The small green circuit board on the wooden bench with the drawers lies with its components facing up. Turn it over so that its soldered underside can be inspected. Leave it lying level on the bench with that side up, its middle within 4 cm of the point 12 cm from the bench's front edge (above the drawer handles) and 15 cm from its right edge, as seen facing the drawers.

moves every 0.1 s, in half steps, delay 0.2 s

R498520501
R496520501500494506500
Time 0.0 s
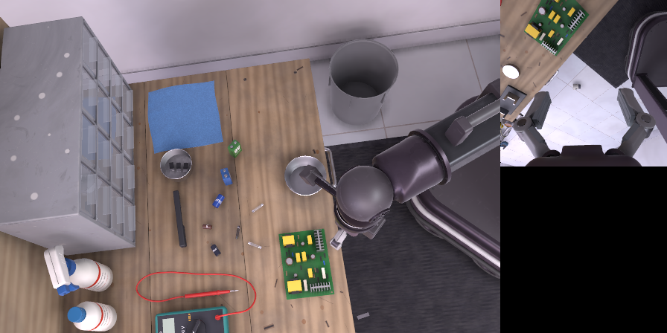C569 R527706296500600501564500577070e546660308

R495520504498484515500
R497518505499474525500
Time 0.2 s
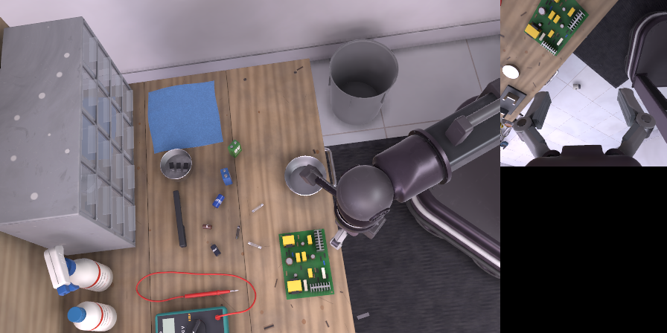C569 R527706297498600501562501578070e547660309

R496514507502466533496
R497508509503462537500
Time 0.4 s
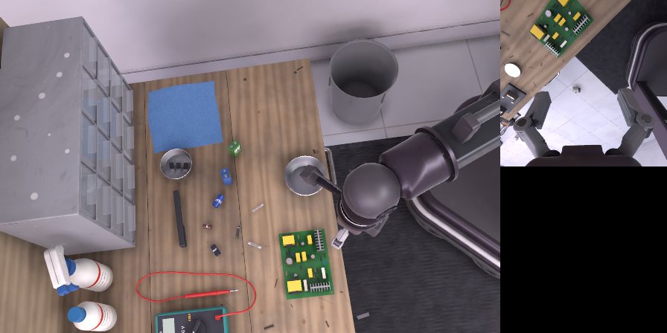C569 R526706297489599499554507584070e551660310

R495504512507460538500
R495498512510462539500
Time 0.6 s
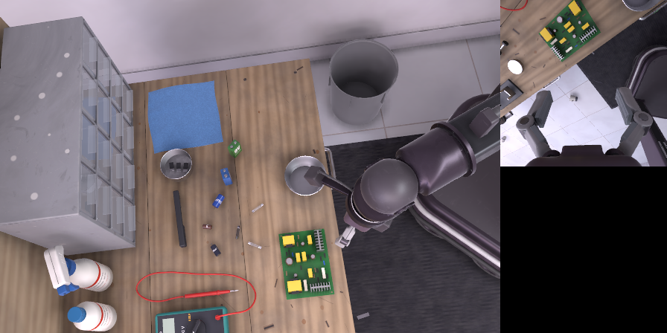C569 R526705298479598498544511589066e554660311

R495494510512464538497
R495490510514466540500
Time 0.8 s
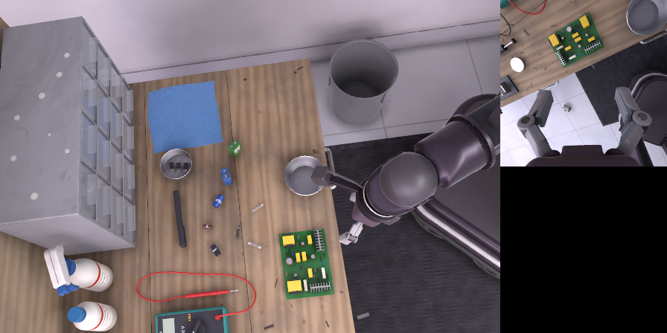C569 R526703299465594497528513595066e560660313

R495486510518466538500
R496488507517472535500
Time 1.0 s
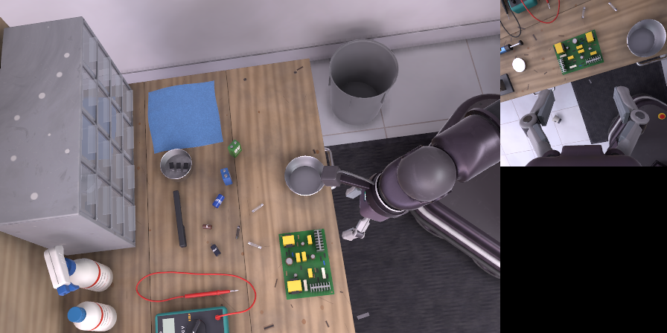C569 R526699301449586495509510599063e569660316

R497492505512480526500
R497502503509488516500
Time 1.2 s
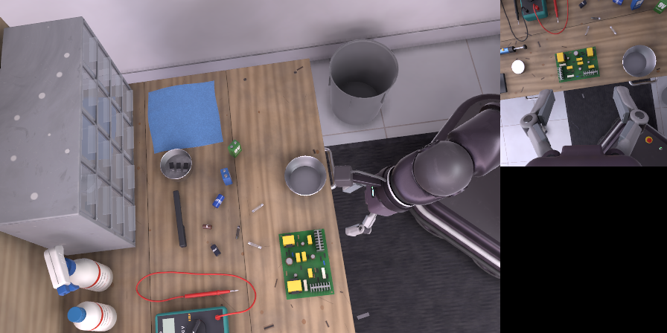C569 R526696301439579494496504600063e574660318

hold
R496516501
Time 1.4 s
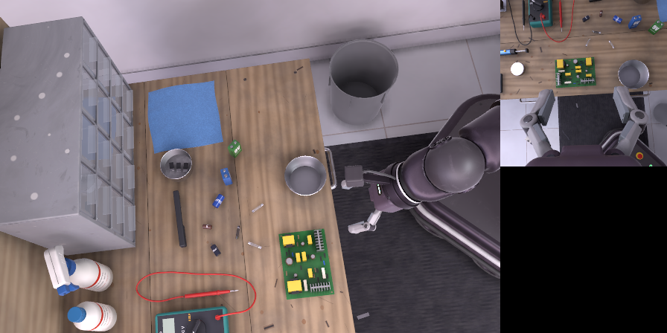C569 R526694302434575494491500600063e576660318

hold
hold
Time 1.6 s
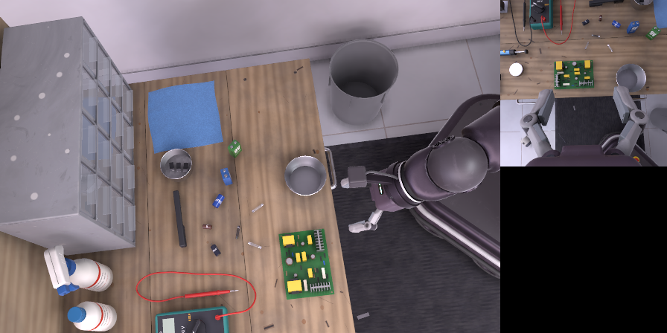C569 R526694302433574494491500600063e576660318

R496520499
R496528499e526510496
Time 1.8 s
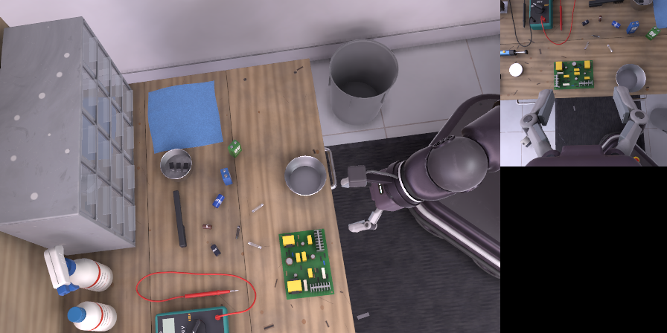C569 R526694302433574494491500600063e577660319

R498540499e527522498
R498550501e529532498
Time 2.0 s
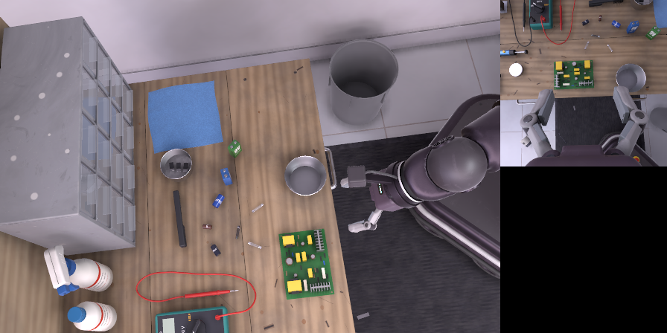C569 R525694302434575494491500600063e576660318

R498558501e527538498
R496566499e524542497
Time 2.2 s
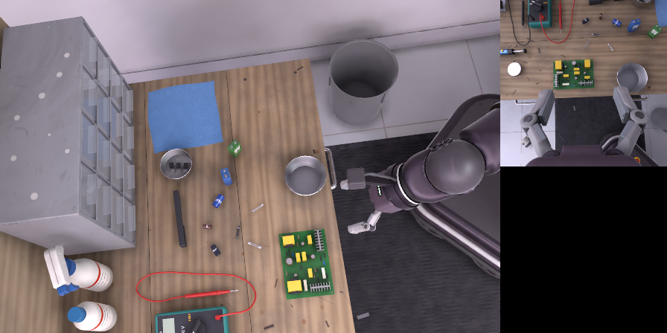C569 R526698302434574494491500600063e576664318

R496574499e520544496
R498572499e522544497
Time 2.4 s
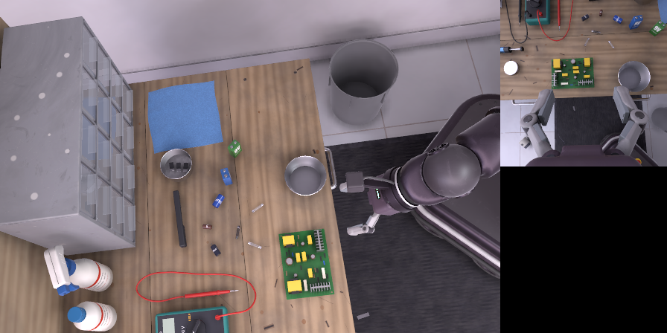C569 R526703302434575494491500600063e576669318

R498570501e524542497
R498568501e525542499
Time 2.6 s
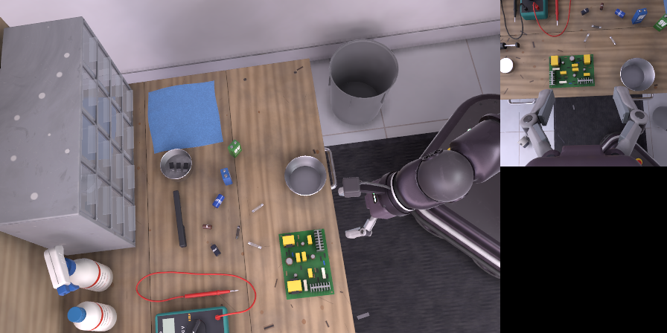C569 R525708302435576494491500600063e576674318

R498570499e524542497
R498570499e524542497
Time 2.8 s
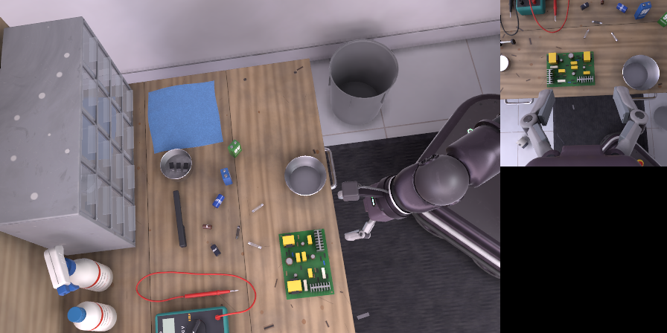C569 R526712302435576494491500600063e576676318

R496568501e524542497
R496568501e525542499
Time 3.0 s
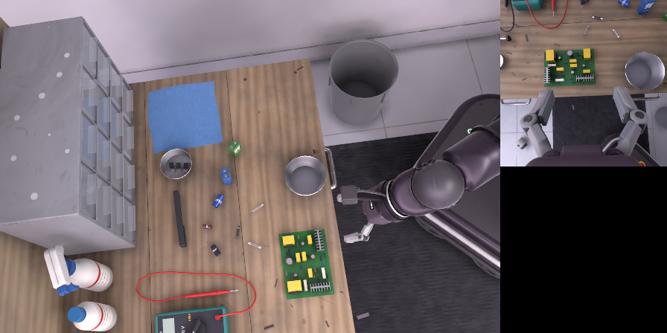C569 R526719302435576494491500600063e576684318

R498570499e522542497
R498570499e522542497
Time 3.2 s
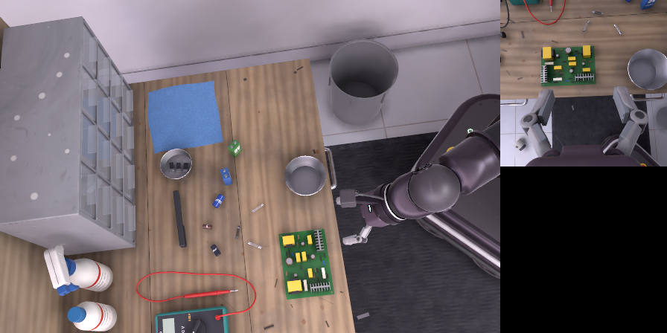C569 R525723302435576494491500600063e576689318

R498570501e522542497
R498568501e525542499
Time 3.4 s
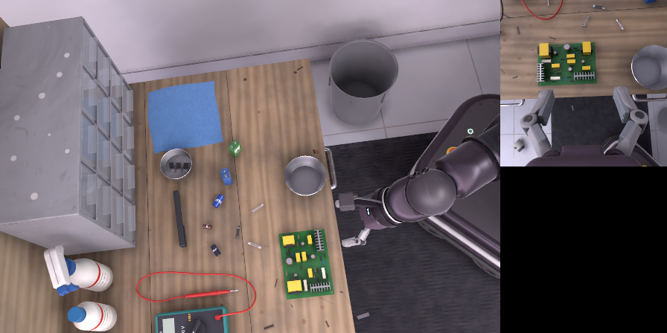C569 R526729302435576494491500600063e576694318

R498570499e522542497
R498568499e522542497
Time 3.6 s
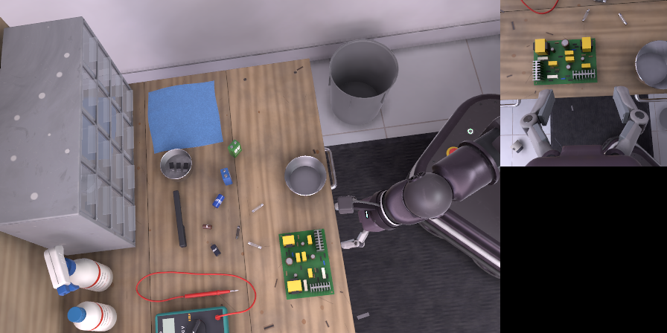C569 R526733302435576494491500600063e576699318

R498568501e522542497
R498568501e522542497
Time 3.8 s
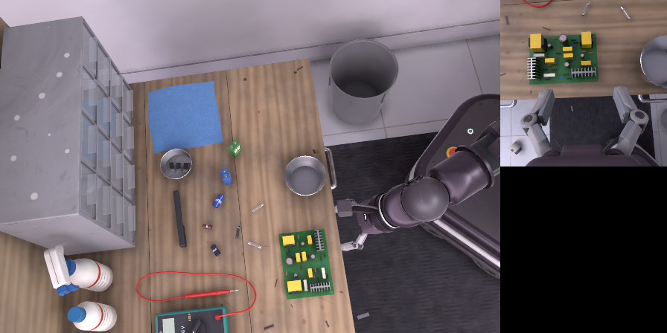C569 R526738302435576494491500600063e576704318

R496564499e522542497
R496556499e527542498
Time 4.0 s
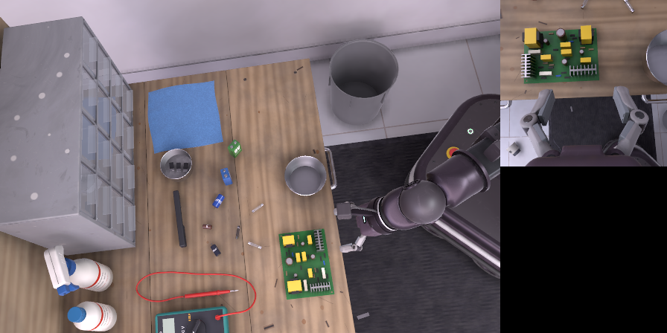C569 R526743302435575494491500600063e577709318

R498544501e525530499
R498530501e525514499
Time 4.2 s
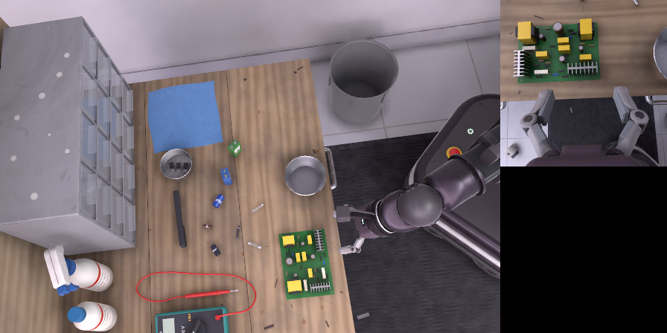C569 R525748302434575494491500600063e577714318

R498520501
hold
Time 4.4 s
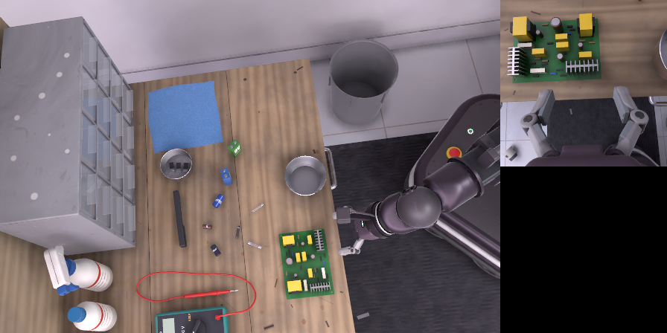C569 R525749302433574494491500600063e577715318

hold
hold
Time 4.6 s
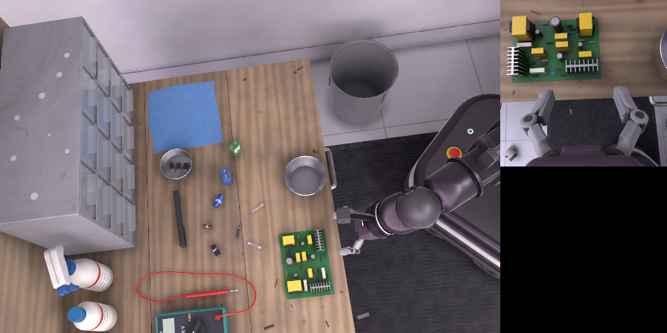C569 R526749302433574494491500600063e577715318

R483528499500500492500
R467536495501498483500
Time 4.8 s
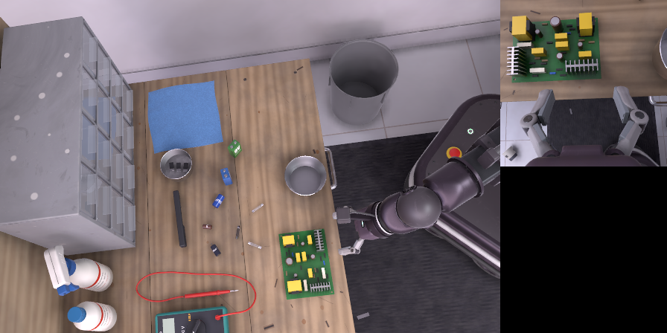C569 R526749302434574494491500600063e577715318

R456544494503498474500
R458548494503500470500
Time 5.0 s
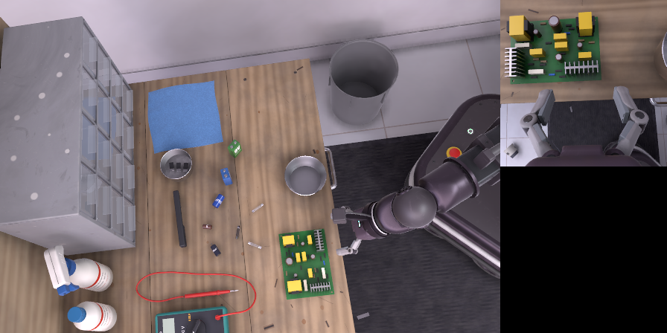C569 R522751302438578494490500600063e572715318

R469548495503500468500
R483544499503500468500
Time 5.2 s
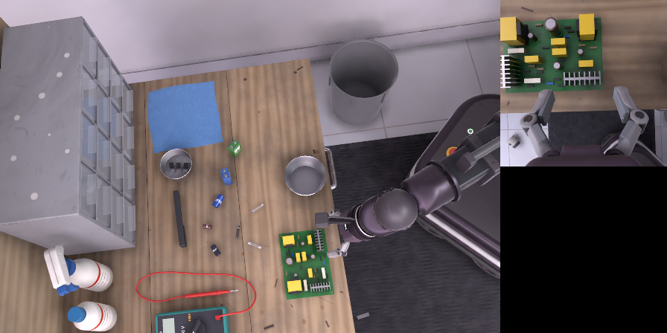C569 R518754301448585495490500600063e563715316

R494538500503500474500
R498532499501500483500
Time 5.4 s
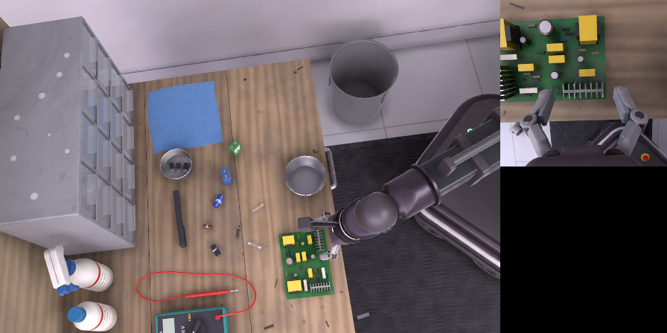C569 R516757301458591496490500600063e556715315

hold
R498522501501500498500
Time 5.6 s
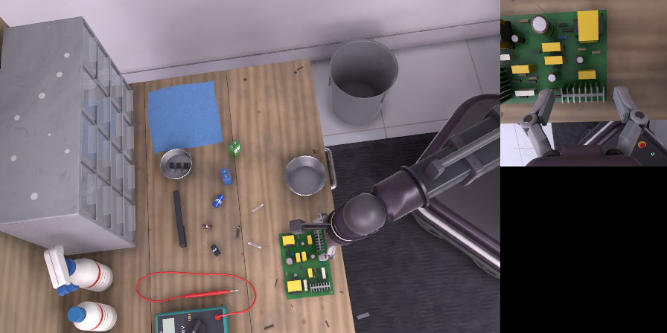C569 R516758301465593496490500600063e553715314

R498520501
R498520501500500500473
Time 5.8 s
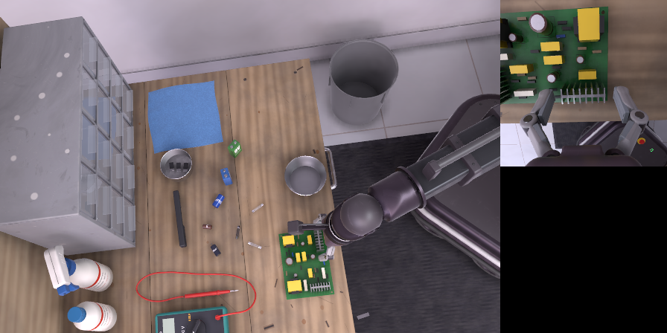C569 R516759301466594497490500600063e553715314

hold
hold
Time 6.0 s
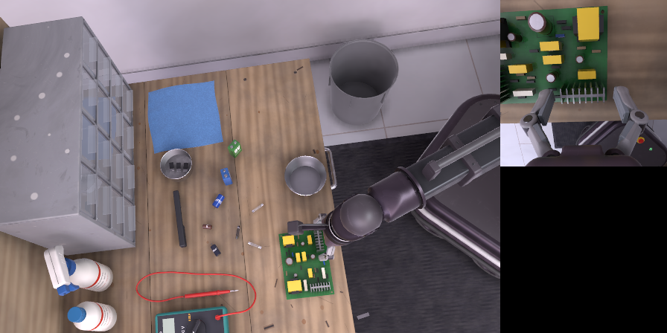C569 R516759301466594497490500600063e553715314

hold
hold
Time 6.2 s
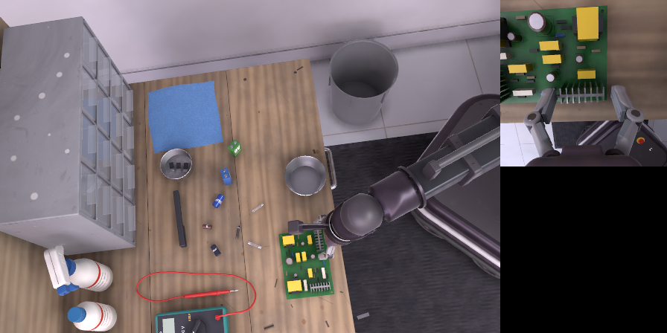C569 R516759301465594497490500600054e553715315

hold
hold
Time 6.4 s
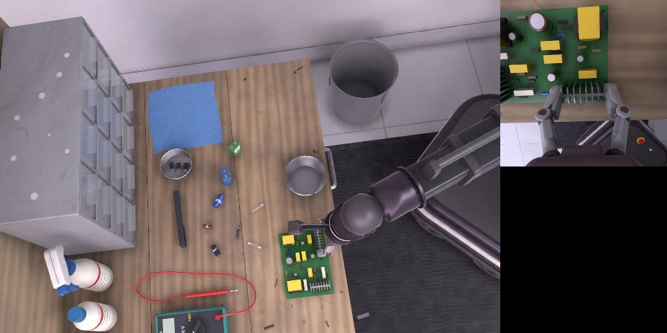C569 R516759301465594497490500600044e553715315

hold
R515520502500500500490
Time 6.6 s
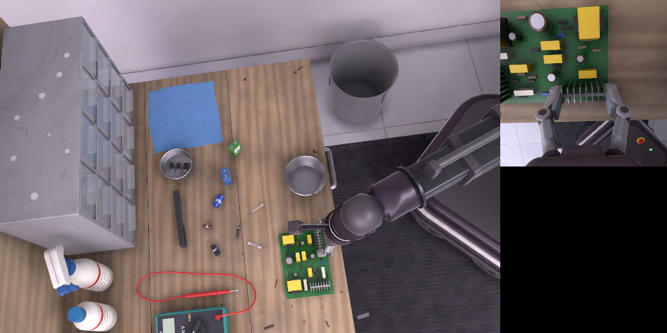C569 R516759301465594497490500600044e553715315

R537520504
R554520505
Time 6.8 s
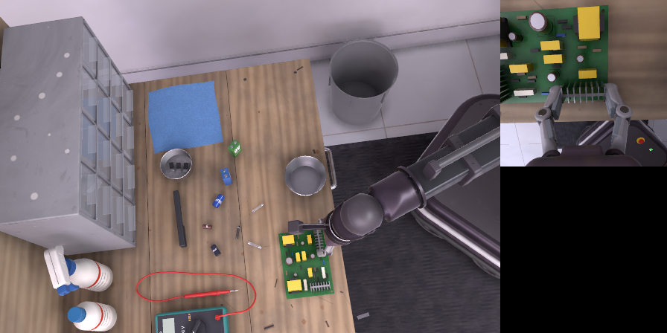C569 R517759301465594497490500600044e554715315

R562520506
R554520505
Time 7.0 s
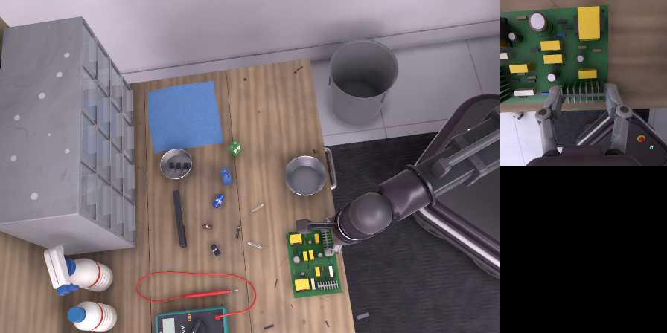C569 R522759301465594497490500600044e557715315

R535520504499500498518
R515520502
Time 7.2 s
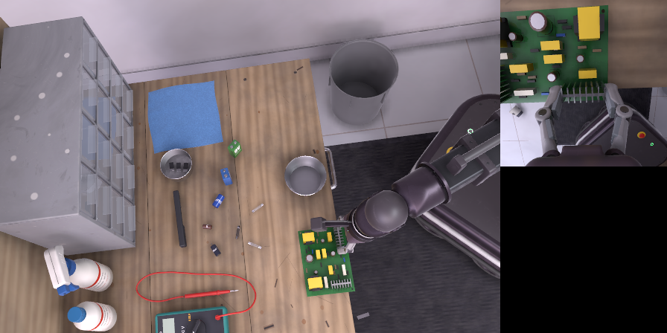C569 R530759302465594497490500600044e566715317

hold
hold
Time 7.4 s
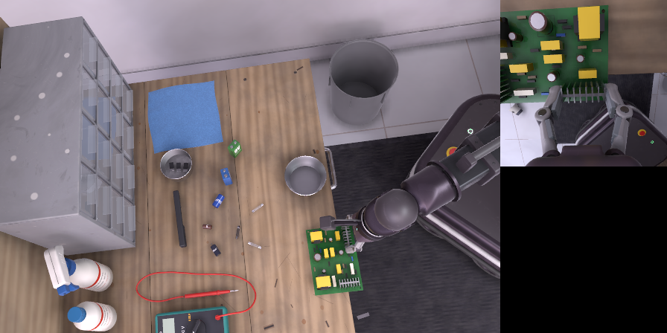C569 R532759303465594496490500600050e568715317

hold
hold
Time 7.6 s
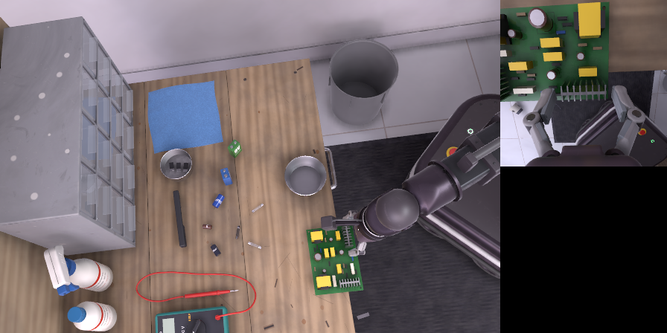C569 R532759302466594496490500600062e568715317

hold
hold
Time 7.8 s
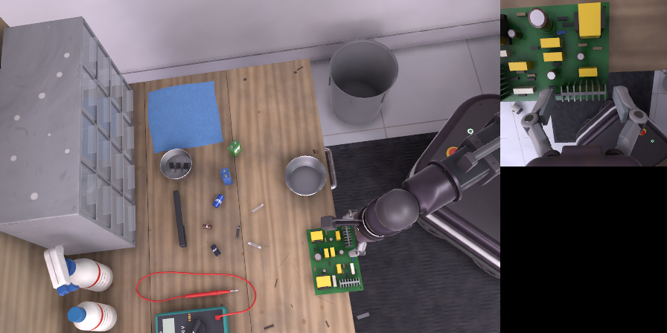C569 R532759302466594496490500600062e568715317

R496506499499500519500
R496492499499498538497
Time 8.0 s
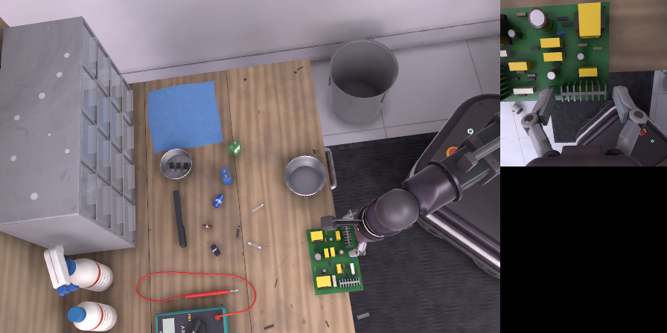C569 R532759302466594496490500600062e568715317

R505478494506488546500
R510470486518478551494
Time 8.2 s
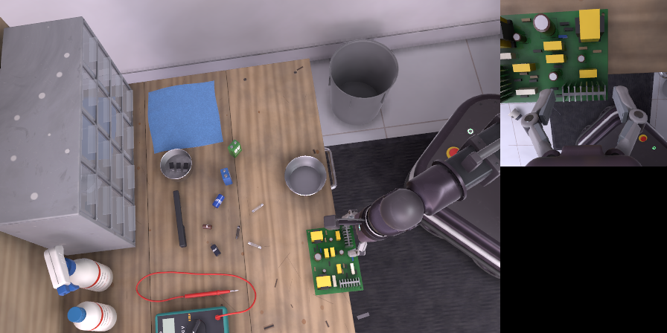C569 R531756302453588496490499599062e574715318

R515470481533470546500
R519472480544466541496
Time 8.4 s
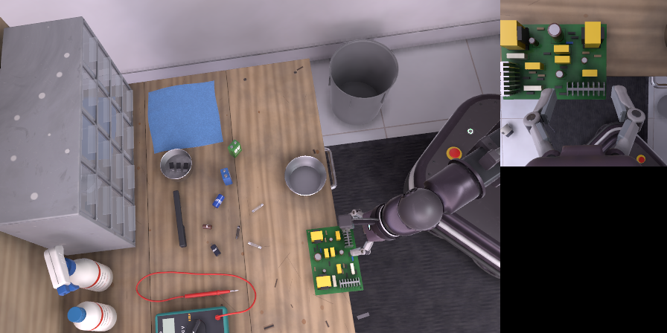C569 R533751301438578496483490598056e582715317

R520470477551468539500
R522466477557472537496
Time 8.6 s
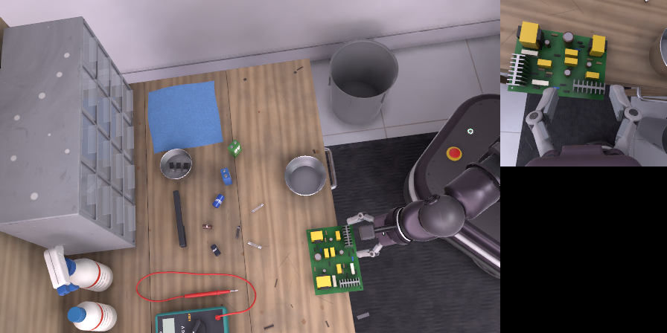C569 R535746299427568500473471592053e589715314

R522464475560476534500
R520462475564480531497
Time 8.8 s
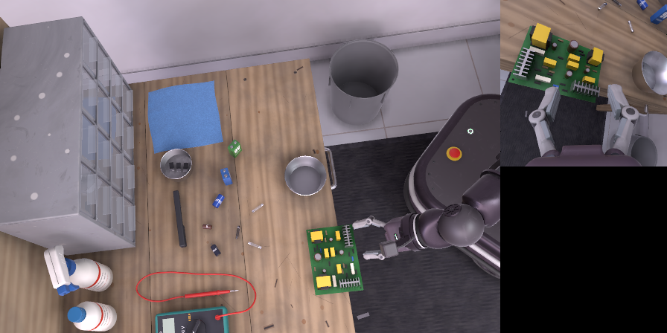C569 R538741296418557505469449580049e595715311

R517460480567484528500
R516458485568488525500
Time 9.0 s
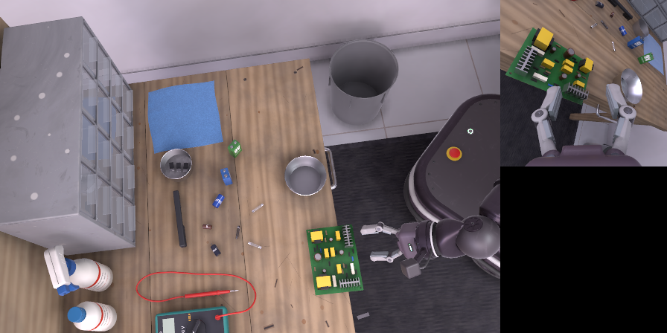C569 R541736293411545510471428563046e600715306

R513458488568494523500
R510458491567498521500
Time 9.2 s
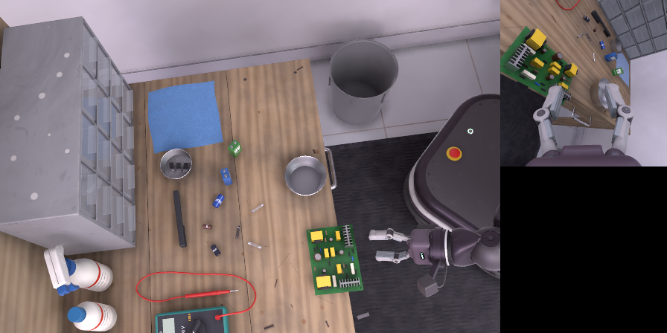C569 R542731292408536514474415547046e601715305

R505466494555500517500
R499478498541502511500
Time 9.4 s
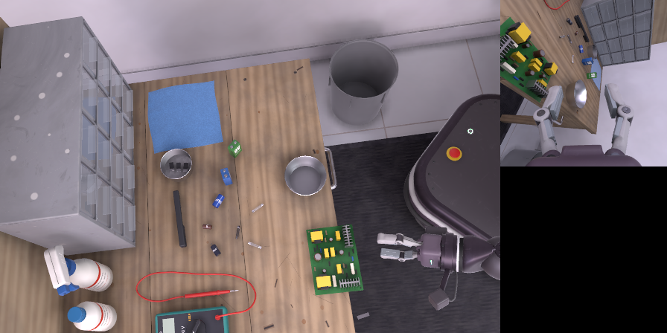C569 R544725290405524520481405523046e604715301

R498494499523502506500
hold
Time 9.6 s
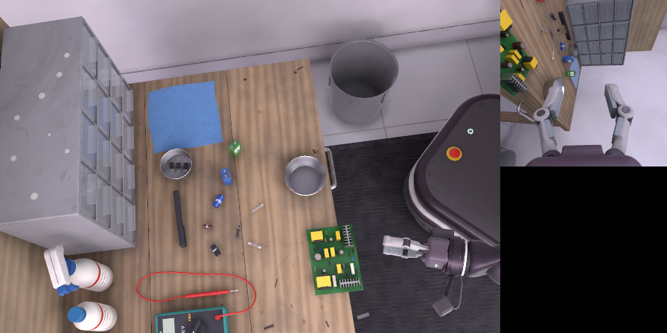C569 R545720290404513524487401502046e606715298

hold
hold
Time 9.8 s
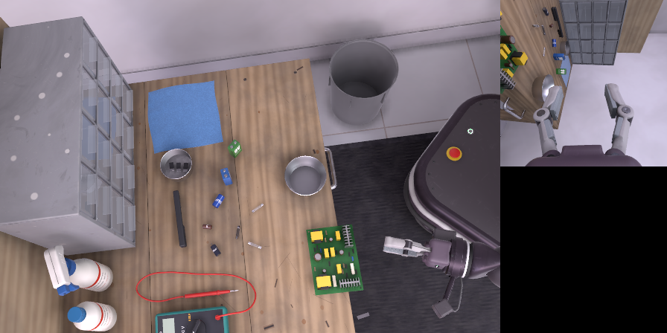C569 R545719290404511525488401499046e606715298

hold
hold
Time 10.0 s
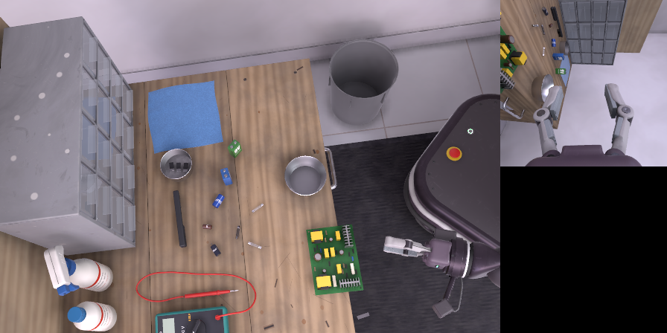C569 R545719290404511525488401499046e606715298

R496516499
R496524499e518510497
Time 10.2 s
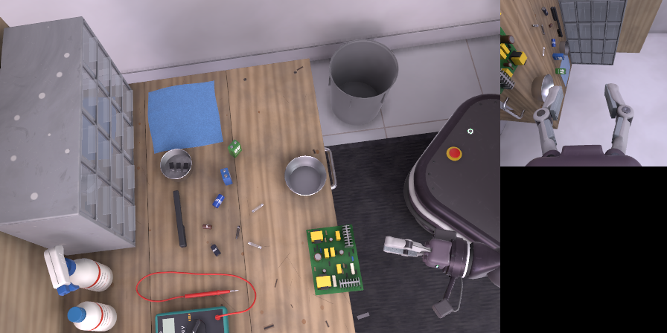C569 R545719290404511525488401499046e606715298

R498538501e520524496
R498552501e520538498
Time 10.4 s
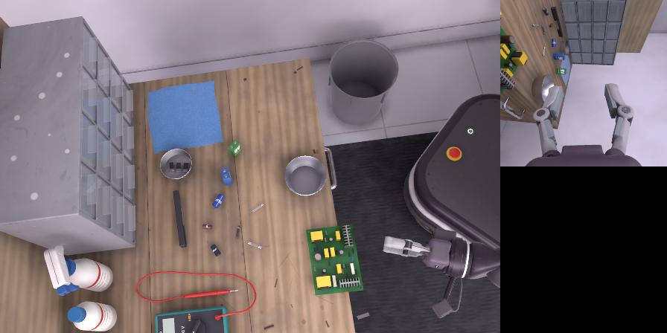C569 R545720290404511525488401499046e605716298

R498560499e520542496
R498568499e518544497
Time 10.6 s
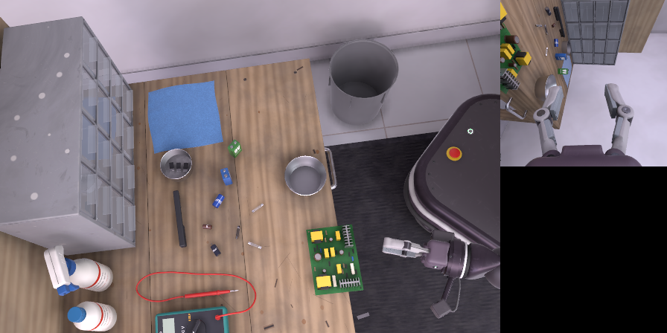C569 R545724290404511525488401499046e606720298

R498570499e518544497
R498566501e518542497
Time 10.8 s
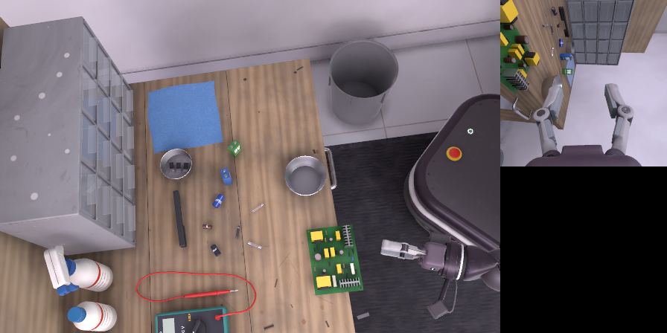C569 R545730290404512525487401499046e606725298

R496564501e518542497
R496562501e518542497
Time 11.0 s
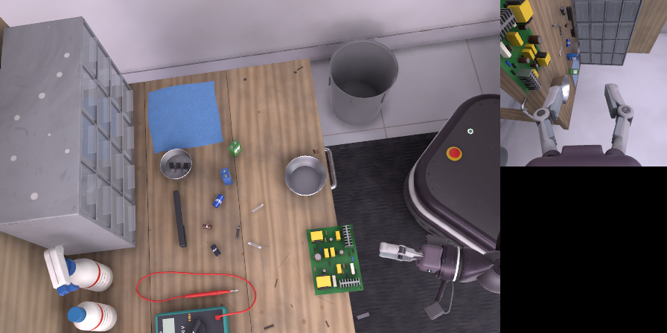C569 R545734290404513525486401499046e606728298

R498564499e518542497
R498562499e518542497
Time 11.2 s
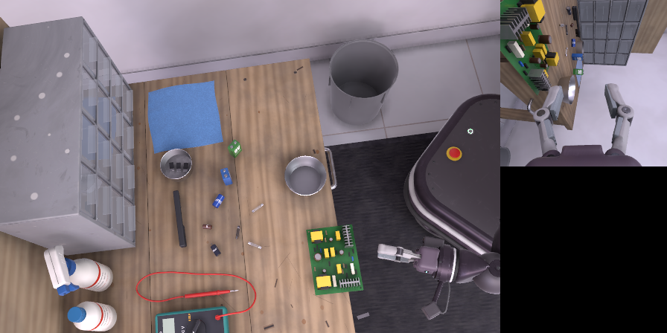C569 R545740290404513525486401499046e606735298

R498562499e518542497
R498562501e518542497
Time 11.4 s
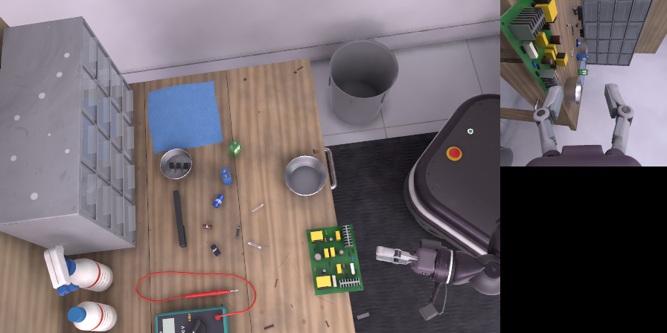C569 R545745290404513525486401499046e606740298

R498562501e518542497
R498562499e516542497
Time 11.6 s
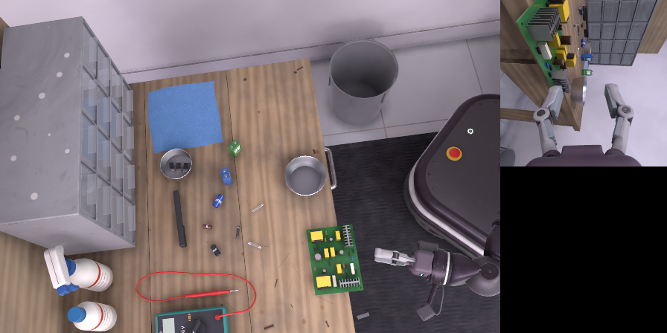C569 R545750290404513525486401499046e606745298

R498558499e516542497
R498548501e518540497
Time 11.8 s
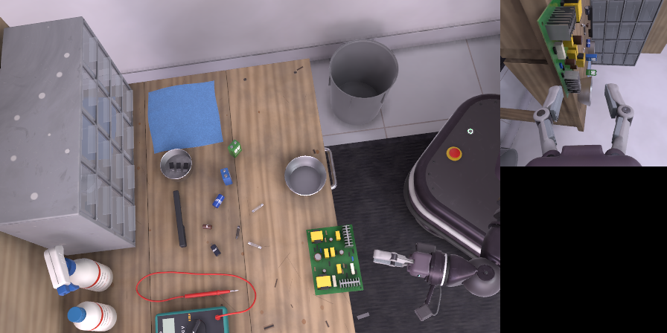C569 R545754290404513525487401499046e606748298

R498534501e516524497
hold
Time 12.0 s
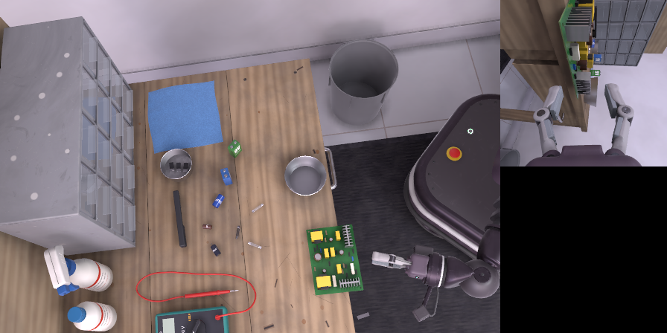C569 R545759290404511525488401499046e606755298

hold
hold
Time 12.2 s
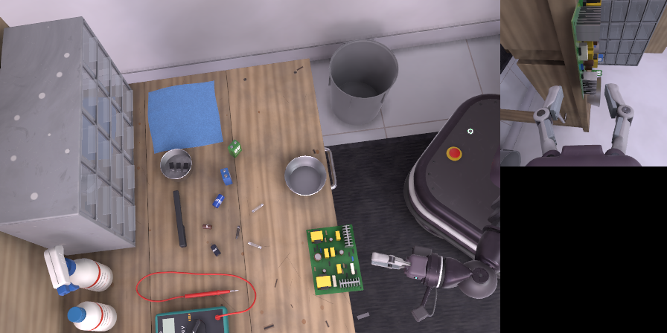C569 R545760290404511525488401499046e606756298

hold
R480514504
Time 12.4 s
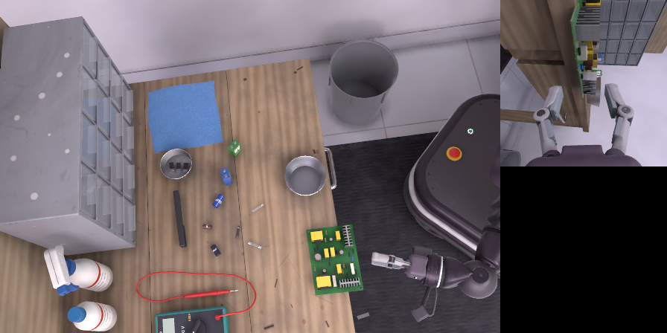C569 R545760290404511525488401499046e606756298

R463514509
R453514512500500500497
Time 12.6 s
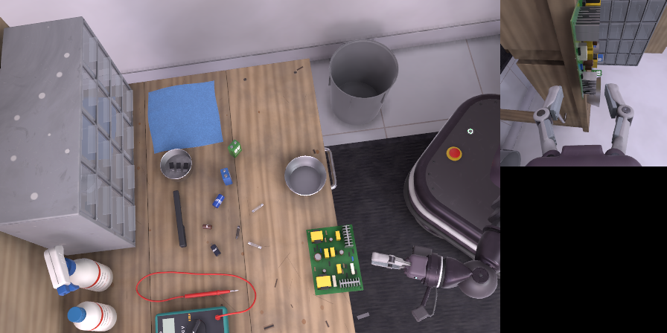C569 R544760290404511525488401499046e606756298

R453512512
R467514508
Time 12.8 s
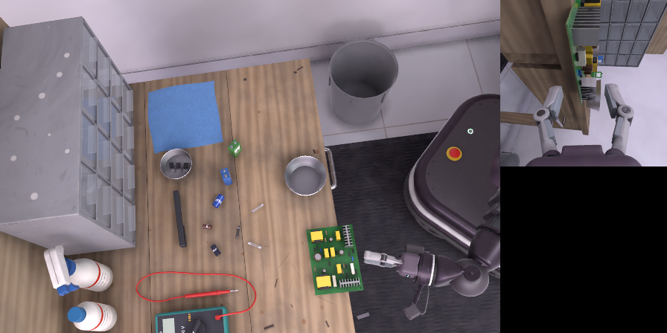C569 R538760292404511525488401499046e600756299

R482514503
hold
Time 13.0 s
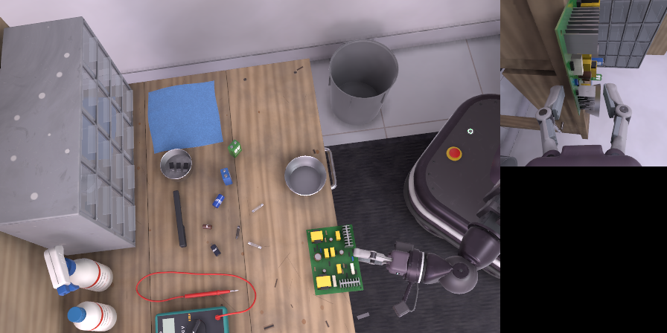C569 R535760293404511525488401499043e597756299

R496514501
R498514501500502500460
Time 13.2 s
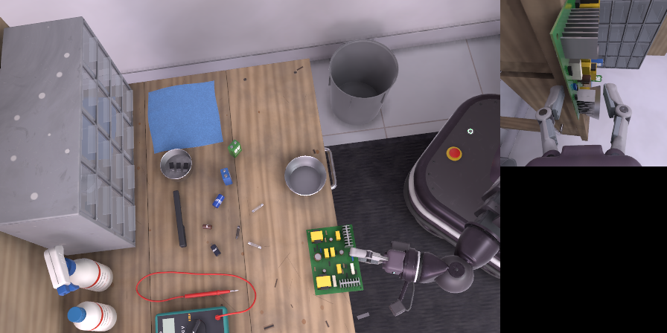C569 R534760293404511525488401499043e597756299

R498514501500502500460
R498514499500500500460
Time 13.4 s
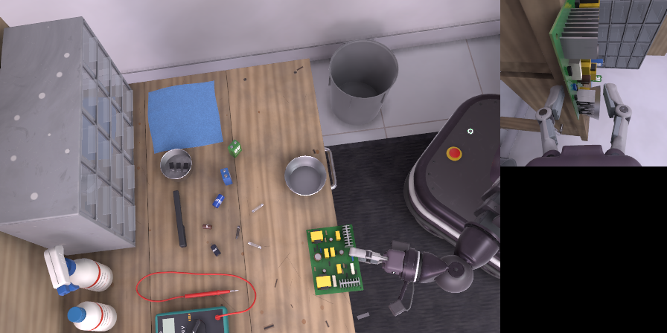C569 R534760293404511525488401499043e596756299

hold
hold
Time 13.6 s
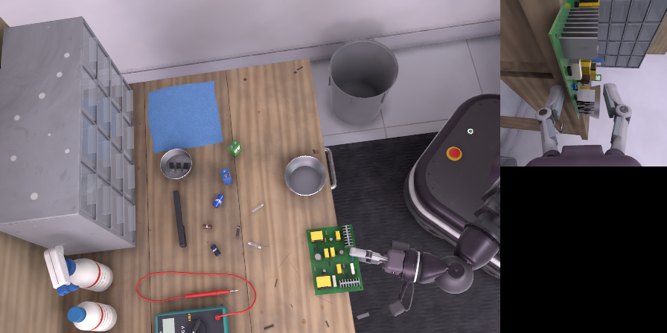C569 R534759293404511526488401499043e596756299

R498516501500500500460
R498516501500500500466
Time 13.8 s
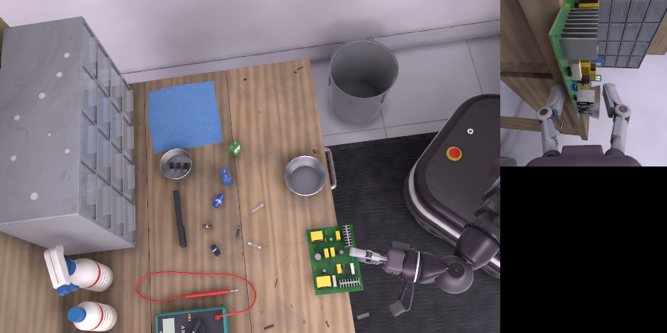C569 R534759293404511525488401499034e596756299

hold
hold
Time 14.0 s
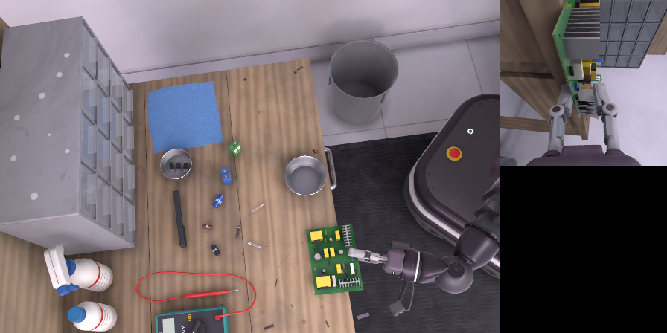C569 R534760293404511525488401499016e596756299

hold
hold
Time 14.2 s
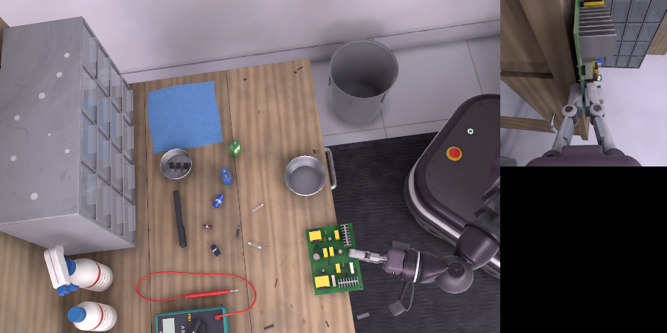C569 R534760293404511525488401499001e596756299

hold
hold
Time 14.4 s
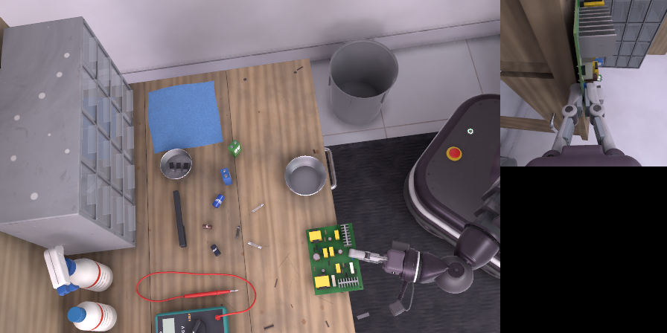C569 R534760293404511525488401499001e596756299

R498514499
R498506499e516492497
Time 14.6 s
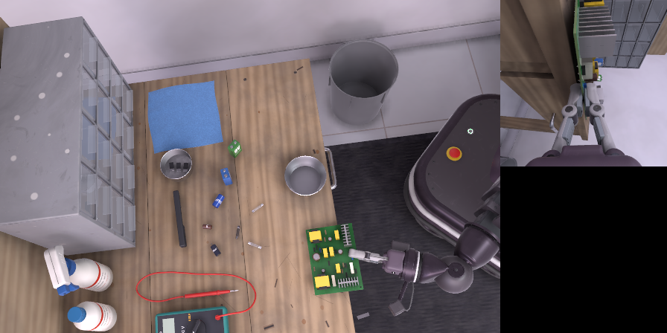C569 R534760293404511525488401499001e596756299

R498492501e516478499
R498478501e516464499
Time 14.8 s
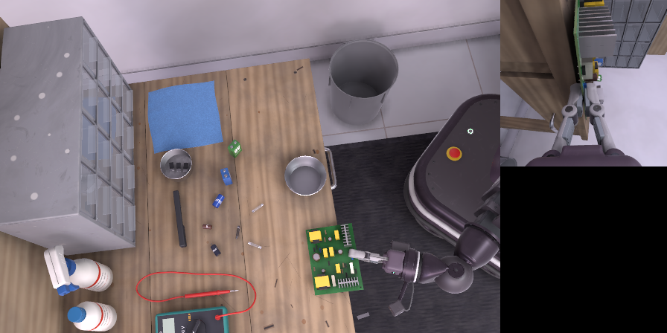C569 R534759293404511526488401499001e596756299

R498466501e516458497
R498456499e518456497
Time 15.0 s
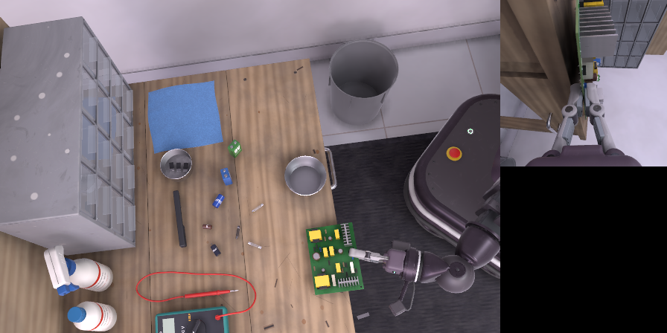C569 R534755293404511525488401499002e596752299

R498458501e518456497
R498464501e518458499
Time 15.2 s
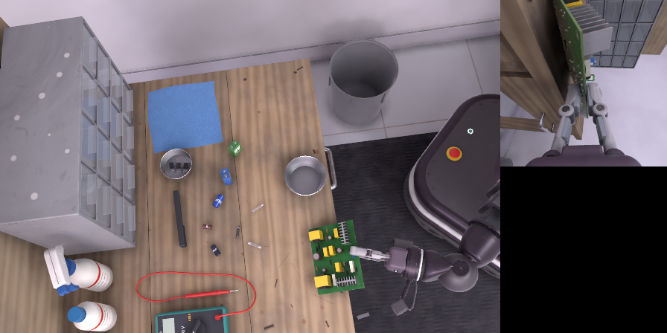C569 R534749293404510526490401499009e596747299

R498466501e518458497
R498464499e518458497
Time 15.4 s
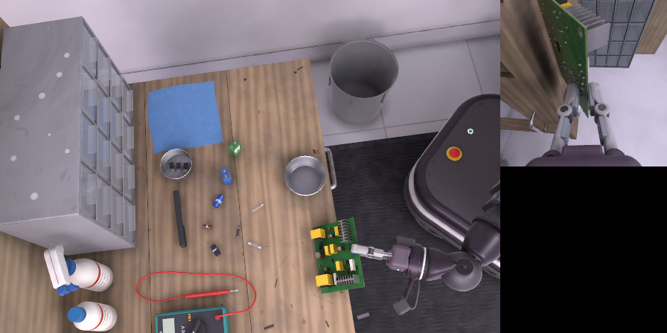C569 R534744293404509526490401499010e596742299

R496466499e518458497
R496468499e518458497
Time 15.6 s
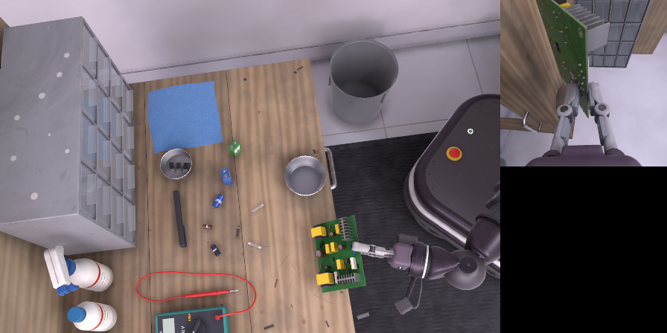C569 R534739293404509526490401499010e596737299

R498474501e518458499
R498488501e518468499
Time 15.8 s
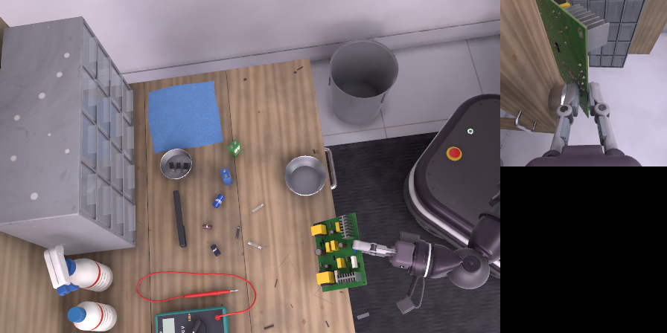C569 R534735293404510526489401499010e596732299

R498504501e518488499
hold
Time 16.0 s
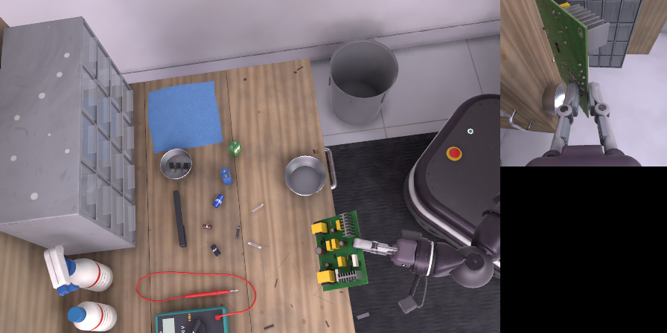C569 R534731293404511525488401499009e596728299

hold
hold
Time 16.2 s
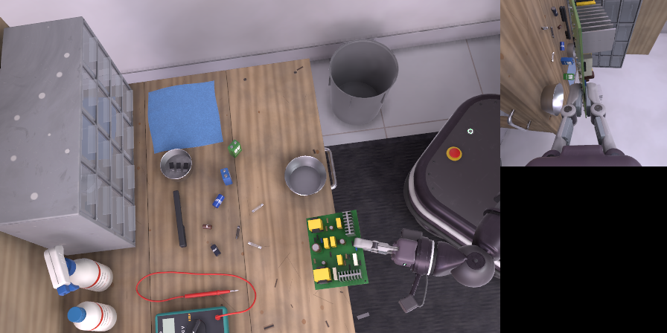C569 R534731293404511525488401499002e596728299

R491514517483498505500
R482514537461494510500
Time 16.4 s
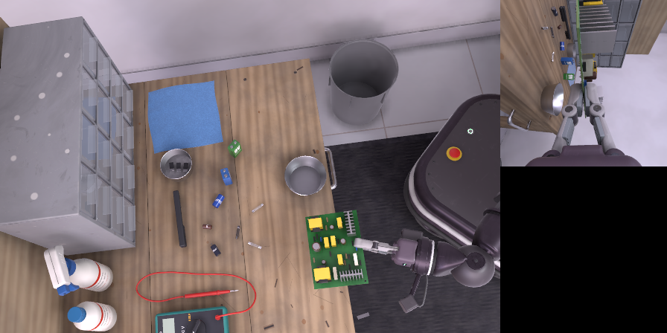C569 R534731293404511525488401499001e596728299

R471514549443490513500
R462514553431490513500
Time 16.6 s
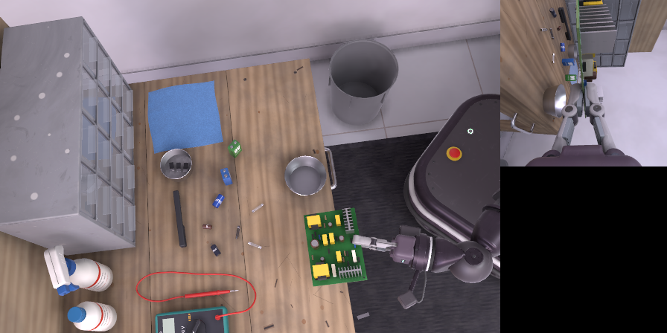C569 R532731297403511522492401513001e595728304

R449514551426490510500
R441514547425490508500
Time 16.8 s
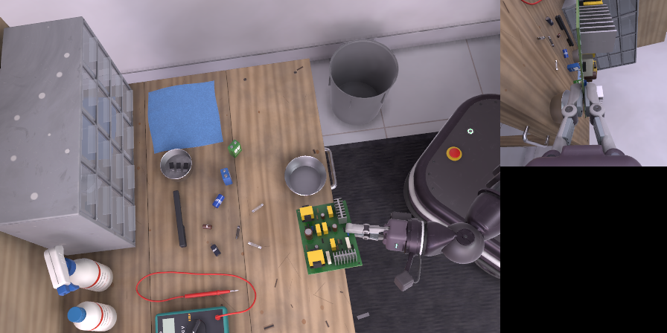C569 R528731303402511515495408538001e593728312

R438514550426490506500
R440514556426488504500
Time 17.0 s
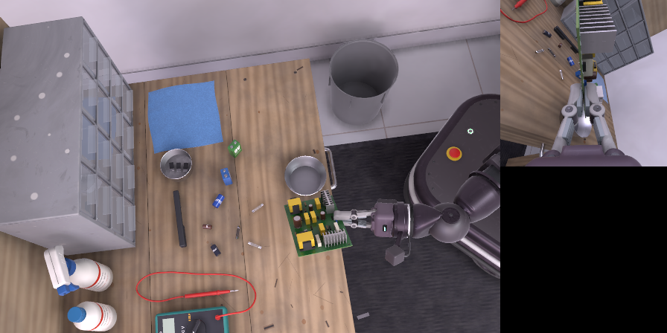C569 R522731308401511507496422562001e589728319

R444516563425488500500
R451516565428490497500
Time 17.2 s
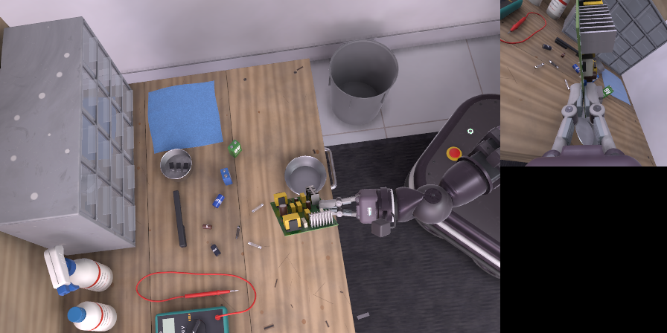C569 R515731314401511500493442582001e583728327

R463516557440492495500
R475518547455494495500
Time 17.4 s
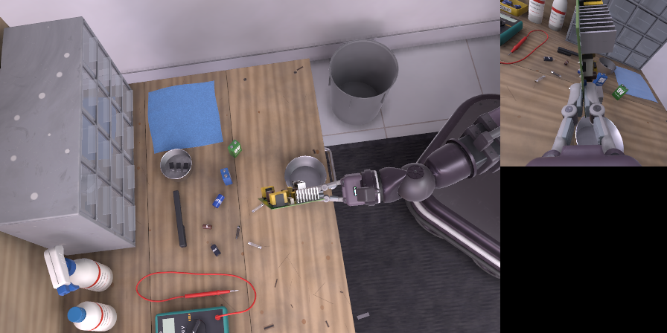C569 R510731322401511492489467594001e579728336

R479518542461494495500
R481518539465494494500
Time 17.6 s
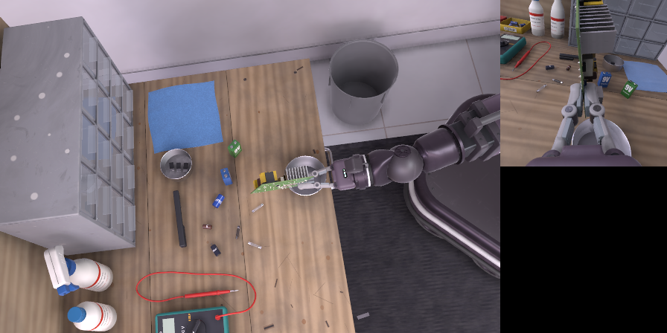C569 R507731327401511488486485598001e577728342

R485518532474496495500
R489518524482498497500
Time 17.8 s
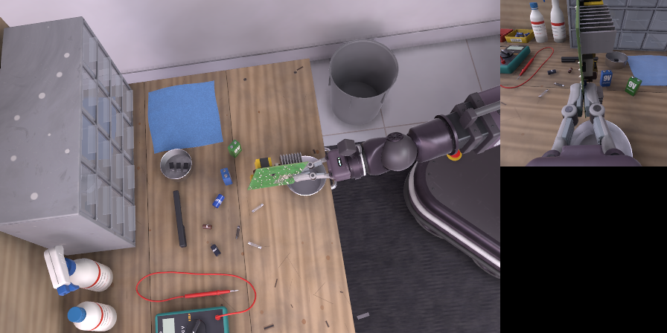C569 R506731330402512484484496599001e576728344

R492518521485498498500
R492518523485498498500
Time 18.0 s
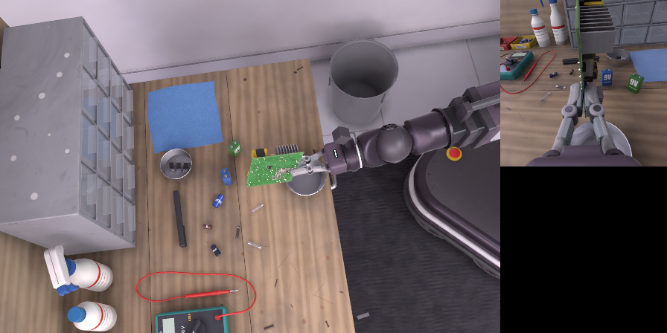C569 R505731333402512482483507598001e574728349

R493518525485498498500
R490518524487498498500
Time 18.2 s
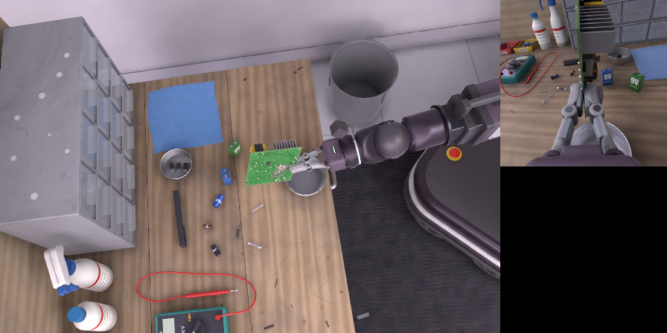C569 R504731335403512481482513598001e574728351

R490518524487498498500
R492518523484496496500
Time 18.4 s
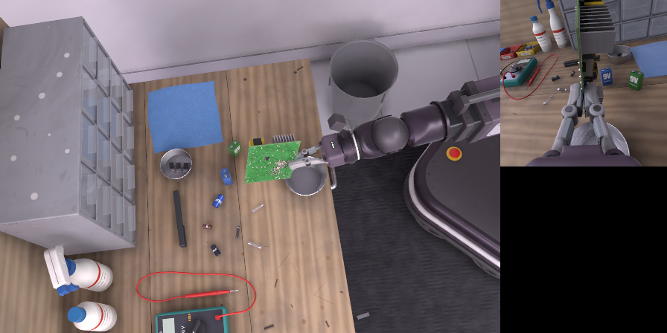C569 R504731337403512480482518597001e573728353

R492518523484496496500
R492518523484496496500
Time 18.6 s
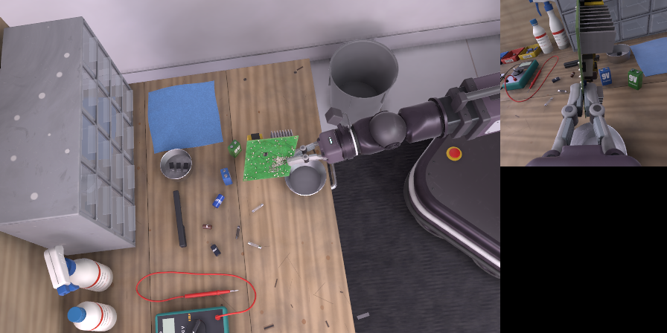C569 R503731339403512478481524595001e573728355

R493518525482496497500
R495518525480498496500
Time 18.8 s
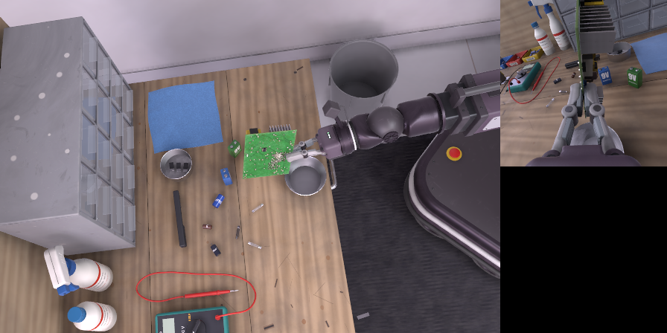C569 R503731341403512477481528594001e572728356

R497518524477498494500
R496518522477496494500
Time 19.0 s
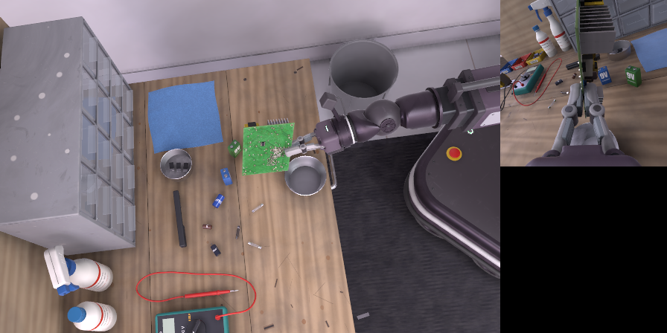C569 R502731344404512474480535591001e572728359

R496518522479496494500
R496518522479496494500
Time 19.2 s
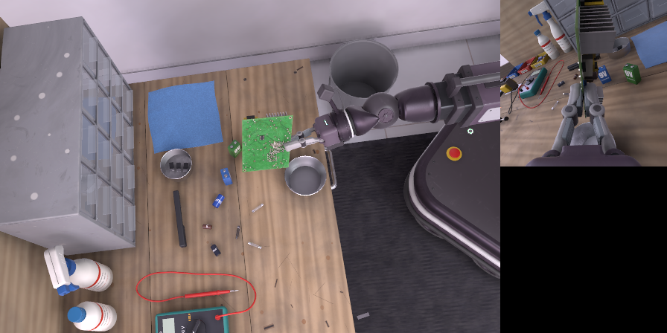C569 R502731346405512472480544588001e571728362

R498518534468496491500
R502518556449492482500
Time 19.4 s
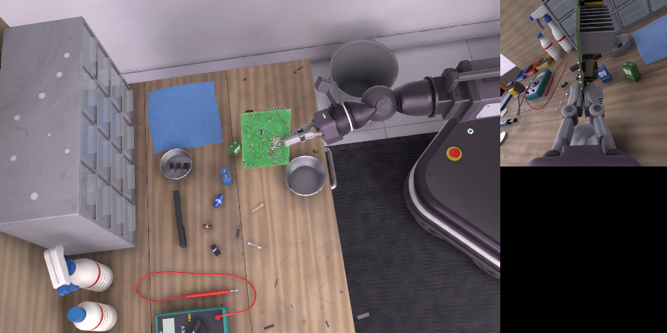C569 R502731350406512469480553583001e571728367

R509518570434490476500
R513518571431490471500
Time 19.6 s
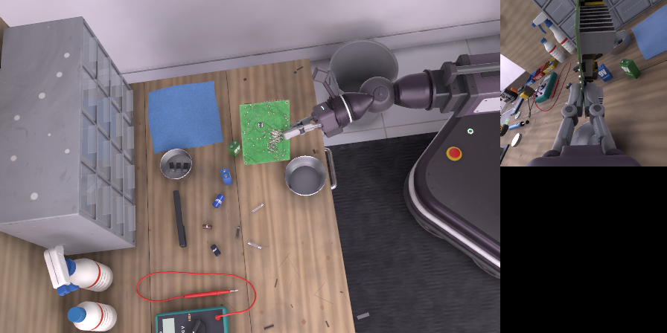C569 R502731356407512465482569570001e570728374

R508518569432488468500
R495518566434488468500
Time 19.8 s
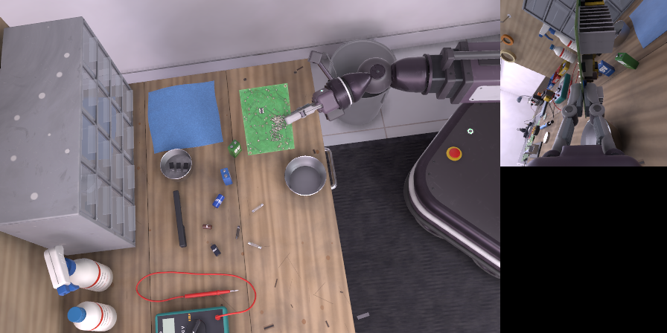C569 R504731364410512458488587549001e571728383

R486518558443490469500
R482518545457494475500
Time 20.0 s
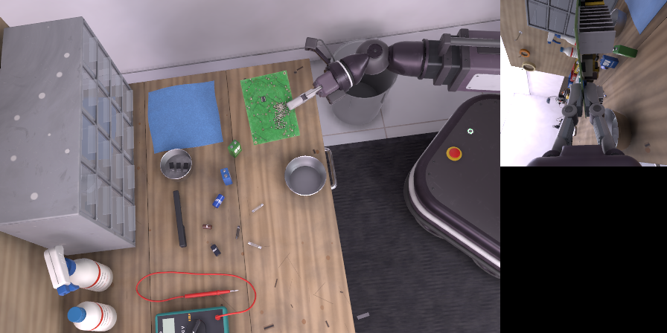C569 R504731372414512450499597525001e569728392

R486520529474496483500
R493520512489498493500
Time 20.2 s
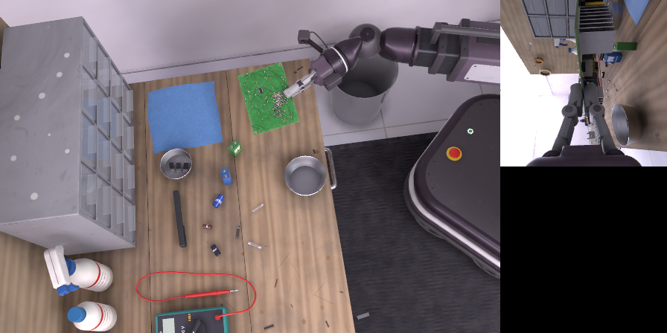C569 R503730377417511446508599508001e566728398

hold
hold
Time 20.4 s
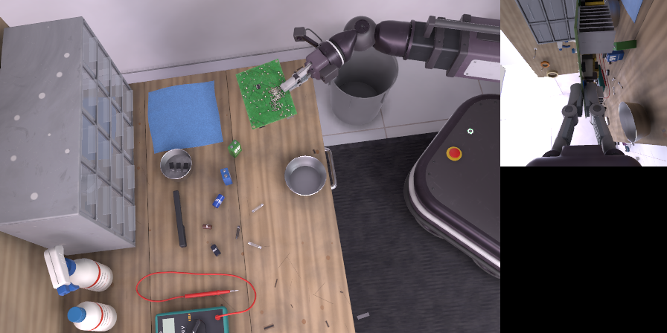C569 R502731379417511445512599503001e564728400

hold
R498524499500500500500
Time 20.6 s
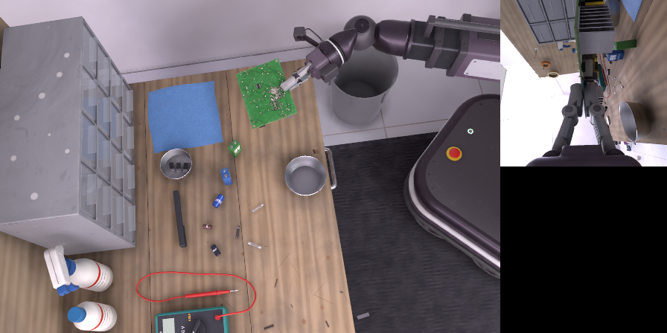C569 R502730379417511445512599503001e565728400

R498536499e522514496
R498552501e522530496
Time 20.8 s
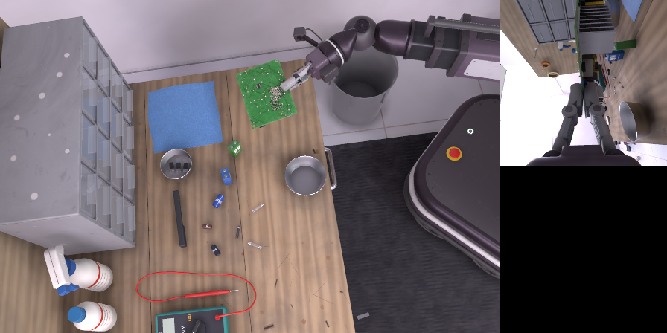C569 R502731378417512445512599503001e565728400

R496566501e522540496
R498574499e519544494
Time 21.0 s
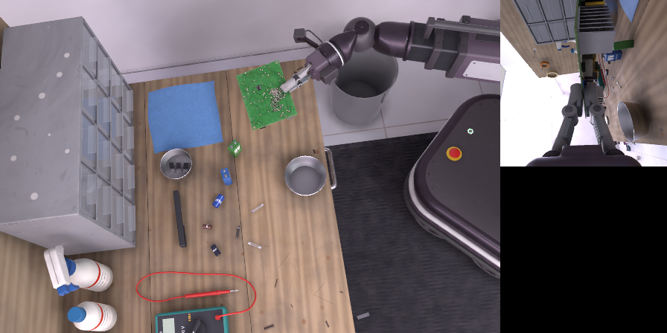C569 R502734379417512445512599503001e565731400

R498576499e521544494
R498574501e520542496
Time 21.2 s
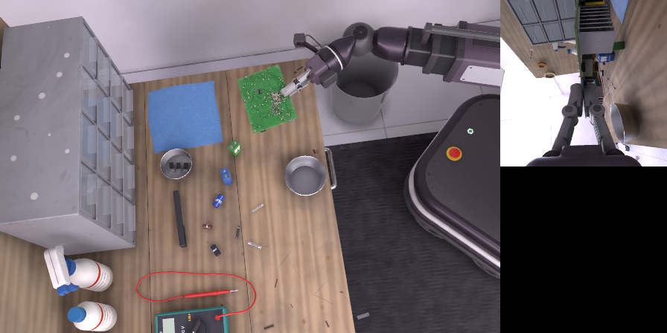C569 R502740378418513445513599504001e565736400

R498570501e520542496
R498568499e520542496
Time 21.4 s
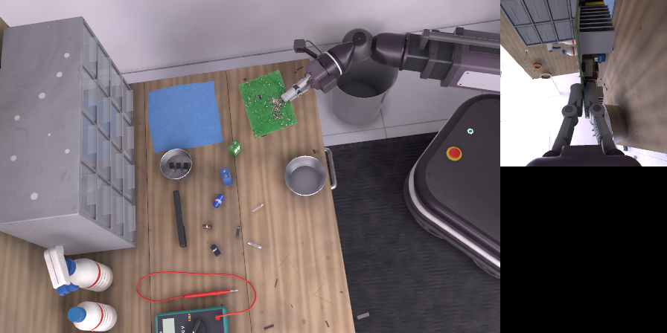C569 R502744378418513445513599504001e565739400

R498564499e519542494
R498552501e520540496
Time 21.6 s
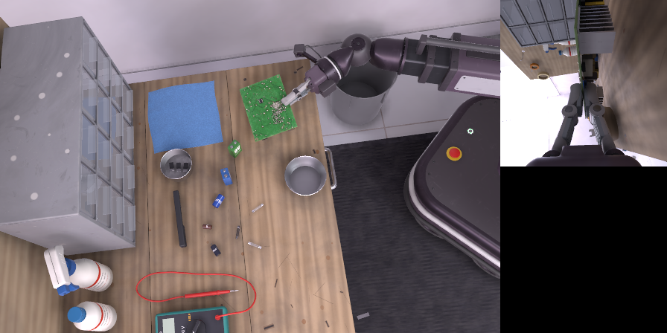C569 R502750378418513445513599504001e565746400

R498536501e520522496
hold
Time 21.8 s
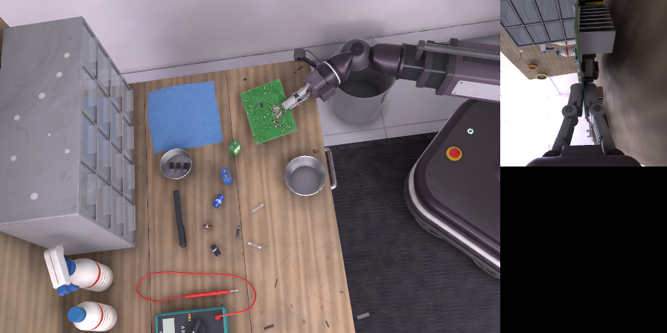C569 R502753378418512445512599504001e565749400

hold
hold
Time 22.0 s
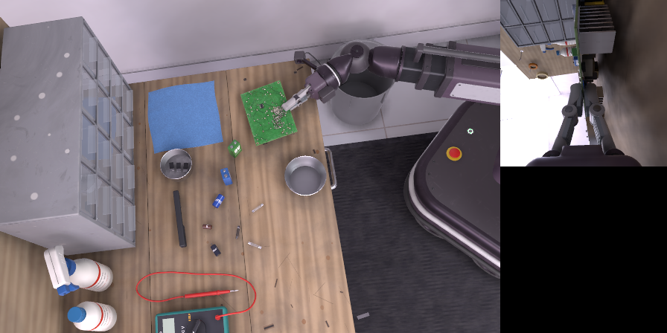C569 R502754379417511445512599503001e565751400

hold
R498520499500500500529
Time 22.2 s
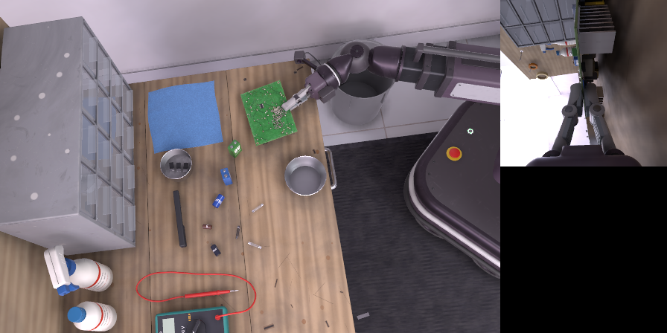C569 R502754379417512445512599503001e565751400

hold
hold
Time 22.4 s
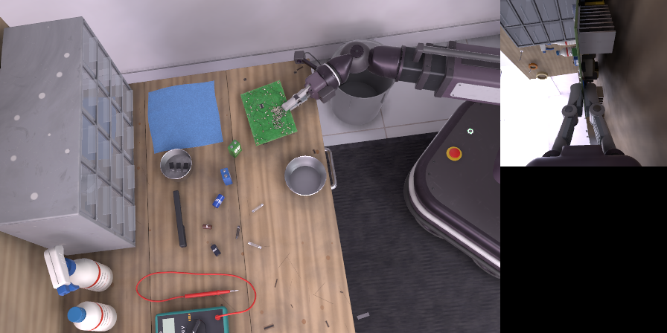C569 R502754378417512445512599503002e565751400

hold
hold
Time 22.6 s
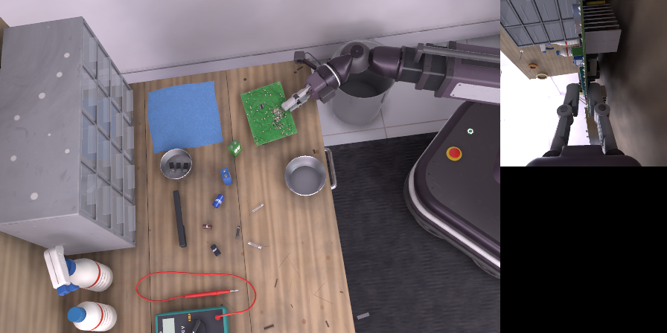C569 R502754378417512445512599503016e565751400

hold
R506522506
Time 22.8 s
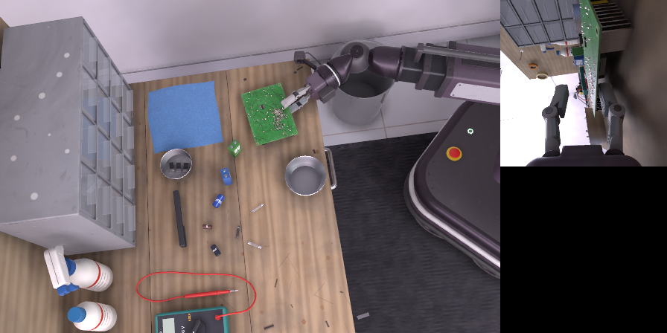C569 R502754378417511445512599503035e565751400

R522522516
R539520532
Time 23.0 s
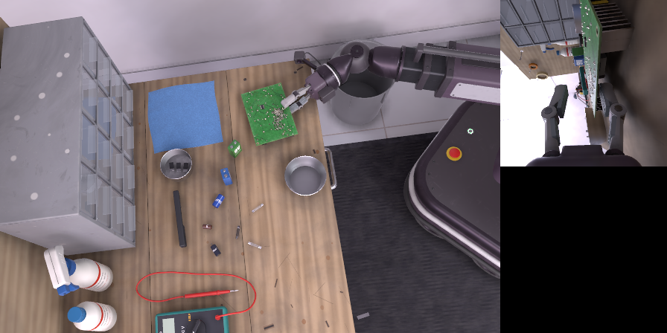C569 R503754379417512445512599503035e565751400

R553520551
R553520563
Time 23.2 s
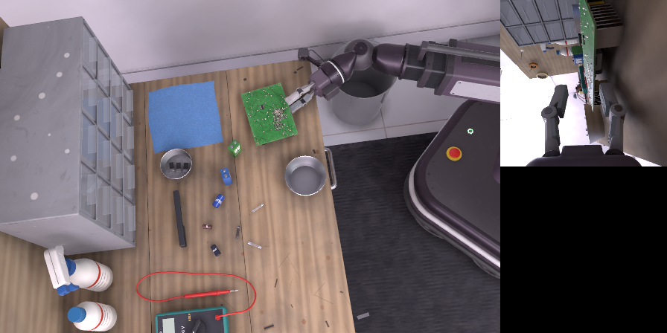C569 R506754381417512445512599503035e567751401

R540520569
R522520558
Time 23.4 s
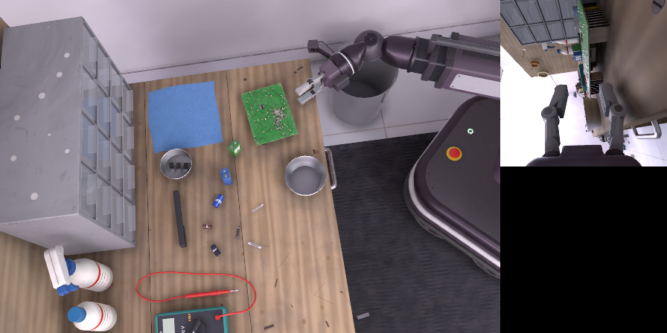C569 R514754390417511445512599503035e576751408

R507520529
hold
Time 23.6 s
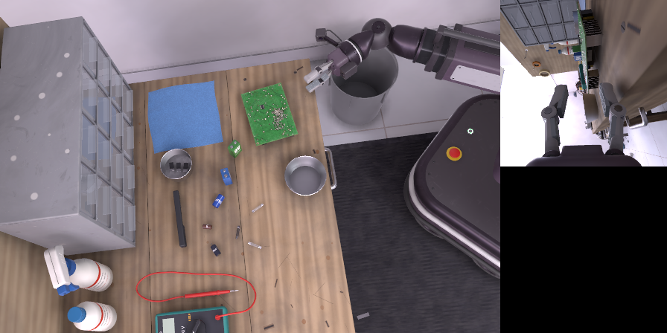C569 R517754396417511445512599503035e578751414

hold
hold
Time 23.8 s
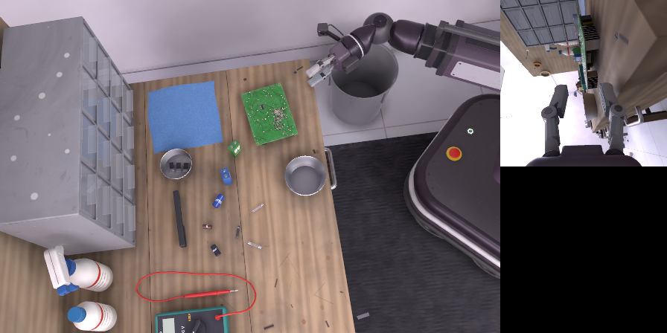C569 R517754397417511445512599503035e578751414

hold
hold
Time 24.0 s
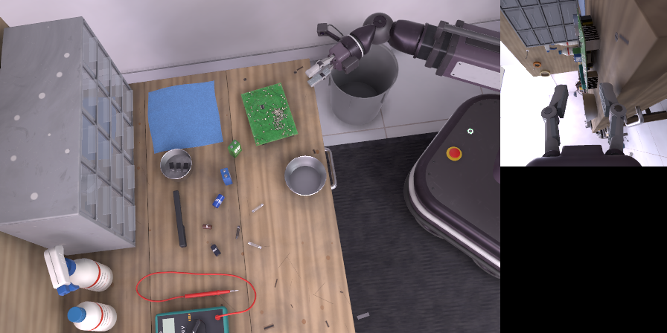C569 R517754397417511445512599503035e578751414

hold
hold
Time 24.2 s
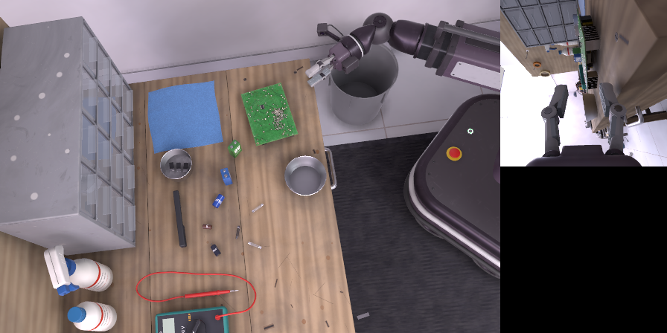C569 R517754397417511445512599503035e578751414

hold
hold
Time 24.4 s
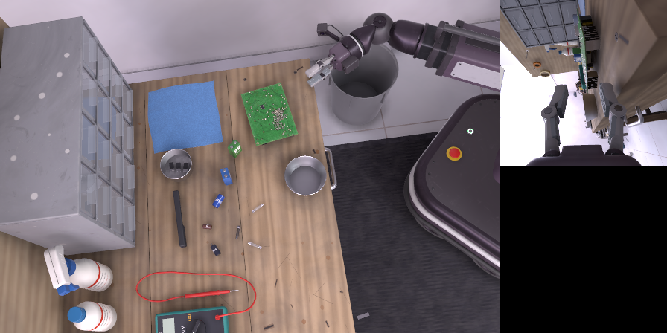C569 R517754397417511445512599503035e578751414

hold
hold
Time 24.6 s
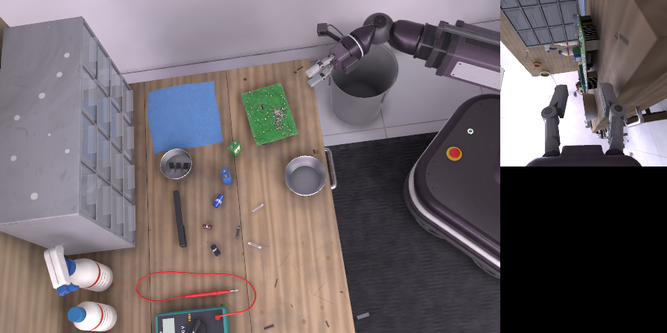C569 R517754397417511445512599503035e578751414

hold
hold
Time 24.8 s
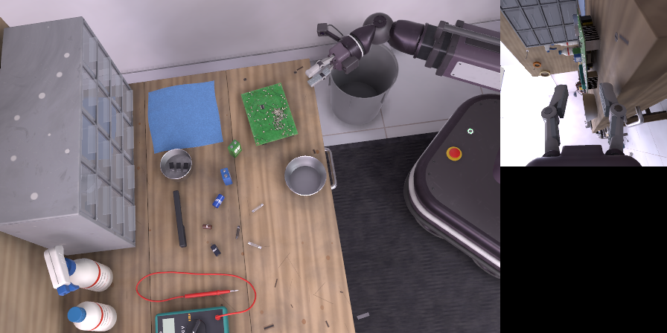C569 R517754397417511445512599503035e578751414

hold
hold
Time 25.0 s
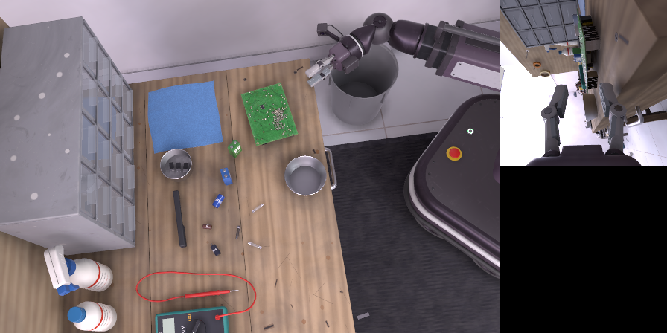C569 R517754397417511445512599503035e578751414

done
